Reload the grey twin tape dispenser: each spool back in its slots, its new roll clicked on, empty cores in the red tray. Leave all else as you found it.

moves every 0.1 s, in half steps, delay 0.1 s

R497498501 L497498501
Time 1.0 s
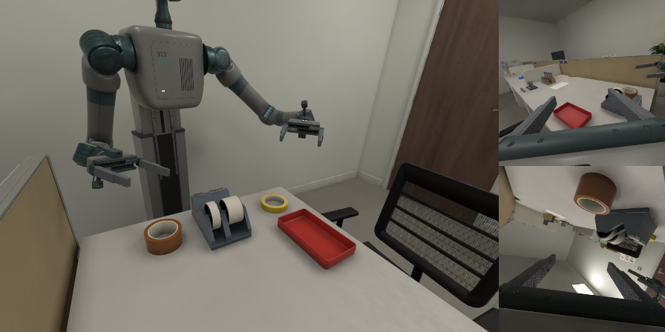C523 R435568393590507458540520589128e334580495 L551554448472514405404497528128e533556588

R511496488 L494488499500504487500
R535490469 L489474494499510468500
R567478447 L477462483498518440500
R595464433500500500490 L463462471495526420500
R613448433510500498500 L450466462494534406500
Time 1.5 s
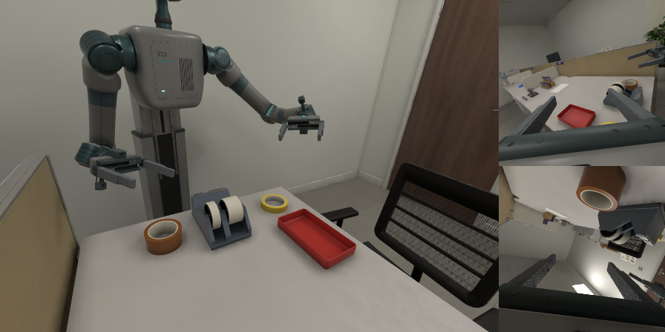C523 R442566387590507458540520589118e339584489 L548550446469520407408519534128e536553586

R620436442522500496486 L438476455493540403494
R620426458537498495500 L430486449492544405500
R619420469548498494487e699516405 L426496444490546408496
R617416481556500494500e706498408 L423504441489550410500
R616412487560502494486e706478416 L421510440488552412496
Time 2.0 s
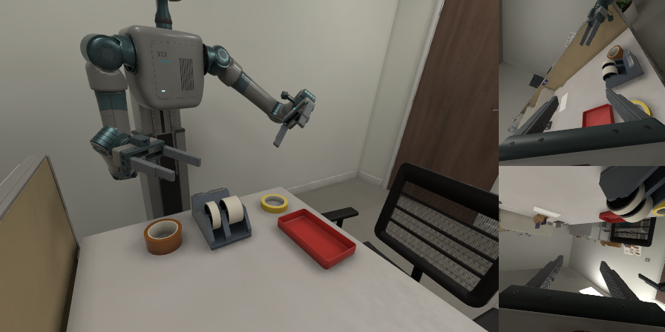C523 R468552376591513461540498592091e374593467 L535547435462538416457573553118e545549573

R613410497562502495500e688462412 L419514439486556415500
R612406503565504494487e666448406 L419516439485558417496
R608406510566506495500e639440398 L418522438485562422500
R605406516568508496486e608436383 L418524438484564423496
R601404520570508497500e589428373 L418530438484568428500
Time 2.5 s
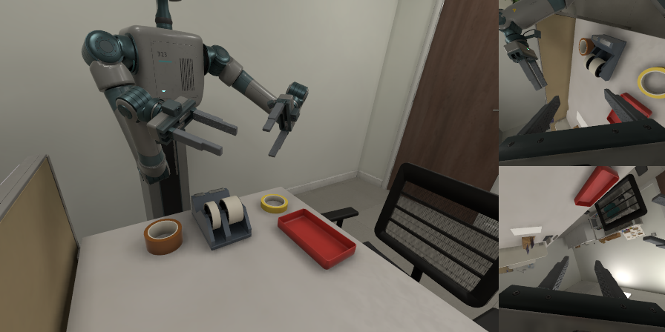C523 R494533375591525467541454579052e413585447 L518551422457555428531584545106e550548551

R599404523573510496487e579418370 L418532438483570430496
R596404529576514498500e582404381 L419536440483572434500
R594406532577516500490e589394398 L420538441482574436494
R590406539579520501500e594384419 L424540443480578439500
R585408545582522503500e594380435 L426544444479580441500
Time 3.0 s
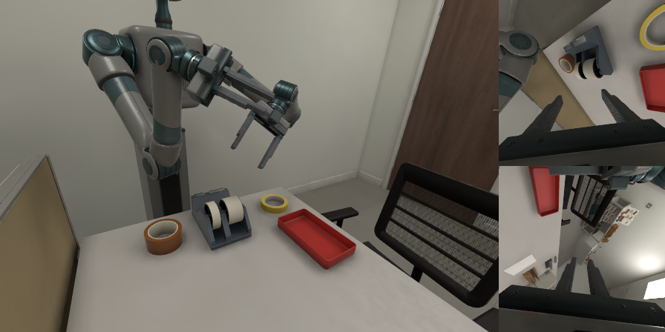C523 R516512381589539477545420538027e432567421 L501559409454569444582557502096e550544526

R577412555586526505500e586380446 L428550448479584446500
R567418561589530507500e575380454 L431554451480586448500
R547438561582530508500e554400463 L438560455480588453500
R524460556570528508500e533428472 L444566461478590456500
R507482542549520506500e514462483 L456566472480582462500
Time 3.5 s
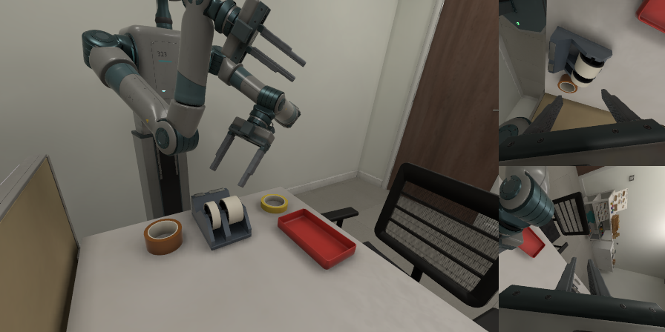C523 R532496392583554488550417474027e450541409 L486571397453580463578519441096e544539503

R498492524528512503500e506482489 L470560484482570470500
L486542492488548480500
L494522499
R499498502
hold
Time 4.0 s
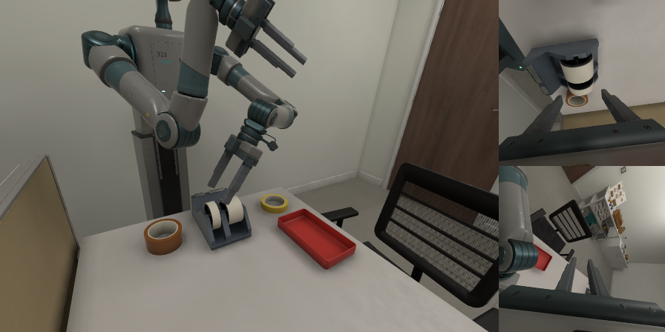C523 R532495396581557491549424457027e452536407 L481582394454585474549500413096e539537492

L499498502500500500500
hold
hold
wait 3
R496496503 L496496503
hold
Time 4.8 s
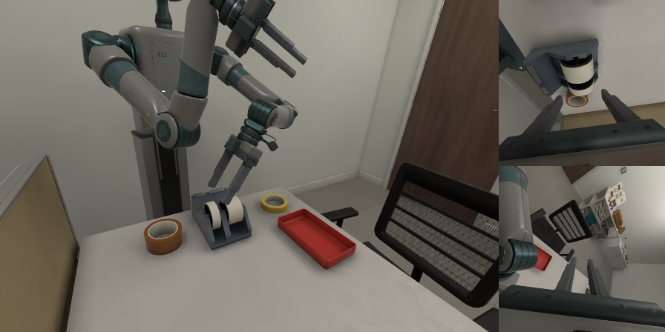C523 R532494396581557491549424457027e452536407 L481582394454585474549500413096e539537491

hold
hold
L492534498500500500494
L487570495
L480590491
L481578490
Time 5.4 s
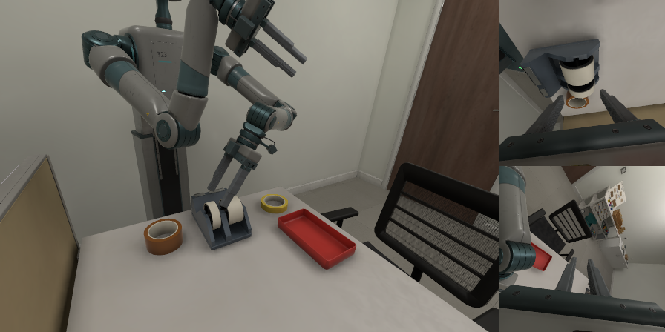C523 R532494396581557491549424457027e452536407 L480587394454585475549500413090e537539492

L481560490498500499500
L481548492
L487528495
hold
hold
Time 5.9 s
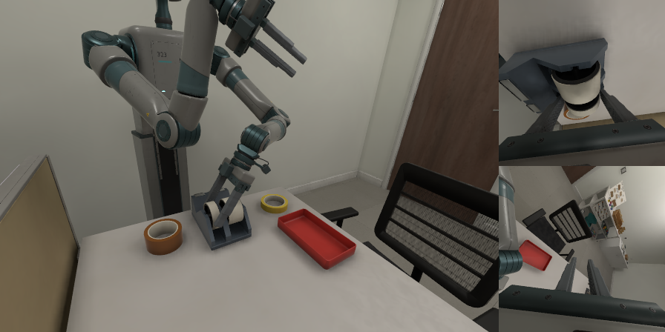C523 R532494396581557491549424457027e452536407 L476600392454585474549500413090e531546491

R498498504 L497500501500500500489
hold
hold
hold
L499484502500500500495
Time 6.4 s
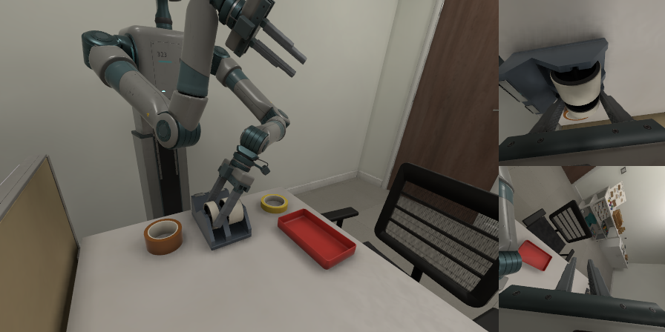C523 R532494396581557491549424457027e452536407 L476601392454585474549500413082e531546491

L499464502
L499432502
L498410504496502498500
L491412516489512492500
L485426533477526483500
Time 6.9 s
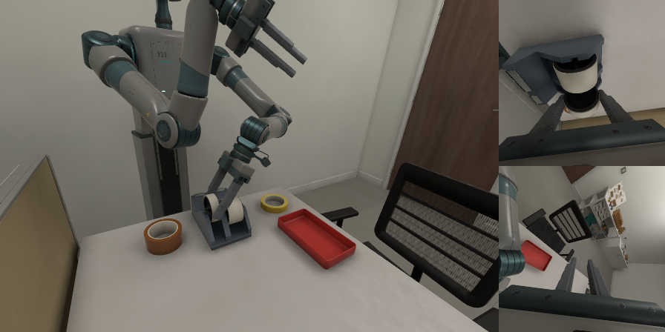C523 R532494396581557492549424457027e452536407 L476592392454585474549499413081e533542490

L492432548461546472500
L509430559450560462500
L533428561446568453500
L552432560448570449500
L566438554450570446500
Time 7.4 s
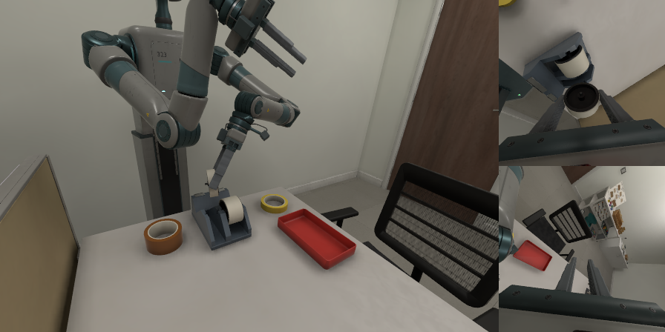C523 R532494396581557492549424457027e452536407 L477576401462585463514466407081e544535498

L577442551452570442500e565436578
L586446544455568440500e561432581
L592448540457568436500
L596452536461566434500
L601454532463564433500
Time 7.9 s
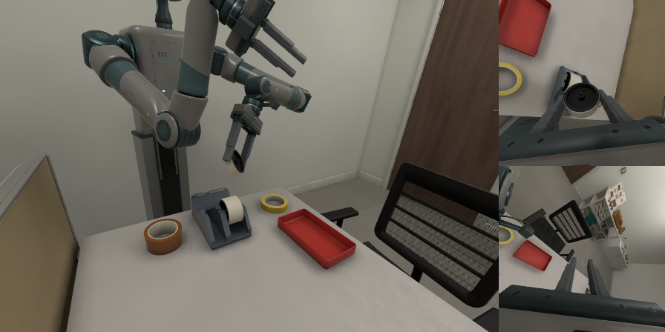C523 R532494396581557492549424457027e452536407 L494564411476582448449444435081e558522515

L604456526467562430500
L604458522469562427500
L605458516473562424500
R497504501 L605460511475560421500
R503534506e469526481 L607462503477558420500
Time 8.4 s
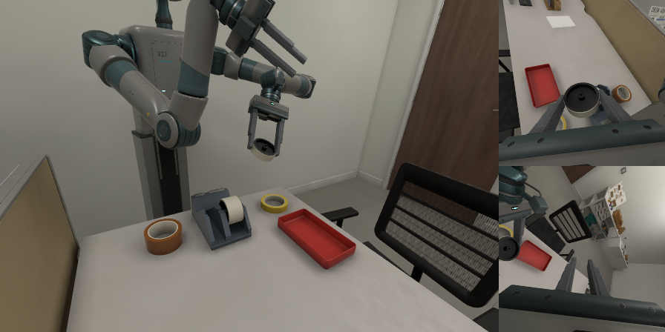C523 R532494396581557492549424457027e452536407 L517554417490576435405473483081e566509533

R512570516e438546464 L607464496479556416500
R516598520e414556449 L603466485483554414500
R518606521e407550445 L599466472486552411500e509436514
R517606523e411542450 L587470456490548413500e508412486
R517604523e430542474 L578472444492544414500e505384457
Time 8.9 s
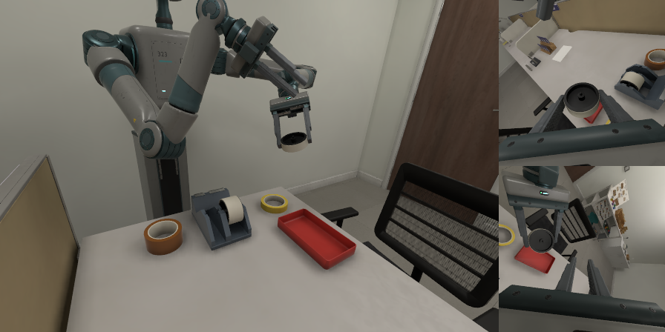C523 R535509399581558491549424457027e440544400 L541547415505566425410535525081e569498544

R517604523 L556478437495538425500e497392437
R517602523 L539484437498528440500e491412427
R513576518 L520490454500518462500e491448441
R506540510 L507494474
hold
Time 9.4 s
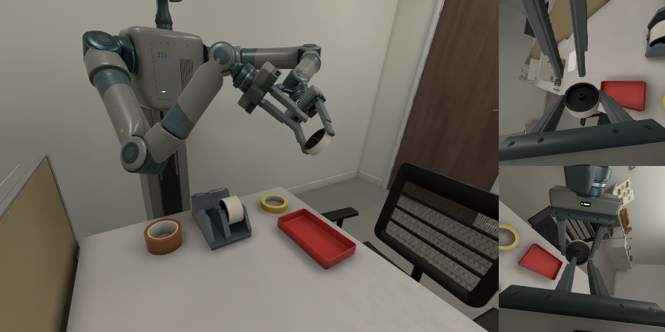C523 R540531404581558491549424457027e429555400 L553543402516557419448575542081e568478533

hold
R497498501
hold
hold
hold
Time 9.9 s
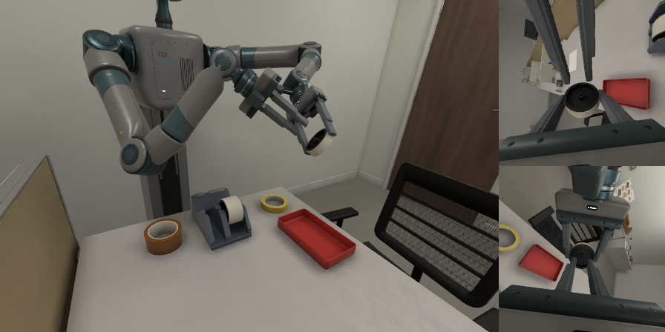C523 R540533404581557491549424457027e428556401 L554543401517556419451576543081e568477532

R496496498 L495498497
hold
R496498498
hold
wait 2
R522516496
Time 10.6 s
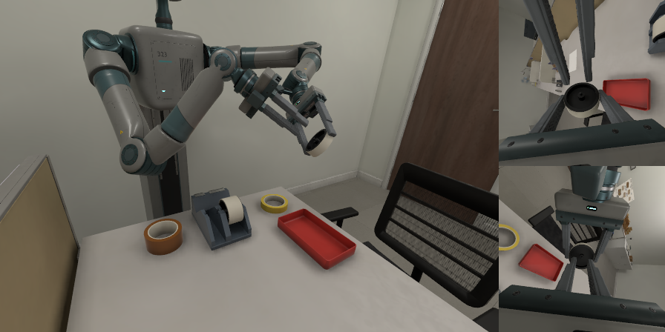C523 R540533404581557491549424457027e428555401 L553543401517556419451576543081e568477531

R547534493499500502500
R556542494
R546532495
R533522497
R524516497
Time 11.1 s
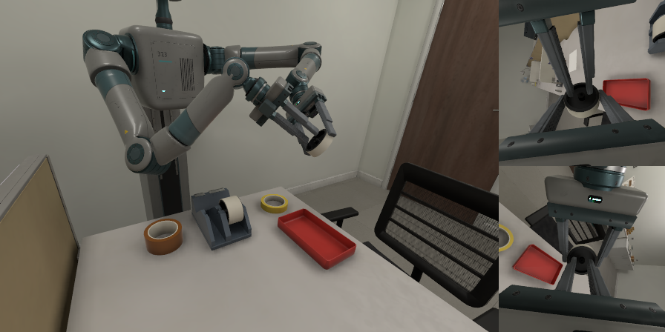C523 R549539403581558491550425457027e431556403 L554543401517556419451576543081e568477531

R514510499
R507504499
hold
R497498501500500500473
hold
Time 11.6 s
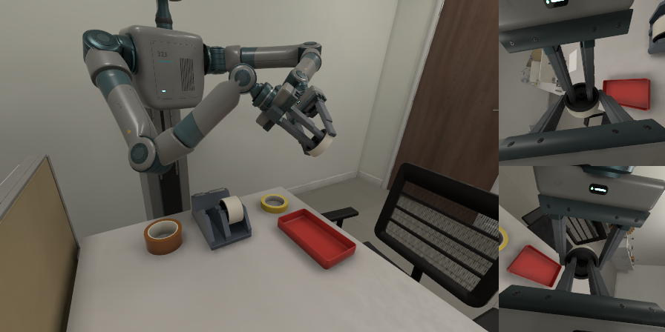C523 R552541402581558491550424458027e432556404 L553543401517556419451576543081e568477531

hold
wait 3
R486490501
R471478503
R448458504
R430440503 L499500502500498500500
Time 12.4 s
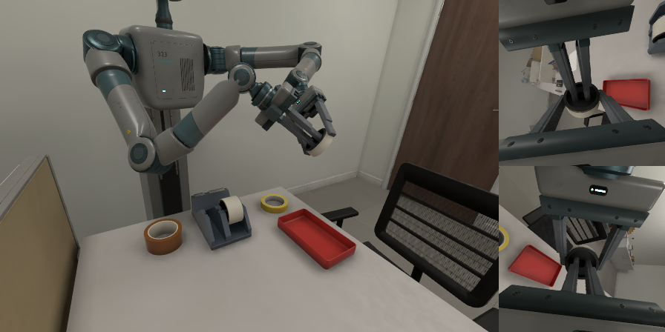C523 R551540402581558491550424458015e431556404 L553543401517556419451576543081e568477531

R419422502 L512508511499488511500e500498500
R416412500 L529520518497474526500e499492502
R416406500501498498500e492462452 L541546504496458541500e498512483
R416406500e481444431 L541572483495446552500e497550460
R415404498e469422413 L531590455493440555500
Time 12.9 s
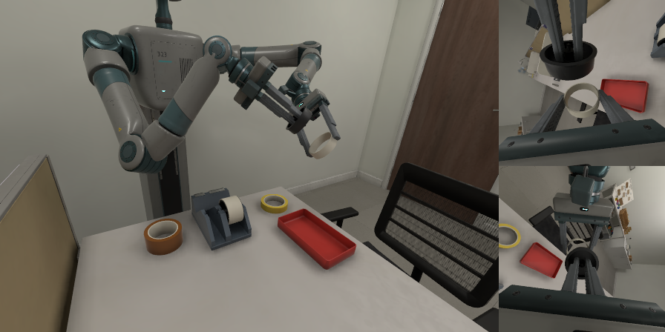C523 R535525403581558491549424458015e429552397 L558547403520558421436569534081e568477532

R418412497500500500500e468416415 L522600442491440554500
R439438499e477442442 L511602433490442549500
R468466501e488468471 L507602431487444545500e467624418
L503604431486444543500e458626418
R499496502 L502608433486444543500e448626420
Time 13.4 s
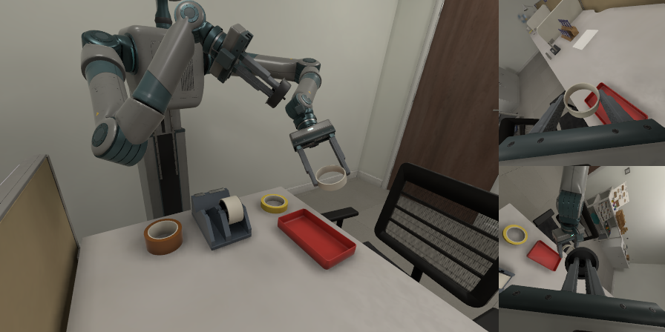C523 R521509403582557491549424458015e423539383 L563568390528564428407538497081e564497516

L500612436485446540500
L498612444485448537500
L497600460487454529500
L497580476489464524500
L498548490493478512500
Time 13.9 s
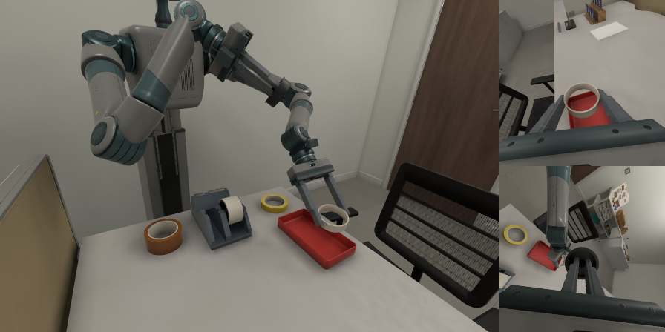C523 R521509403582557491549424458015e423538383 L563592377536567435410507457081e552522501

hold
hold
hold
L497498501
hold
L497498501499500502500
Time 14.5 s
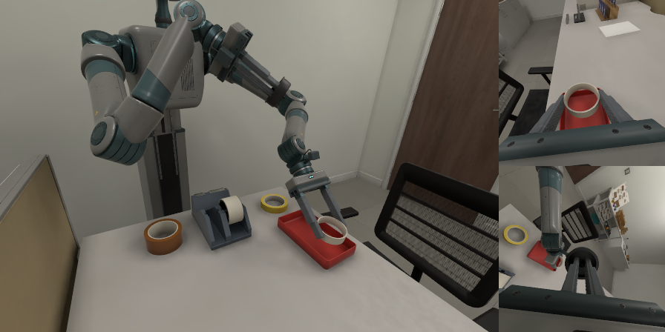C523 R521509403582557492549424458015e423538383 L563599375538567437414501449081e548527499

R498498504
hold
hold
L503522504
L506548506
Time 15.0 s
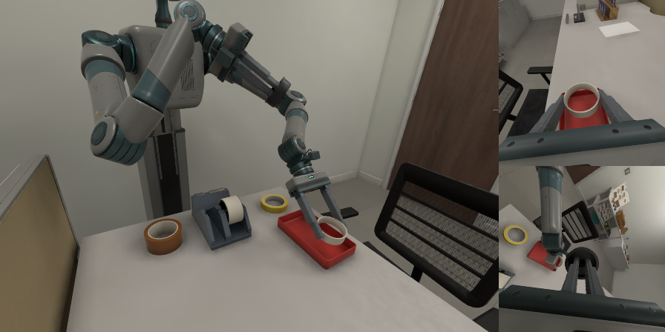C523 R521509403582557492549424458015e423538383 L563599375538567436414500449081e548527499

L505566507
L504562505
L500546504
R498496504 L499530502499498497510
L496514503501500498507
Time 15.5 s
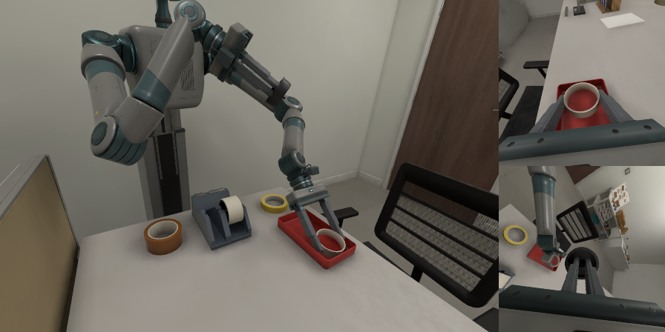C523 R521509403582557492549424458015e423538383 L565611376538567436414500449085e545534498

L497504501500500500500
R499498502 L499498502500500500500
hold
hold
hold
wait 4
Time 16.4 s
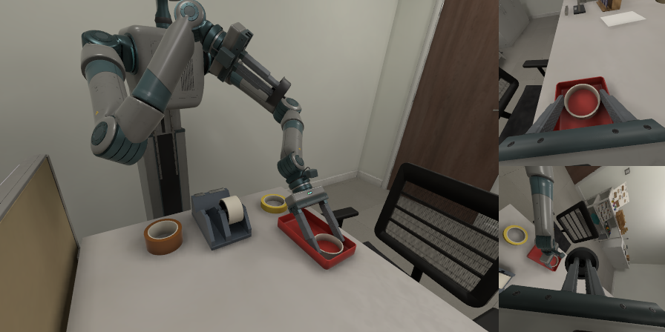C523 R521509403582557492549424458015e424538383 L564612376538567437414500448088e544535498

L501496503
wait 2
L498478504
L498458504
L499444502
L498442504
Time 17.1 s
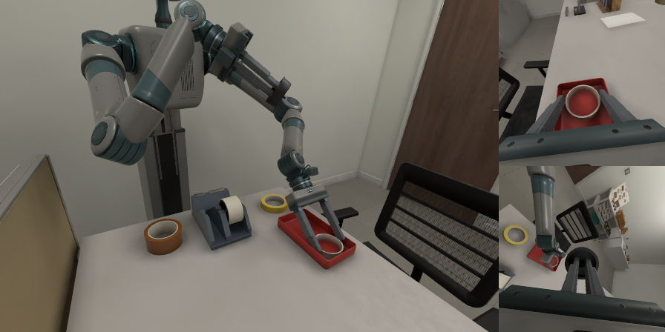C523 R521509403582557492549424458015e424538383 L565609376538567437414500448088e545533499

L492440511498502499500
L486434526498506499500
L467434557496510498500
L454438586496510498510
L440450608494512499500
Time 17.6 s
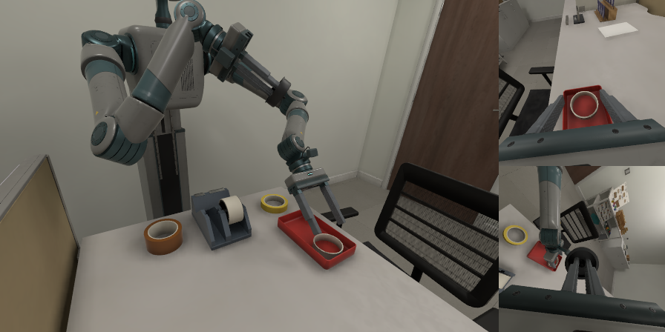C523 R521509403582557492549424458015e424538383 L562596380537566435413500451088e552527505

L435464617494512499508
L433478621494512499500
L430488621495510497507
L430496621495510497500
L430504621495510497510
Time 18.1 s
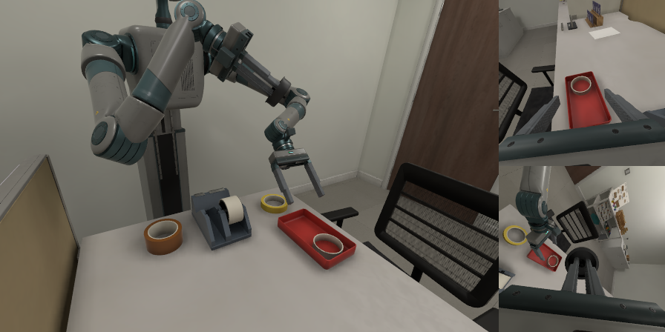C523 R521509403582557492549424458015e423538383 L549589405532563429409500458111e560527529

L430512621495512497500
L429522621495512497500
L430534614494512499500
L435548604492512498500
L451560571493512496500
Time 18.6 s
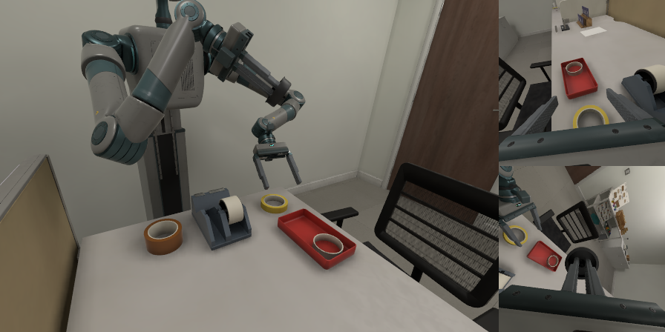C523 R521509404582557492549424458015e424538383 L535592431528559424406500466121e559532552

L468562538495510497500
L485544510
hold
hold
hold
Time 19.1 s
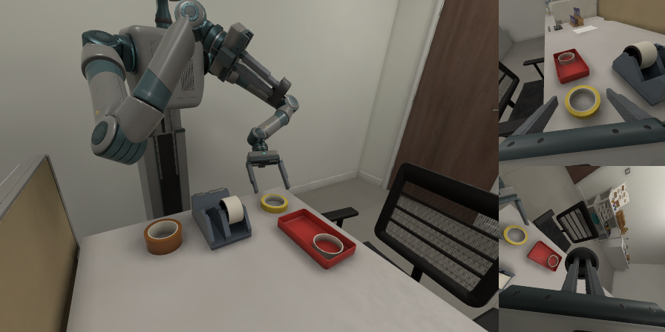C523 R521509403582557492549424458015e423538383 L528603440524556421404500472121e555538562

hold
L506520485500500500493
L512544470
L512556465
L508552472
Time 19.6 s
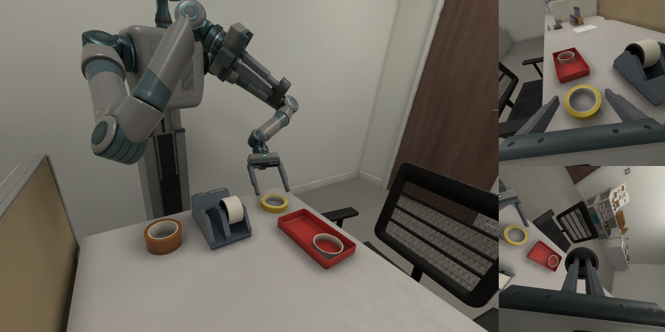C523 R521509404582557491549424458015e424538383 L530606438523556421404500472114e554540561

L500536487
L498522495
hold
hold
hold
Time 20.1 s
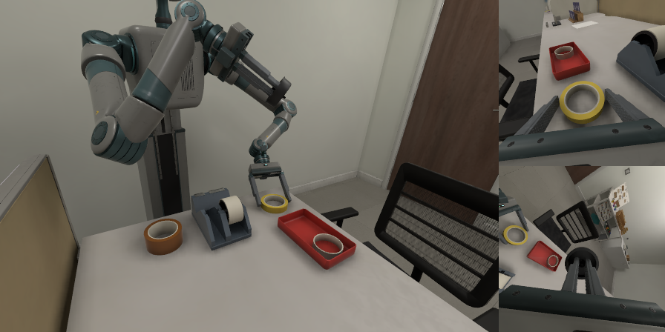C523 R521509404582557492549424458015e424538383 L531614435523556421404500472114e552544557

L497498501500500500484
hold
hold
hold
hold
hold
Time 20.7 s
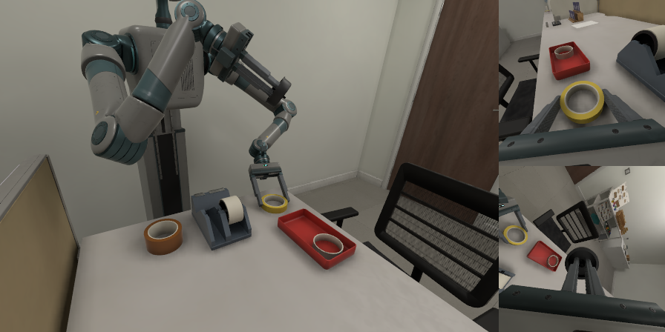C523 R521509403582557492549424458015e424538383 L531614435523556421404500472100e552544557

L499474502
L498450499499502497500
L499426488503506490500
L500416475505512482500
L511398458508520472500
L525382450513528464500
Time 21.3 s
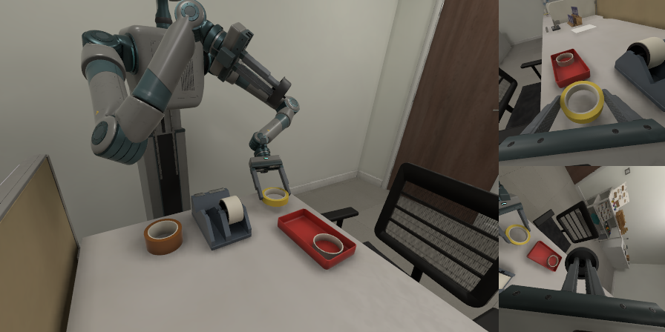C523 R521509404582557491549424458015e423538383 L531604433524556421403505475100e555538556

L541370445514532457500
L550366445515534456500
L557370444515534456500
L559370445516536454500
L560374444514536453500
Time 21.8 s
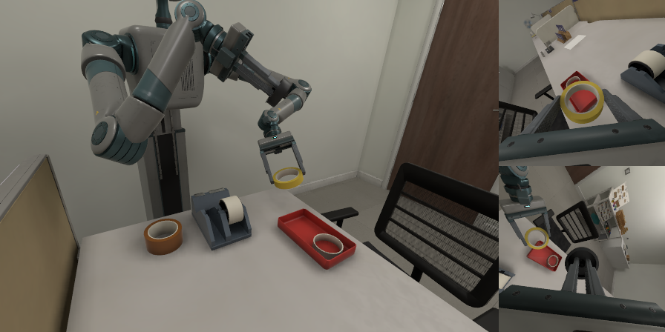C523 R521509403582557491549424458015e424538383 L540577421522556420406535498100e565515545

R500502500 L561374442515538451500
R521528502e498504504 L557376440517540448500e505344448
R544558503e500536525 L549380438517542443500e495342441
R562580504e501550537 L525404441515540447500e486358433
R567588506 L502430449513534455500e476376430
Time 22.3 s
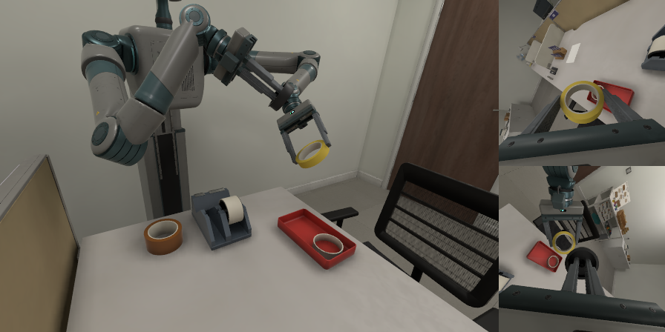C523 R525513404581558491549424458015e423540384 L552551408520557420430565529100e569482535

R568588505 L490462468509520471500e481420447
R565584505
R544556503 L496494498502502496500
hold
R504504502
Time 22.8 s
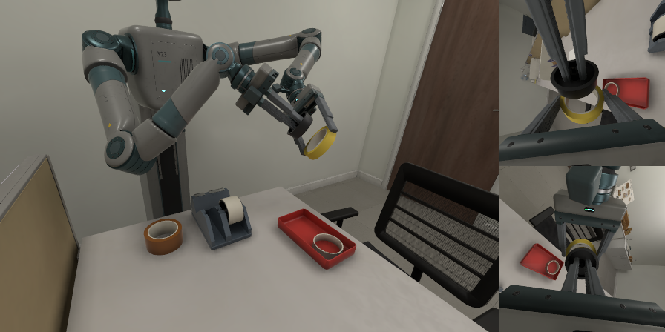C523 R539532404581558492549424458015e424550392 L553542401520557421451576543100e565466526

hold
L496498500
hold
hold
L496498500
hold
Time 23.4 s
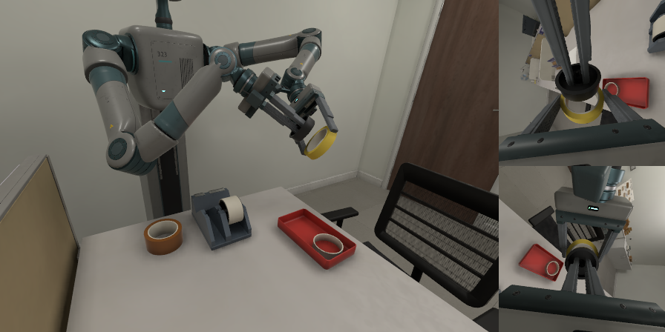C523 R540532404582557492549424458015e424551393 L553542401520558421451576543100e565465526

hold
R520512497 L496498500
R540526494
R549534492
R545532492
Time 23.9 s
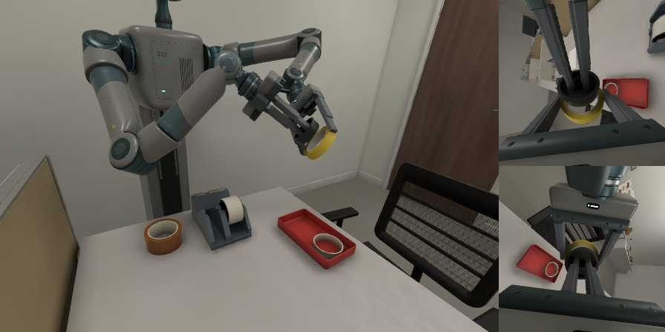C523 R544535404581557492549424458015e426551394 L552542401520558421451576543100e565466526

R539528496498502499500
R533524497
R522514498
hold
hold
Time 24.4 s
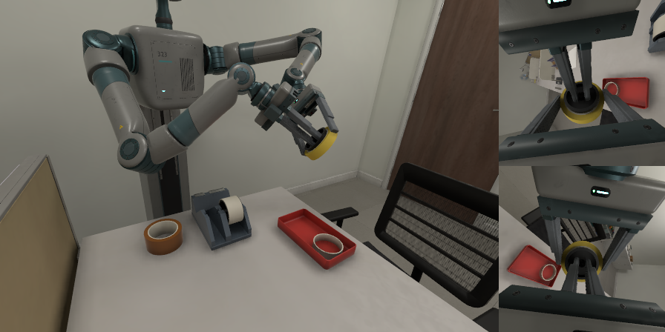C523 R552541403581557491549424458015e429552397 L553542401520558421451576543101e565465526

L496498500500502500490
hold
hold
hold
R499498502
R509504500
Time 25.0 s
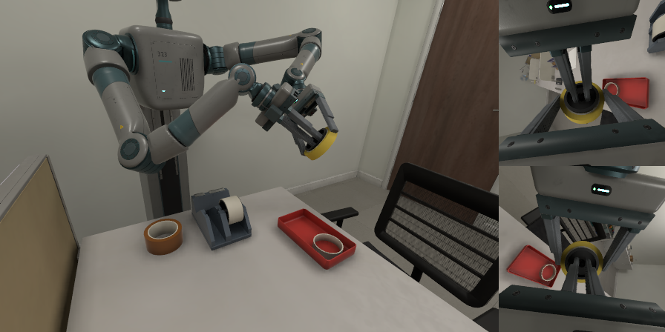C523 R552541402581557491549424458015e429552398 L553542401520558421451576543102e565465526

R518510501
R525516500
R526518498 L491496500
R520516497 L484492500498502499500
hold
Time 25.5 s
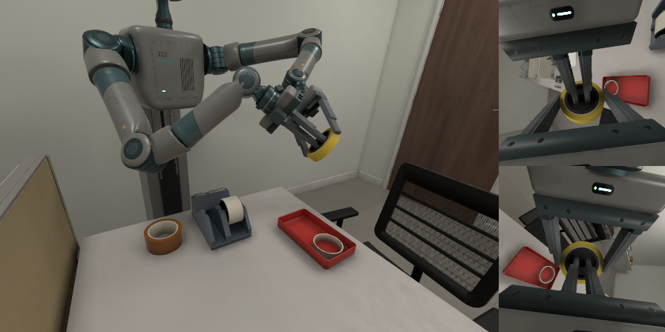C523 R555543403582557491549424458015e430552399 L555543401522558422450576542102e565466526

R499502497
R487494500
R478486499
R474482502
R481484501
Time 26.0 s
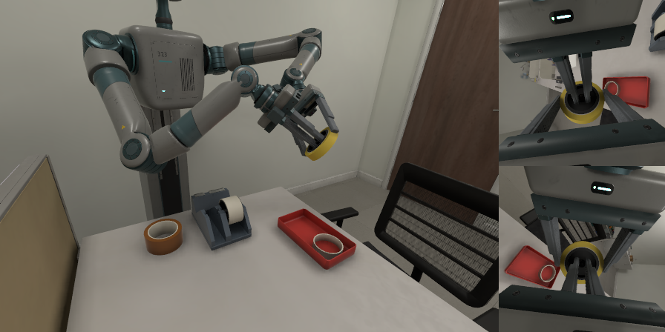C523 R553542402581557490549424458015e430552399 L553542401521558421451576542102e565466526

R487488502
hold
hold
R493492501501498498512
hold
hold
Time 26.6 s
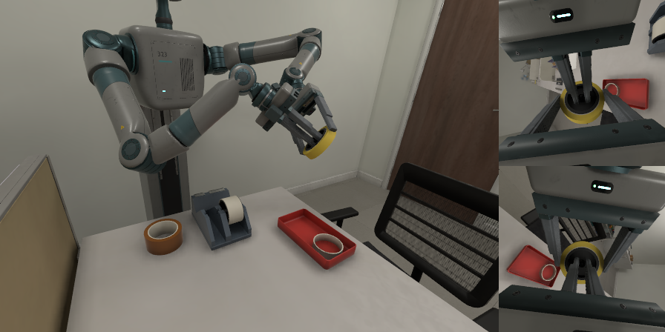C523 R552541403581557490549424457016e429552398 L552542401520557421451576542102e565465526

L498498499
R493496501 L500498500
R478482502e494492486 L510506498
R462464502 L522514501498498504500
R452438497 L533522506499492520500
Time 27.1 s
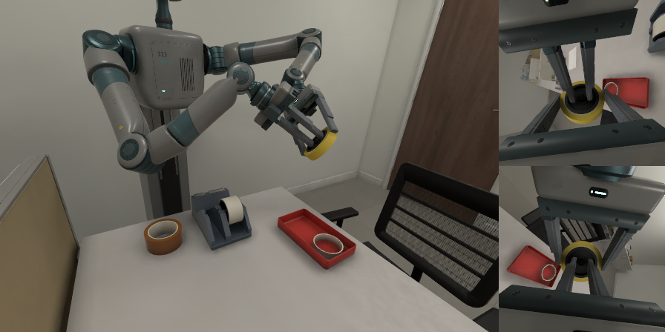C523 R551540403582557491549424457027e428552397 L553543401520558421451576543102e565466526

R452420492 L532522513499482540500
R457404488 L517522516501468566500
R457398486 L492518514502458585500
R457396484 L464512508504450593500
R457396484 L439506499508446595500
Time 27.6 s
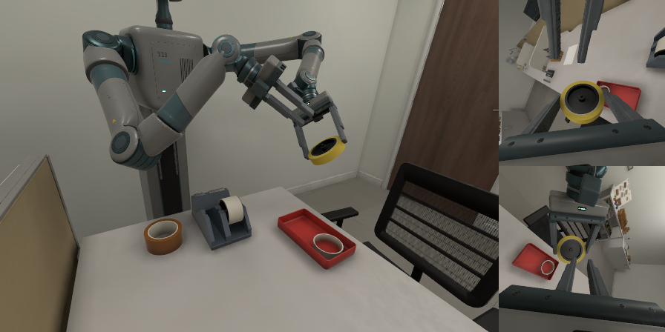C523 R542523401582557491548423458027e429545391 L558548403512563424422554532102e566468529

R457396484 L418504492512444593500
R458396484e513426464 L406502488515444590500
R457396486e512424465 L396502487519444587500
R460400485 L389502486523442585500
R471430491 L384504483526442582500
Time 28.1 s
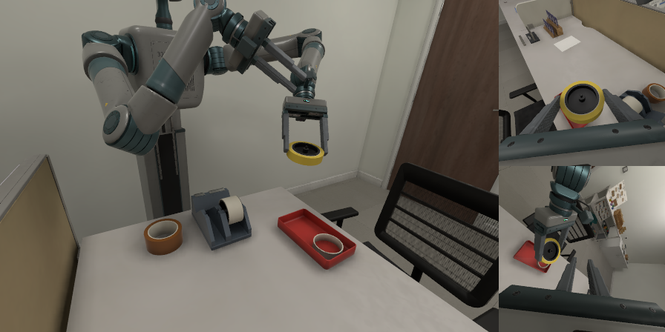C523 R533501398582557491548424457027e431530383 L542550402494573432401487494102e565466524

L382506482530440580500
L381510481532440576500
L380512483535440574500
R497498501 L380518483537440570500e476520426
L380520483540438569500e473522424
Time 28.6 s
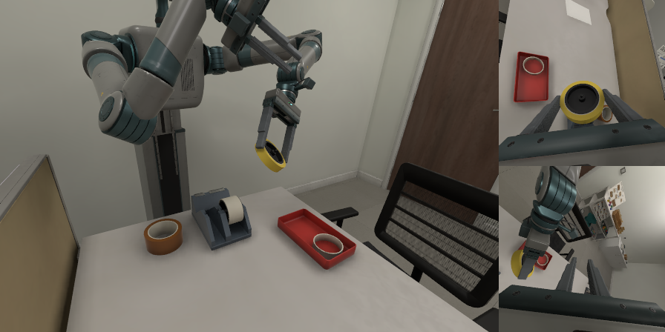C523 R529493396582557491549424458027e432524381 L518552398477579443438443446102e562469511

L380530483545438565500e469522422
L384536483547436564500e466532420
L390548484550438559500e462540418
L398560486553438558500e462554423
L409580488556438553500
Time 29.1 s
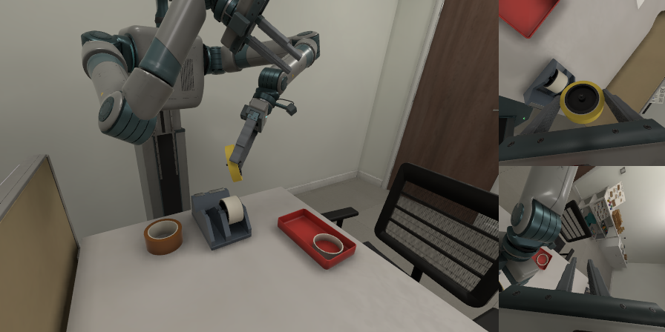C523 R529493396582557491549424457027e432524381 L492559394461581456501453412102e555474494

L425592492553442549500
L448594495545452538500
L470582500533464527500e478572470
L487552502519480515500e486546483
Le493520492
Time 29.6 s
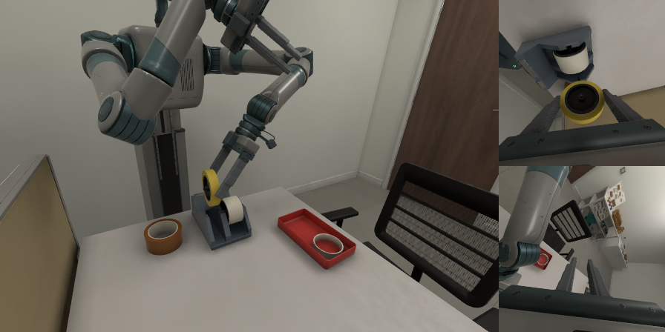C523 R529493396582557491549424457027e432524381 L478578392449580469547496412102e547489482

hold
L499496502
hold
hold
hold
L501496503
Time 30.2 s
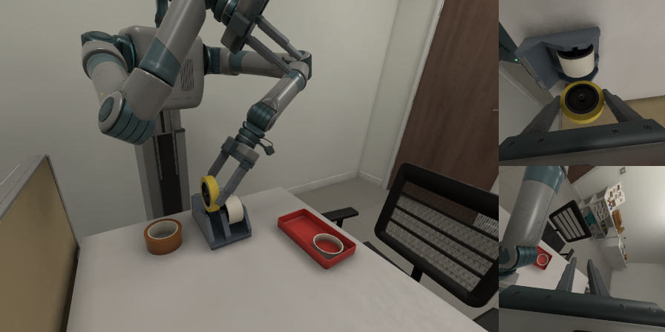C523 R529493396582557491549424457027e432524381 L477581392448580470550500413102e547491481

hold
hold
hold
L503510504500498500500
L505528503
L504558505
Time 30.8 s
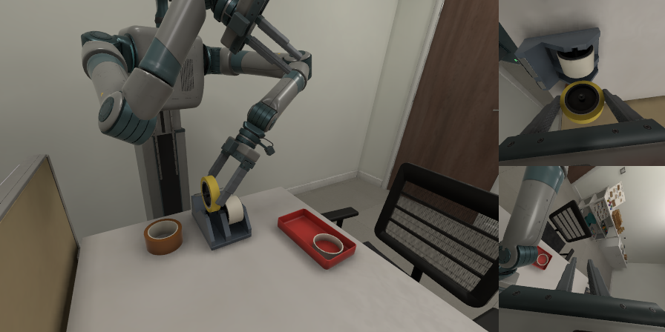C523 R529493396582557491549424457027e432524381 L478582392448580470550500414102e547491481

L501578503
L498572504
L499552502
L499532502
L498526504
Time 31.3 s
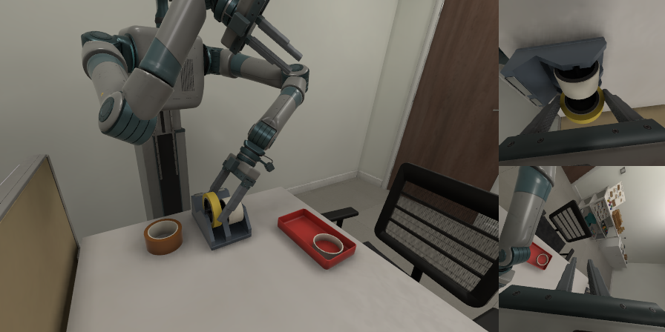C523 R529493396582557491549424457027e432524381 L478596392448580470551500414102e545502481

L499522502e491520495
L499518502500500500511
hold
hold
hold
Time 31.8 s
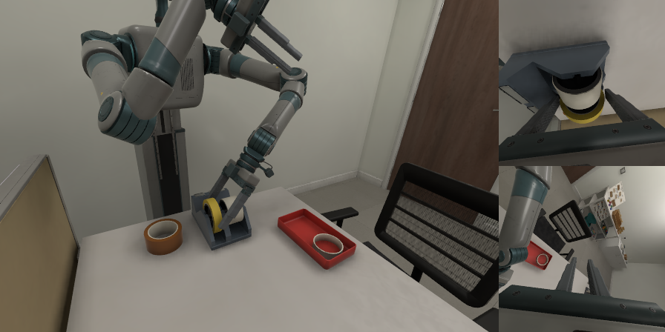C523 R529493396582557491549424457027e432524381 L478600392448580470550500414113e544506481

L499498502
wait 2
L504478505
L510456510
L527430517496500498500
L540422526496500495492e536440535
L555428532489500492500e540434544
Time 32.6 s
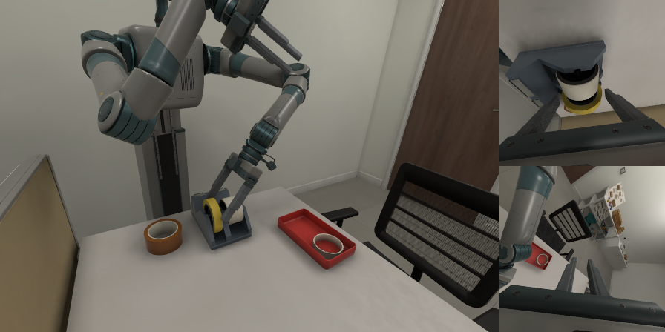C523 R529493396582557491549424457027e432524381 L481593394449580469551499414111e547502483

L560444537484502487492e539436550
L562460538478502481500e538444557
L558470536476504481500e533450552
L540480526483502486500
hold
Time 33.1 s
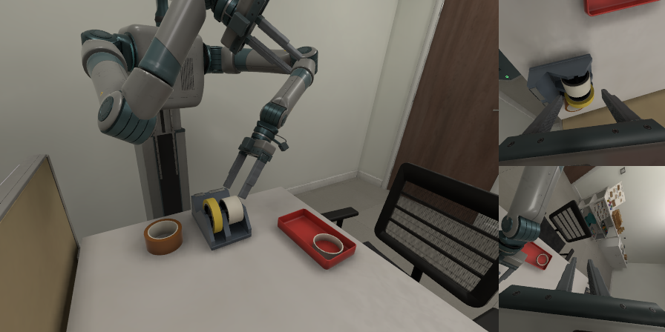C523 R529493396582557491549424458027e432524381 L494582401457580458548481415096e555486494

hold
hold
hold
hold
hold
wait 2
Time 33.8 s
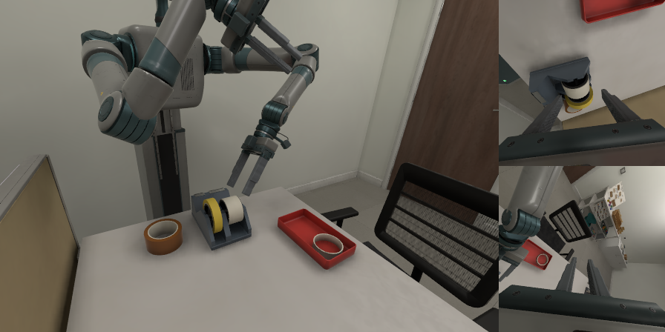C523 R529493396582557491549424458027e432524381 L496582402458580457548479415096e556484496

hold
L490534497500500500494
L481568492
L476588489e480568469
L479578489e479556468
L480562491
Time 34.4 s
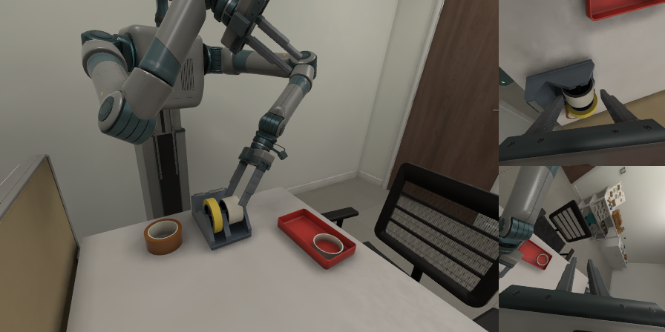C523 R529493396582557491549424457027e432524381 L493593400458580457548480415090e555491493

L480548491
L485528494
L492512498
hold
L498500504501500498488
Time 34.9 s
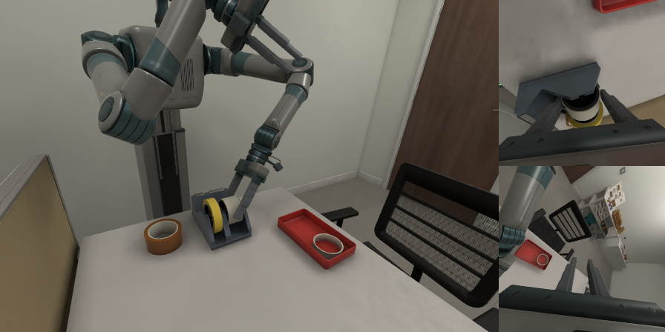C523 R529493396582557491549424457027e432524381 L490601399458580457548479415090e551497488

hold
hold
hold
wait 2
L497482501500500500495
L497464501
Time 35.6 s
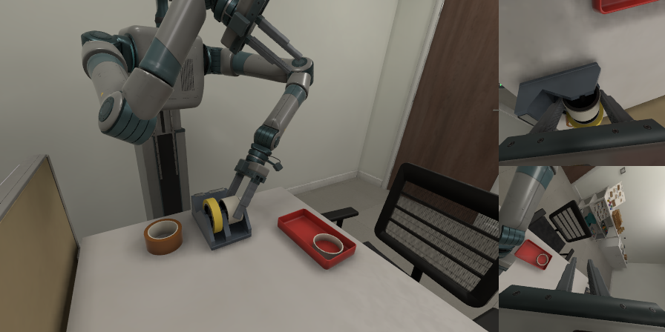C523 R529493396582557491549424457027e432524381 L490601399459580457548479415081e551496488

L497432501
Re500500500 L498410504496504498500e511442513
L505410503489514487500
L513422505477530474500
L530430507465546459500e517450532
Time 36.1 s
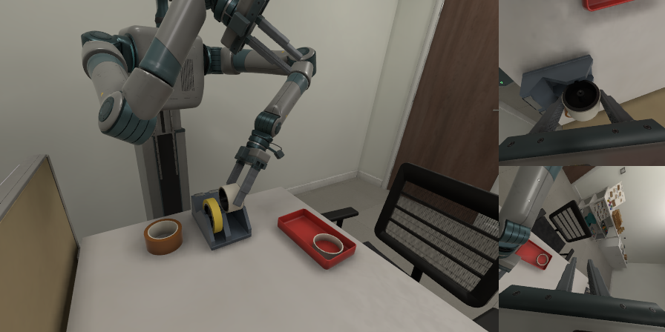C523 R529493396582557491549424457027e432524380 L491588399459580457545477414081e553486489

L549430510457558445500e525458547
L568428514454564437500
L579432518455566432500
L585436519458566430500
L587440520462566427500
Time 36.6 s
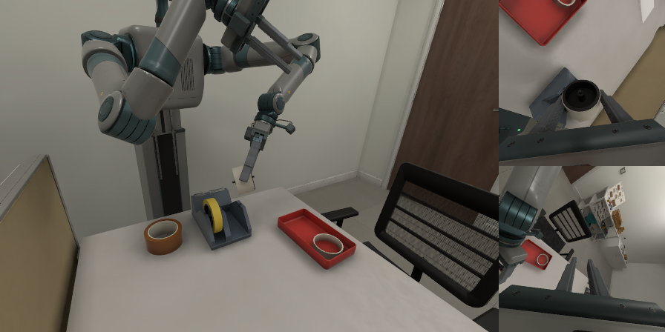C523 R529493396582557491549424458027e432524380 L502573401471580447492443418082e557474499

L590442519466566425500
L593446518468564424500
L593448516472564421500
L592450515475562421500
L592452515479560416500
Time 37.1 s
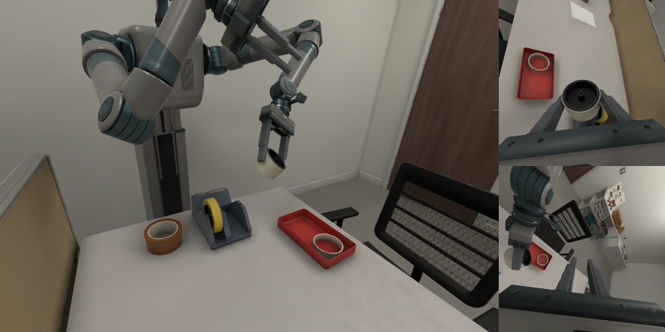C523 R529493396582557491549424458027e432524380 L522561404486576436427449456082e560460511

R499504502 L591454512482560415500
R506534510 L586454510484560412500
R514570517 L583456506486558411500
R517598523 L578458503490556408500e496476516
R519606524 L570460497494554406500e502494517
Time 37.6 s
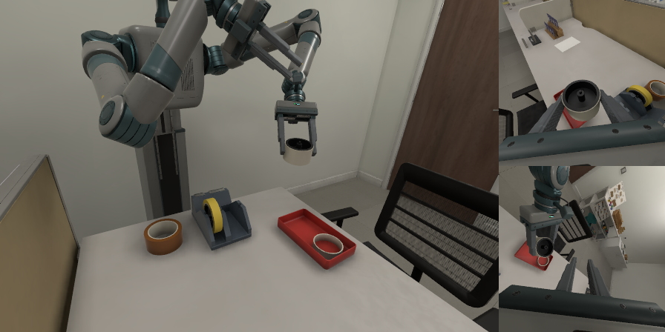C523 R531498398582557491549424457027e431528382 L542551406501569428400504502082e559451519

R519608524 L556462489497554403500e504506509
R521608525 L540466481501552405500e509524505
R521608525 L519474474504544416500e507528490
R519602524 L499482472504532434500e502524476
R511572517 L491490479502520458500
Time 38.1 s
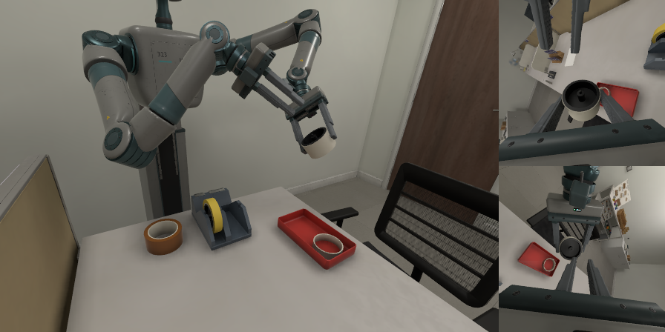C523 R536522403582557491549424458027e426544389 L554544403517561423435566537082e560451521

hold
R498506504500500500500
hold
hold
R525516495
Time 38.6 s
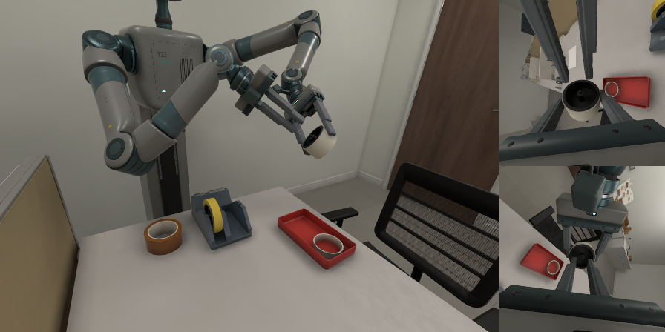C523 R538531405582557491549424458027e424550392 L553543401521558421451576543082e560452518

R549532492 L497498501
R561542492
R556538494
R546532495
R538526498
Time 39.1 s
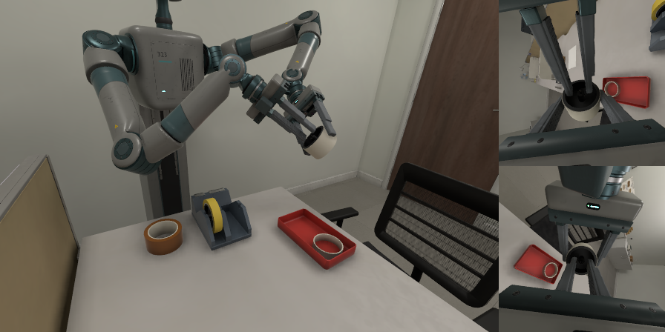C523 R547537403581558491549424457027e427551395 L553543401521558421451576543082e560452518

R523516499
R510508498
hold
R497498501500500500473
hold
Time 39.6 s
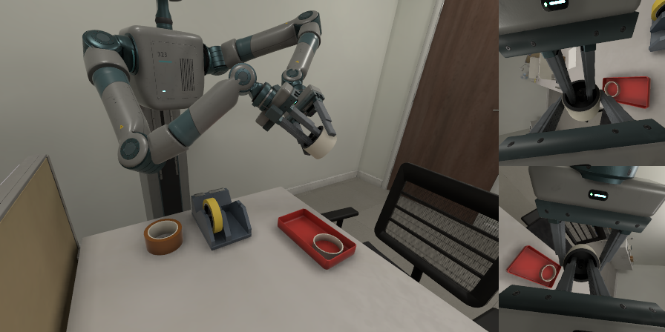C523 R552541403581557491549424457027e429552397 L553543401521558421451576543082e560452518

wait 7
R497494501
hold
hold
R486488501
R471478503
R448460504
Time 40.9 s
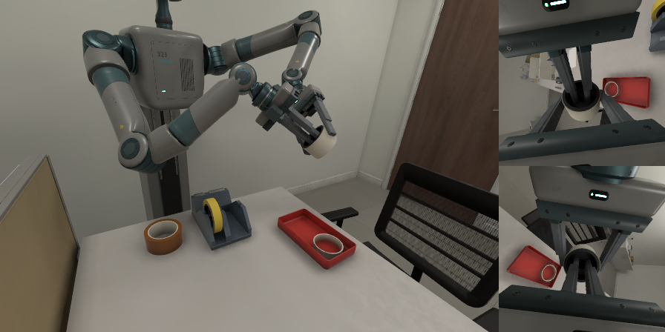C523 R552541403581558491549424457015e429551397 L553543401521558421451576543082e560452518

R432446504
R428424500
R433402494e495458459 L498500504501498503500
R444386486e507438454 L511510517497486514500
R451376481 L523526528492470528500
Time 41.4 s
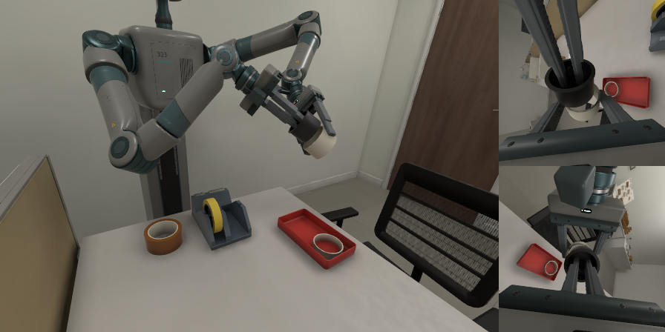C523 R540528403582557491549424457015e426548392 L553543401521558421451576543080e560453518

R457370479 L521558532485452544500
R457368479 L510586524479440557500
R456368476e518406458 L494610508476434562500
R458376477e500394445 L482618495474434561500
R469412486e491418454 L474624486474438557500
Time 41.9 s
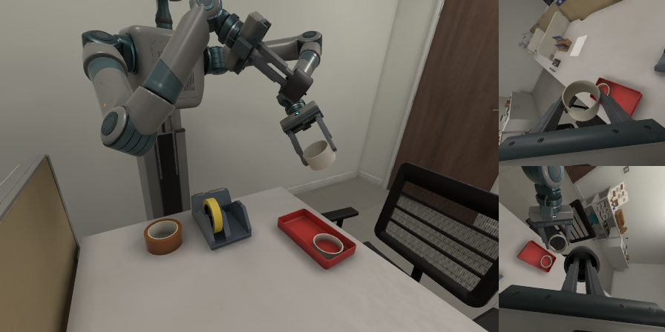C523 R530501399581558491549424457015e430530383 L556557405529559424419557513080e566472523

R481454492e488454471 L468626483473440554500
L469628481471442550500
L471626482470444547500
L478612486474452540500
L484590491479464530500
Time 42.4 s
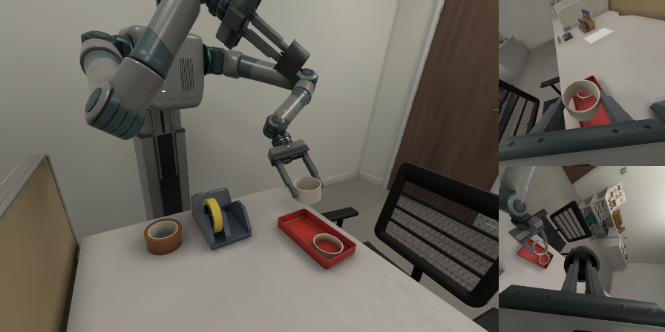C523 R526490397581558491549424457015e429519377 L551585402538558429408517464080e562509517

L490552497488478518500
hold
L497502501
hold
hold
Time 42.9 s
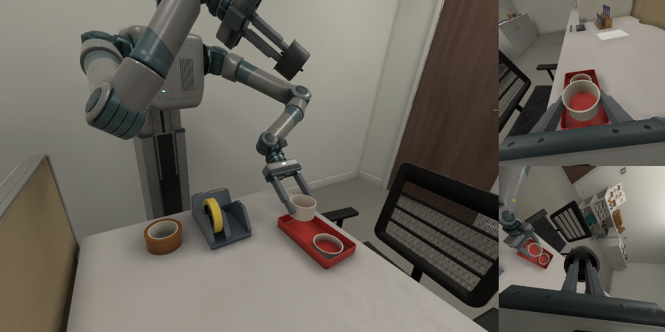C523 R526490397581558491549424457015e429519377 L549597400542558430414500448080e558523516

hold
hold
L500498500
hold
hold
L498496499
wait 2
L499524502
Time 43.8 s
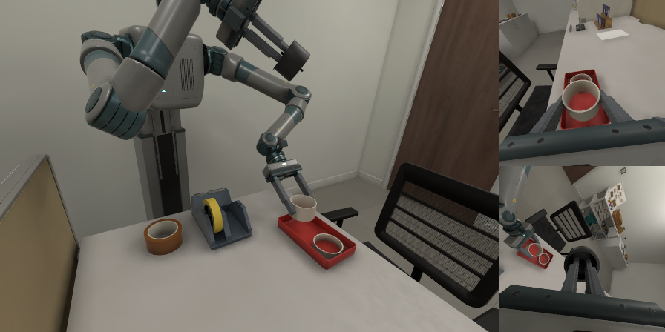C523 R526490397581558491549424457015e429519377 L549597400542558430414500448080e558523516

L501550503499500497500
L500568504
L499562502
L499546502
L497530501500500500510
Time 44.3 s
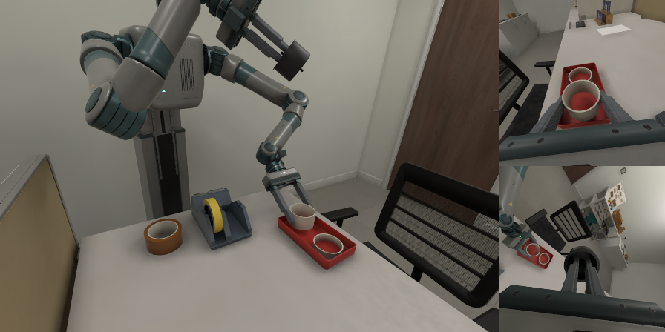C523 R526490397581558491549424457015e429519377 L550606400543557430414501448080e555530515

L499512502500500500508
L499504502
hold
hold
hold
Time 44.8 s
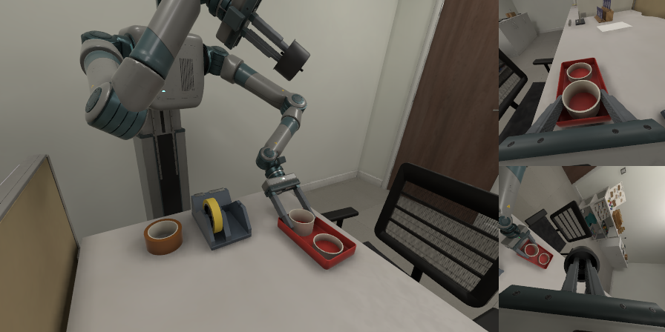C523 R526490397581558491549424457015e429519377 L550611400543557430414500448088e553532515

L497478501
L497458501
L499442502
L499438502
L500438500e517458498
L497436501e516456495
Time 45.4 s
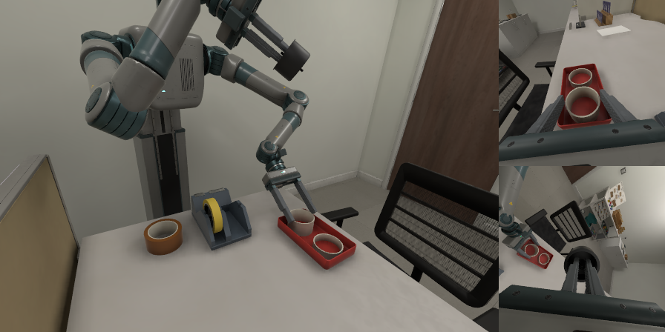C523 R526490397581558491549424457015e429519377 L550603401543557430414500448088e556528516

L491428500
L482418499500502500500
L454406498
L424400498500502500504
L391406496
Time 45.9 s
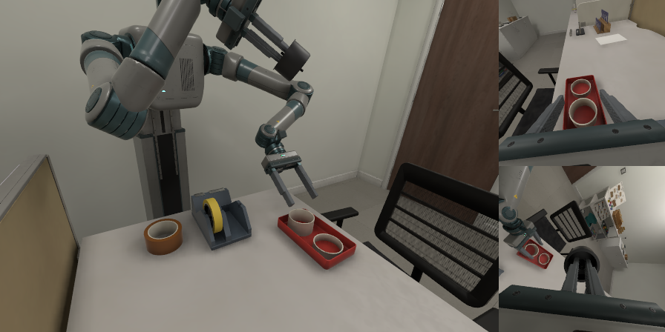C523 R526490397581558491549424457015e429519377 L547587400542557430414500449088e560518515

L371422494500502500505
L359444492
L353460491500502500504
L350474492
L348482491500500500505
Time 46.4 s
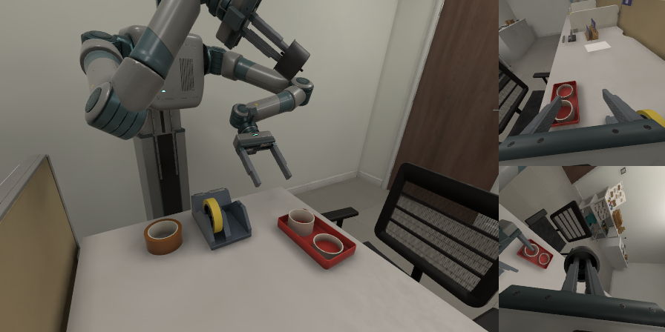C523 R526490397581558491549424457015e429519377 L520571399541557429413500450101e555515502

L348492491e419532393
L347498488500502500505e411532395
L348506487
L348514487500502500504
L352522484
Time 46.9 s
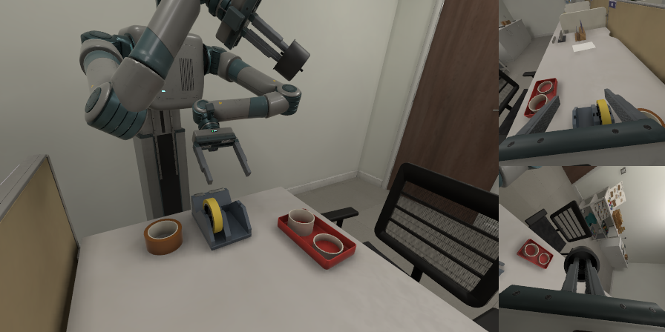C523 R526490396581558491549424457015e429519377 L488570397540557429413500451111e537522479

L355530483500502500505
L358538481
L362550478
L373566470
L390580464500502500500
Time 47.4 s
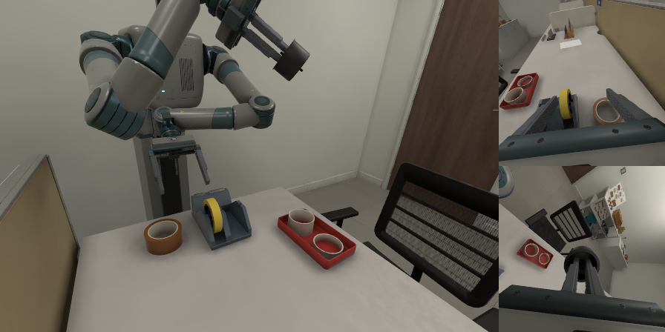C523 R526490396581558491549424457015e429519377 L456577393540557428412500452120e510532463

L427582463
L461574468499504502500
L488550480
L499524493
hold
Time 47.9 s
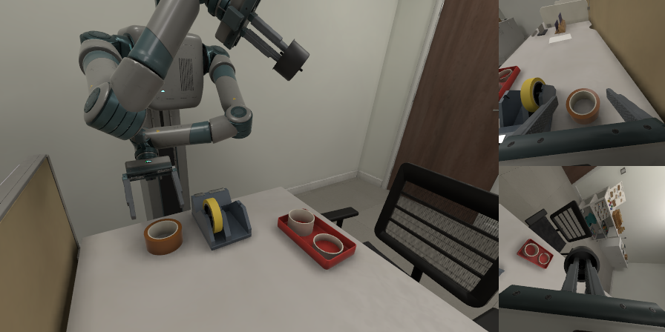C523 R526490396581558491549424457015e429519377 L440593385539557428412501452120e493541460

hold
hold
hold
hold
L503498504
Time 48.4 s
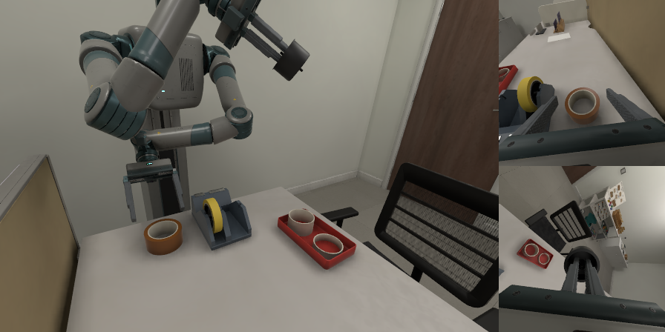C523 R526490396581558491549424457015e429519377 L441594385538557428412500453120e493541460

hold
hold
L501498503
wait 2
L507528490500500500494
L515558481
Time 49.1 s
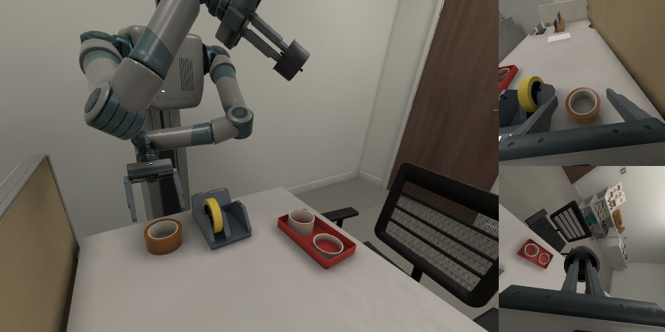C523 R526490396581558491549424457015e429519377 L441595385538557428412500453120e494541461

L519576476
L516568479498500499500
L510552485
L505538491
L502524496
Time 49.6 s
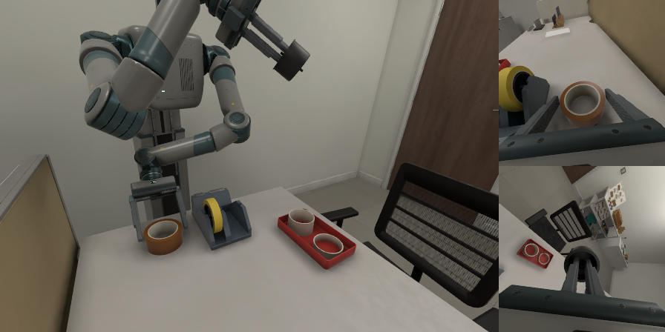C523 R526490396581558491549424457015e429519377 L444609380539557428412500453114e492546463

L502516501
hold
hold
L499498502
L499498502500500500483
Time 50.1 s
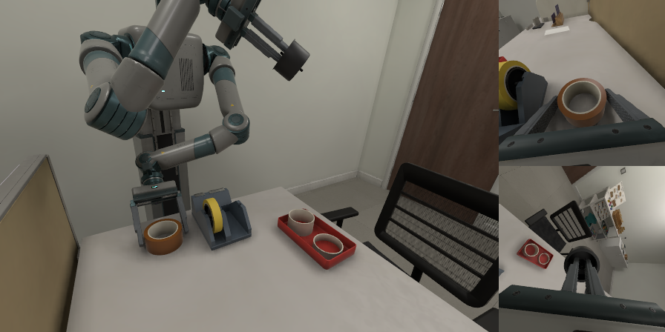C523 R526490396581558491549424457015e429519377 L445612380539557428412500453114e491547464

hold
hold
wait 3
L499474502
L501450503
L503422504502504496500
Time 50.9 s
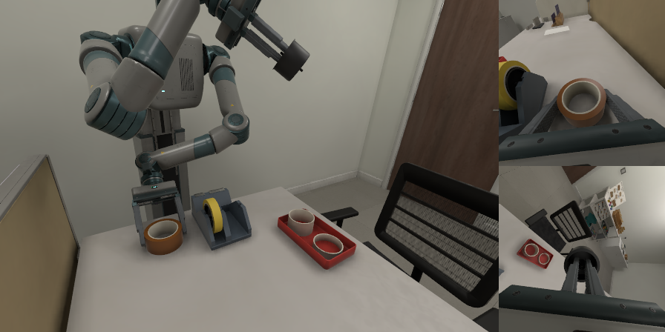C523 R526490396581558491549424457015e429519377 L445611380539557428412500453104e491547464

L511408506504506493500
L526388511507512488500
L547374518509516484500
L571370524510520481500e598396491
L589374529509520480500e609388504
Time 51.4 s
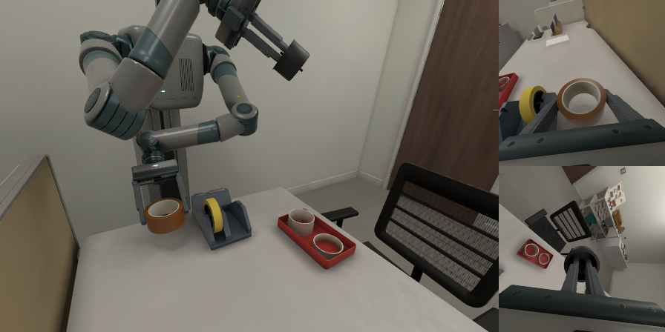C523 R526490396581557491549424457015e429519377 L448591381537558427409507459104e500535460

L602386534510522478500
L612394537510522478500
L620406539511522476500
L626412540511522476500
L631420543511522476500
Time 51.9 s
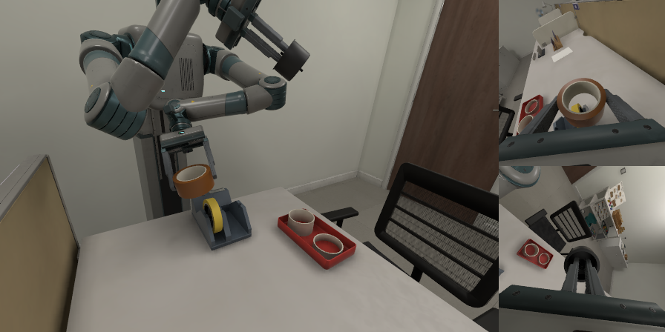C523 R526490396581558491549424457015e429519377 L470567388534557425406524476104e525511464

L634426542511522476500
L637434544511522476500
L638438542511522476500
L638444542511524476500
R500504504 L639446541511524476500
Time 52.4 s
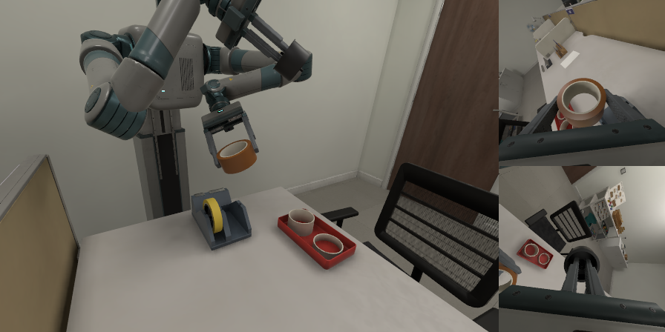C523 R526490396581558491549424457015e429519377 L499552396531557424409542495104e549487484

R506534510 L642452540511526474500
R513570518 L643456538511526474500
R519598524 L645462535511528472500
R521606525 L645468530510530469500
R521608525 L645478517513536464500
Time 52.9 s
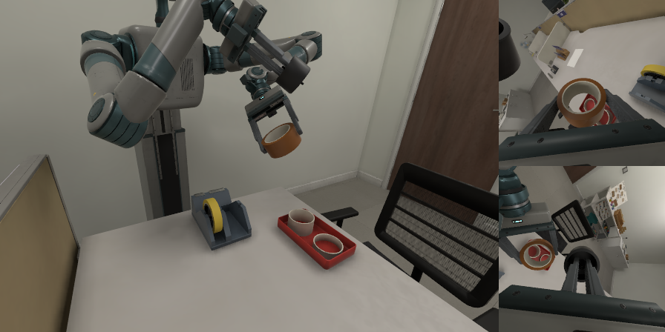C523 R528500399581558491549424457015e427527379 L530542404527558423420558516104e563469514

R521608525 L635490502513540459500
R521608525 L587506478512536461500
R517602523 L532520461509530466500
R510570515 L495520463507518479500
R503534506
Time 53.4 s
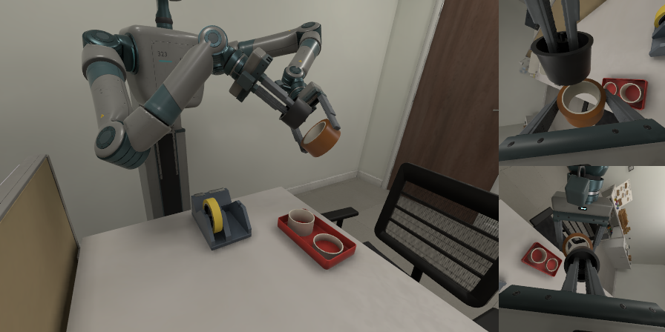C523 R534524404581558491549424457015e423544386 L555541403522558421446574540104e564460525

hold
hold
hold
hold
R496498500
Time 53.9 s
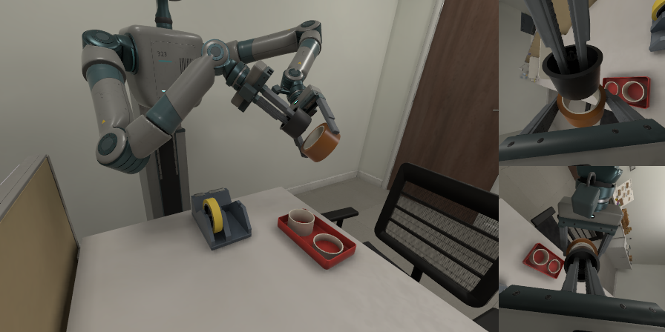C523 R535529405581558491549424457015e422547388 L553543400522558422451576543104e563460522

L496498498
L494498499
L494496499
hold
hold
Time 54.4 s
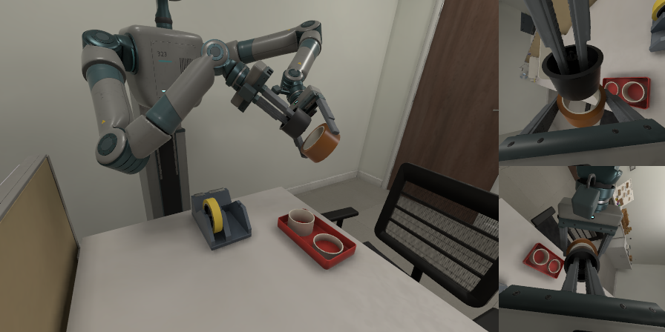C523 R535529405581558491549424457015e422547388 L553543400522558422451576543104e563460521

hold
R518512496
R538528493501498498500
R549536492
R547534493
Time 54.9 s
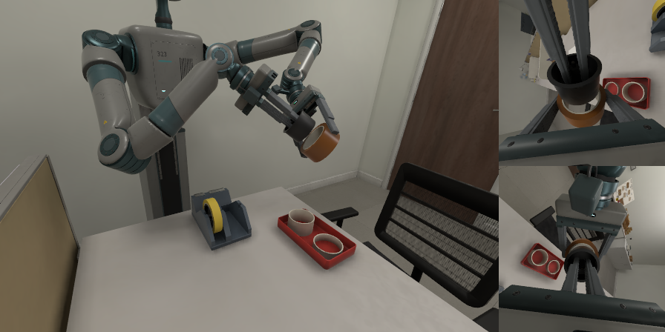C523 R539532404581558492549424457015e422547389 L553543400522558422451576543104e563460521

R542528498
R539528498e515504510
R540528497
R540528497
R529520497
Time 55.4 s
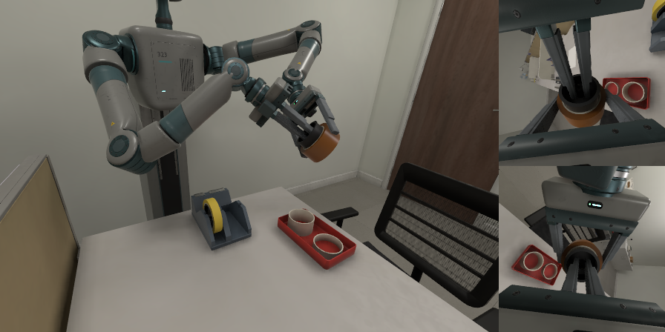C523 R549539403582557492549424457015e426549392 L553543400522558422451576543104e563460521

L497498501
hold
L497498501498500499490
L497496501
R500498500
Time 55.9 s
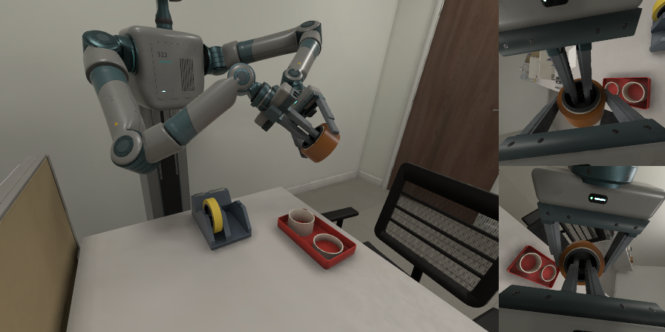C523 R552541402582557492549424458015e427549394 L553543400522558421451576543104e563460521

R509504500 L497496501500500500500
R517512498
R523516499
R526520498
R522518498
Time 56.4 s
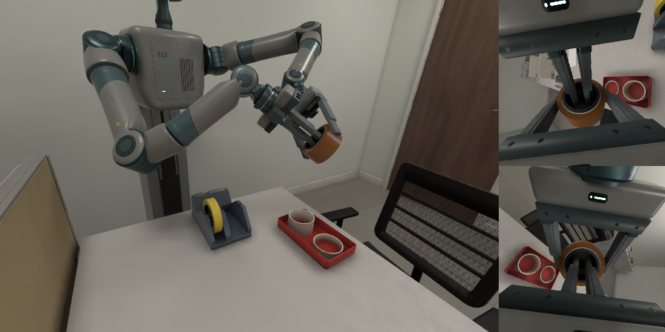C523 R554542402582557493549424458015e428549394 L555544400523558422451576542104e563461521

R513512498
R501504498
R489494499
R479488500
R474484502
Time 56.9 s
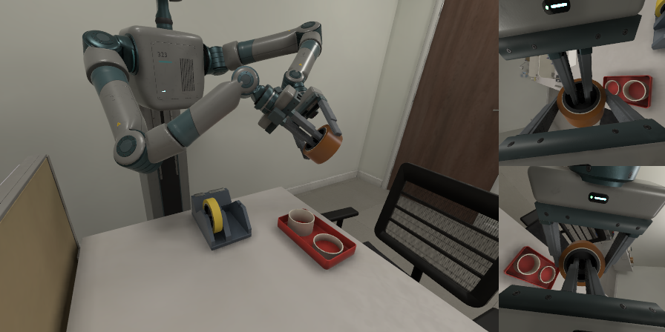C523 R554542402582557492549424458015e428549395 L554544400523558422451576542104e563461521

R480486503
hold
R492492502
hold
hold
R493494501501498498512
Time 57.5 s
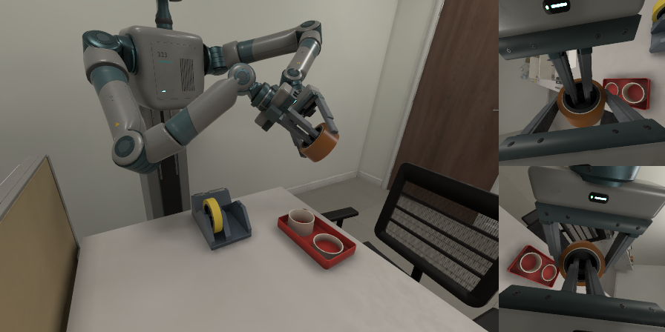C523 R552541402581557491549424457015e428550394 L552543400521558421451576543104e563460521

hold
hold
hold
R487490502 L503502499
R469478504 L514510499
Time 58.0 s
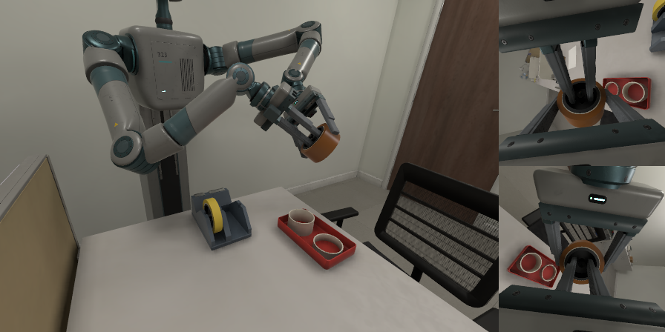C523 R551541402582557492549424457027e427550394 L553543400521558421451576543104e563460521

R453460502500500500511 L524518502499494511500
R448442499 L525520509497486530500
R452422497500500500523e497462467 L513522514496472554500
R457406491 L492524514496460575500
R459394487499500502522 L469528511498452588500e509534509
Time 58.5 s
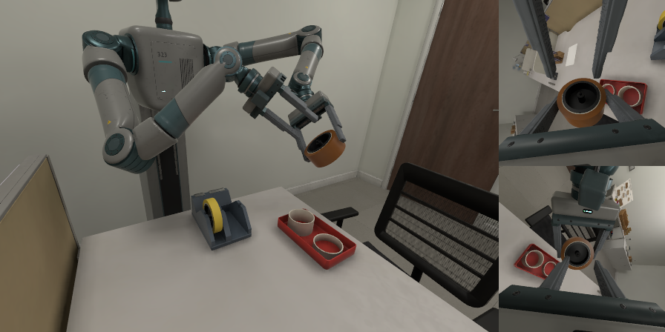C523 R542530402582557492549424457061e425547390 L557548401517561423432564536104e564464524

R459390483 L446530507500448593500e507538499
R459388483500500500522 L430530503503444592500e505538491
R459388483 L419528499505444591500e502538483
R461388484500500500522 L409526496509442589500e500542475
R459386483 L404526496514442589500e499548472
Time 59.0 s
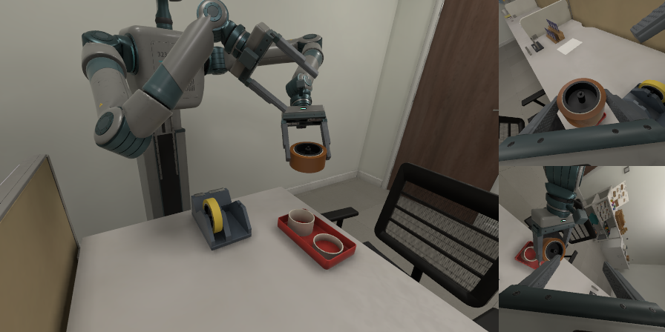C523 R534507399582557492549424457120e427533382 L545555402502570428400502499104e566471524

R468408487 L400528496517440586500e498552470
R479444493 L398530495521440584500e495554463
L395530493523438580500e491554457
L395532493526438578500e489552453
L395532493529436577500
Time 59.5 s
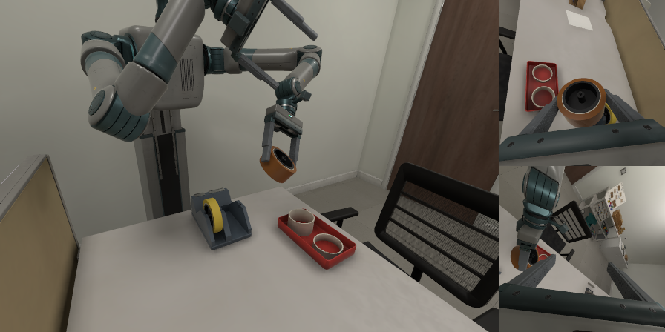C523 R529493396581557492549424457128e430521377 L524562401486576437429448453104e565482518

L396534494532436576500
L398538495535436574500
L401542494539434571500
L407548496542434570500
R497498501 L413554497545432568500e473562454
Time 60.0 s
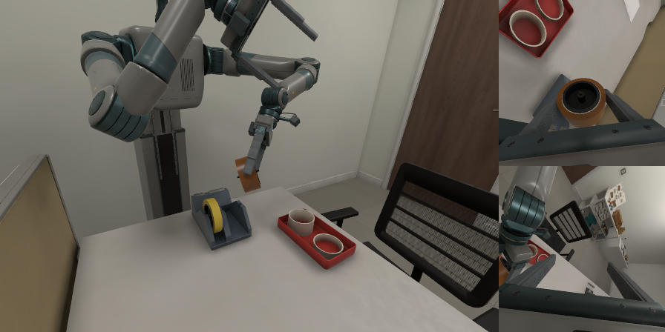C523 R529492396581557492549424457128e430521378 L502571399471580447495444417104e562494508

L433556498545438560500e473558461
L453550500540448549500e478548470
L472538501528464533500
L487520502514480517500
hold
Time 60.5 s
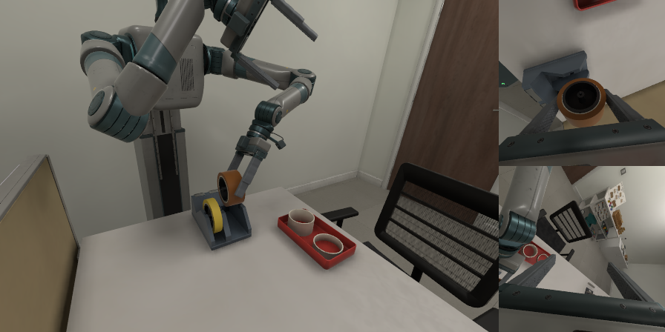C523 R529493396582557492549424457128e430521378 L490582398459580457546477414104e557506500

L498498504
L498498504500500500500
hold
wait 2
R500498504 L500496504
hold
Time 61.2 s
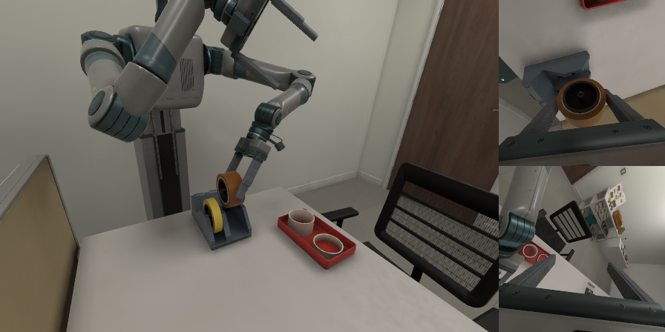C523 R529493396582557492549424457128e430521378 L490583399459580457548479415104e556507500

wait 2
R497498501
hold
L497498501
L499510502
L500526500499498502500
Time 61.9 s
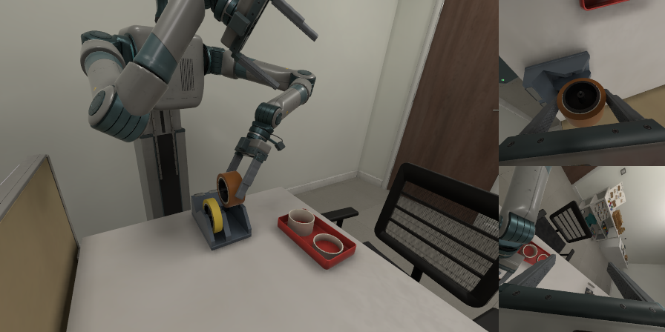C523 R529493396582557492549424457128e430521378 L490583399459580457548479415104e556507501

L502556501
L501576503
L498572504
L499550502e488530493
L499532502
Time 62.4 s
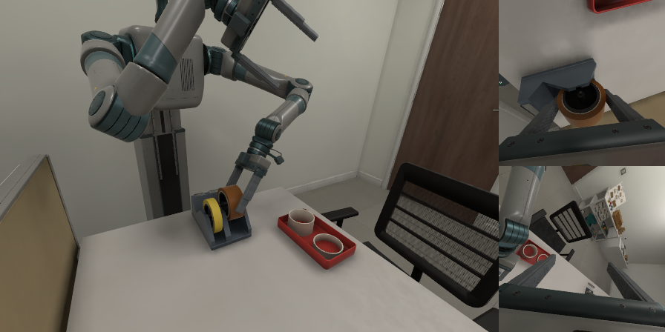C523 R529493396581557492549424457128e430521378 L491596399458580457548479415104e554515501

L499526502
L498522504
L497516501501500498510
L499508502
hold
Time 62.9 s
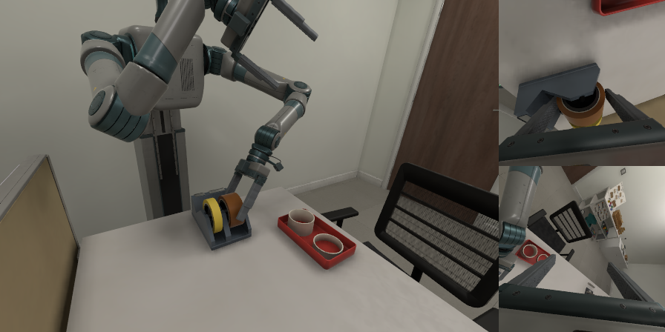C523 R529493396582557492549424457128e430521378 L491601399459580457548479415114e553518500

L499502502500500500500
hold
hold
hold
L502478505
L509456509
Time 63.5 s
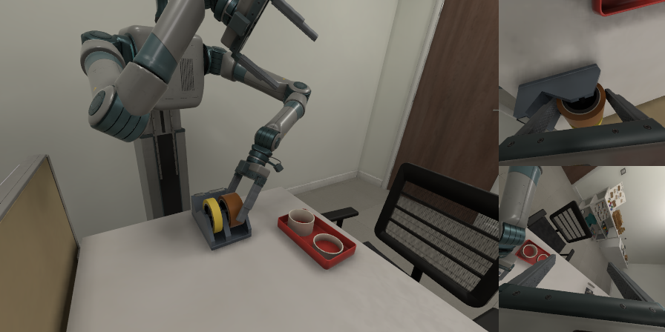C523 R529493396582557492549424457128e430521378 L491602399459580457548479415114e553519500

L524426519
L535412532500500500505
L541408547e538440552
L537416558500500500504
L530424566
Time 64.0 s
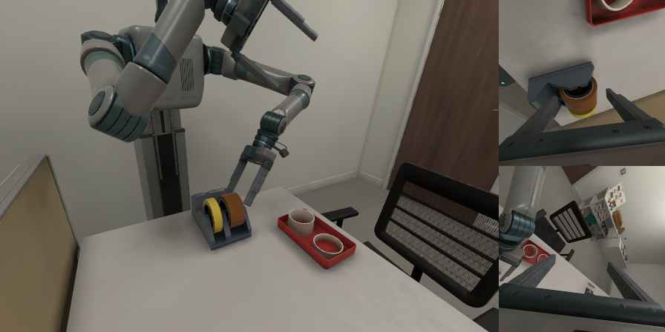C523 R529493396582557492549424457128e430521378 L496588403459580457549479415119e558510507

L527428569500500500505
L527428569
L526432566
L517452548502502501500
hold
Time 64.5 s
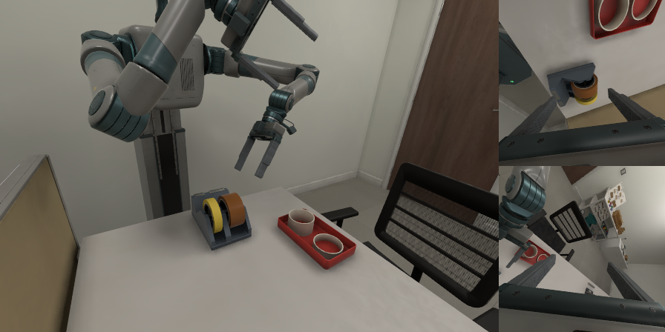C523 R529493397582557492549424458128e430521378 L503572417460580456549478416128e566500522

hold
hold
hold
L497498501
hold
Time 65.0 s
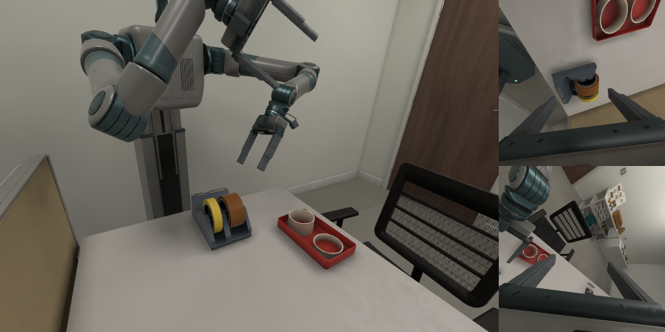C523 R529493396581557492549424457128e430521378 L504569420459580457548479415128e566498525

hold
hold
hold
hold
hold
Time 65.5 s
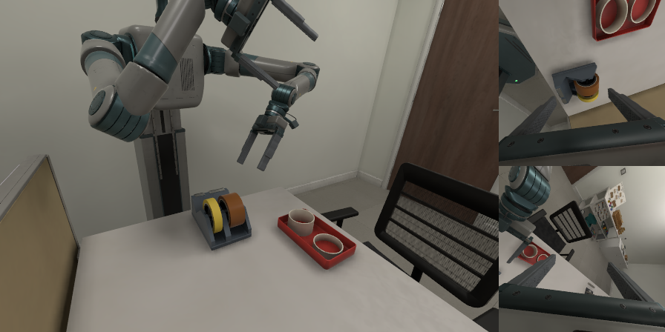C523 R529493397582557492549424458128e430521378 L504569420459580457548479415128e566498525

hold
hold
hold
hold
hold
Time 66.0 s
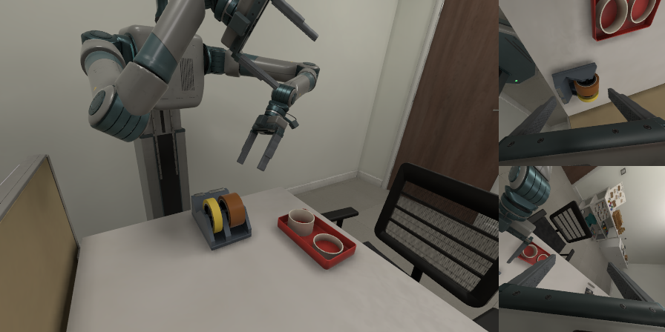C523 R529493397582557492549424458128e430521378 L504569420459580457548479415128e566498525

done
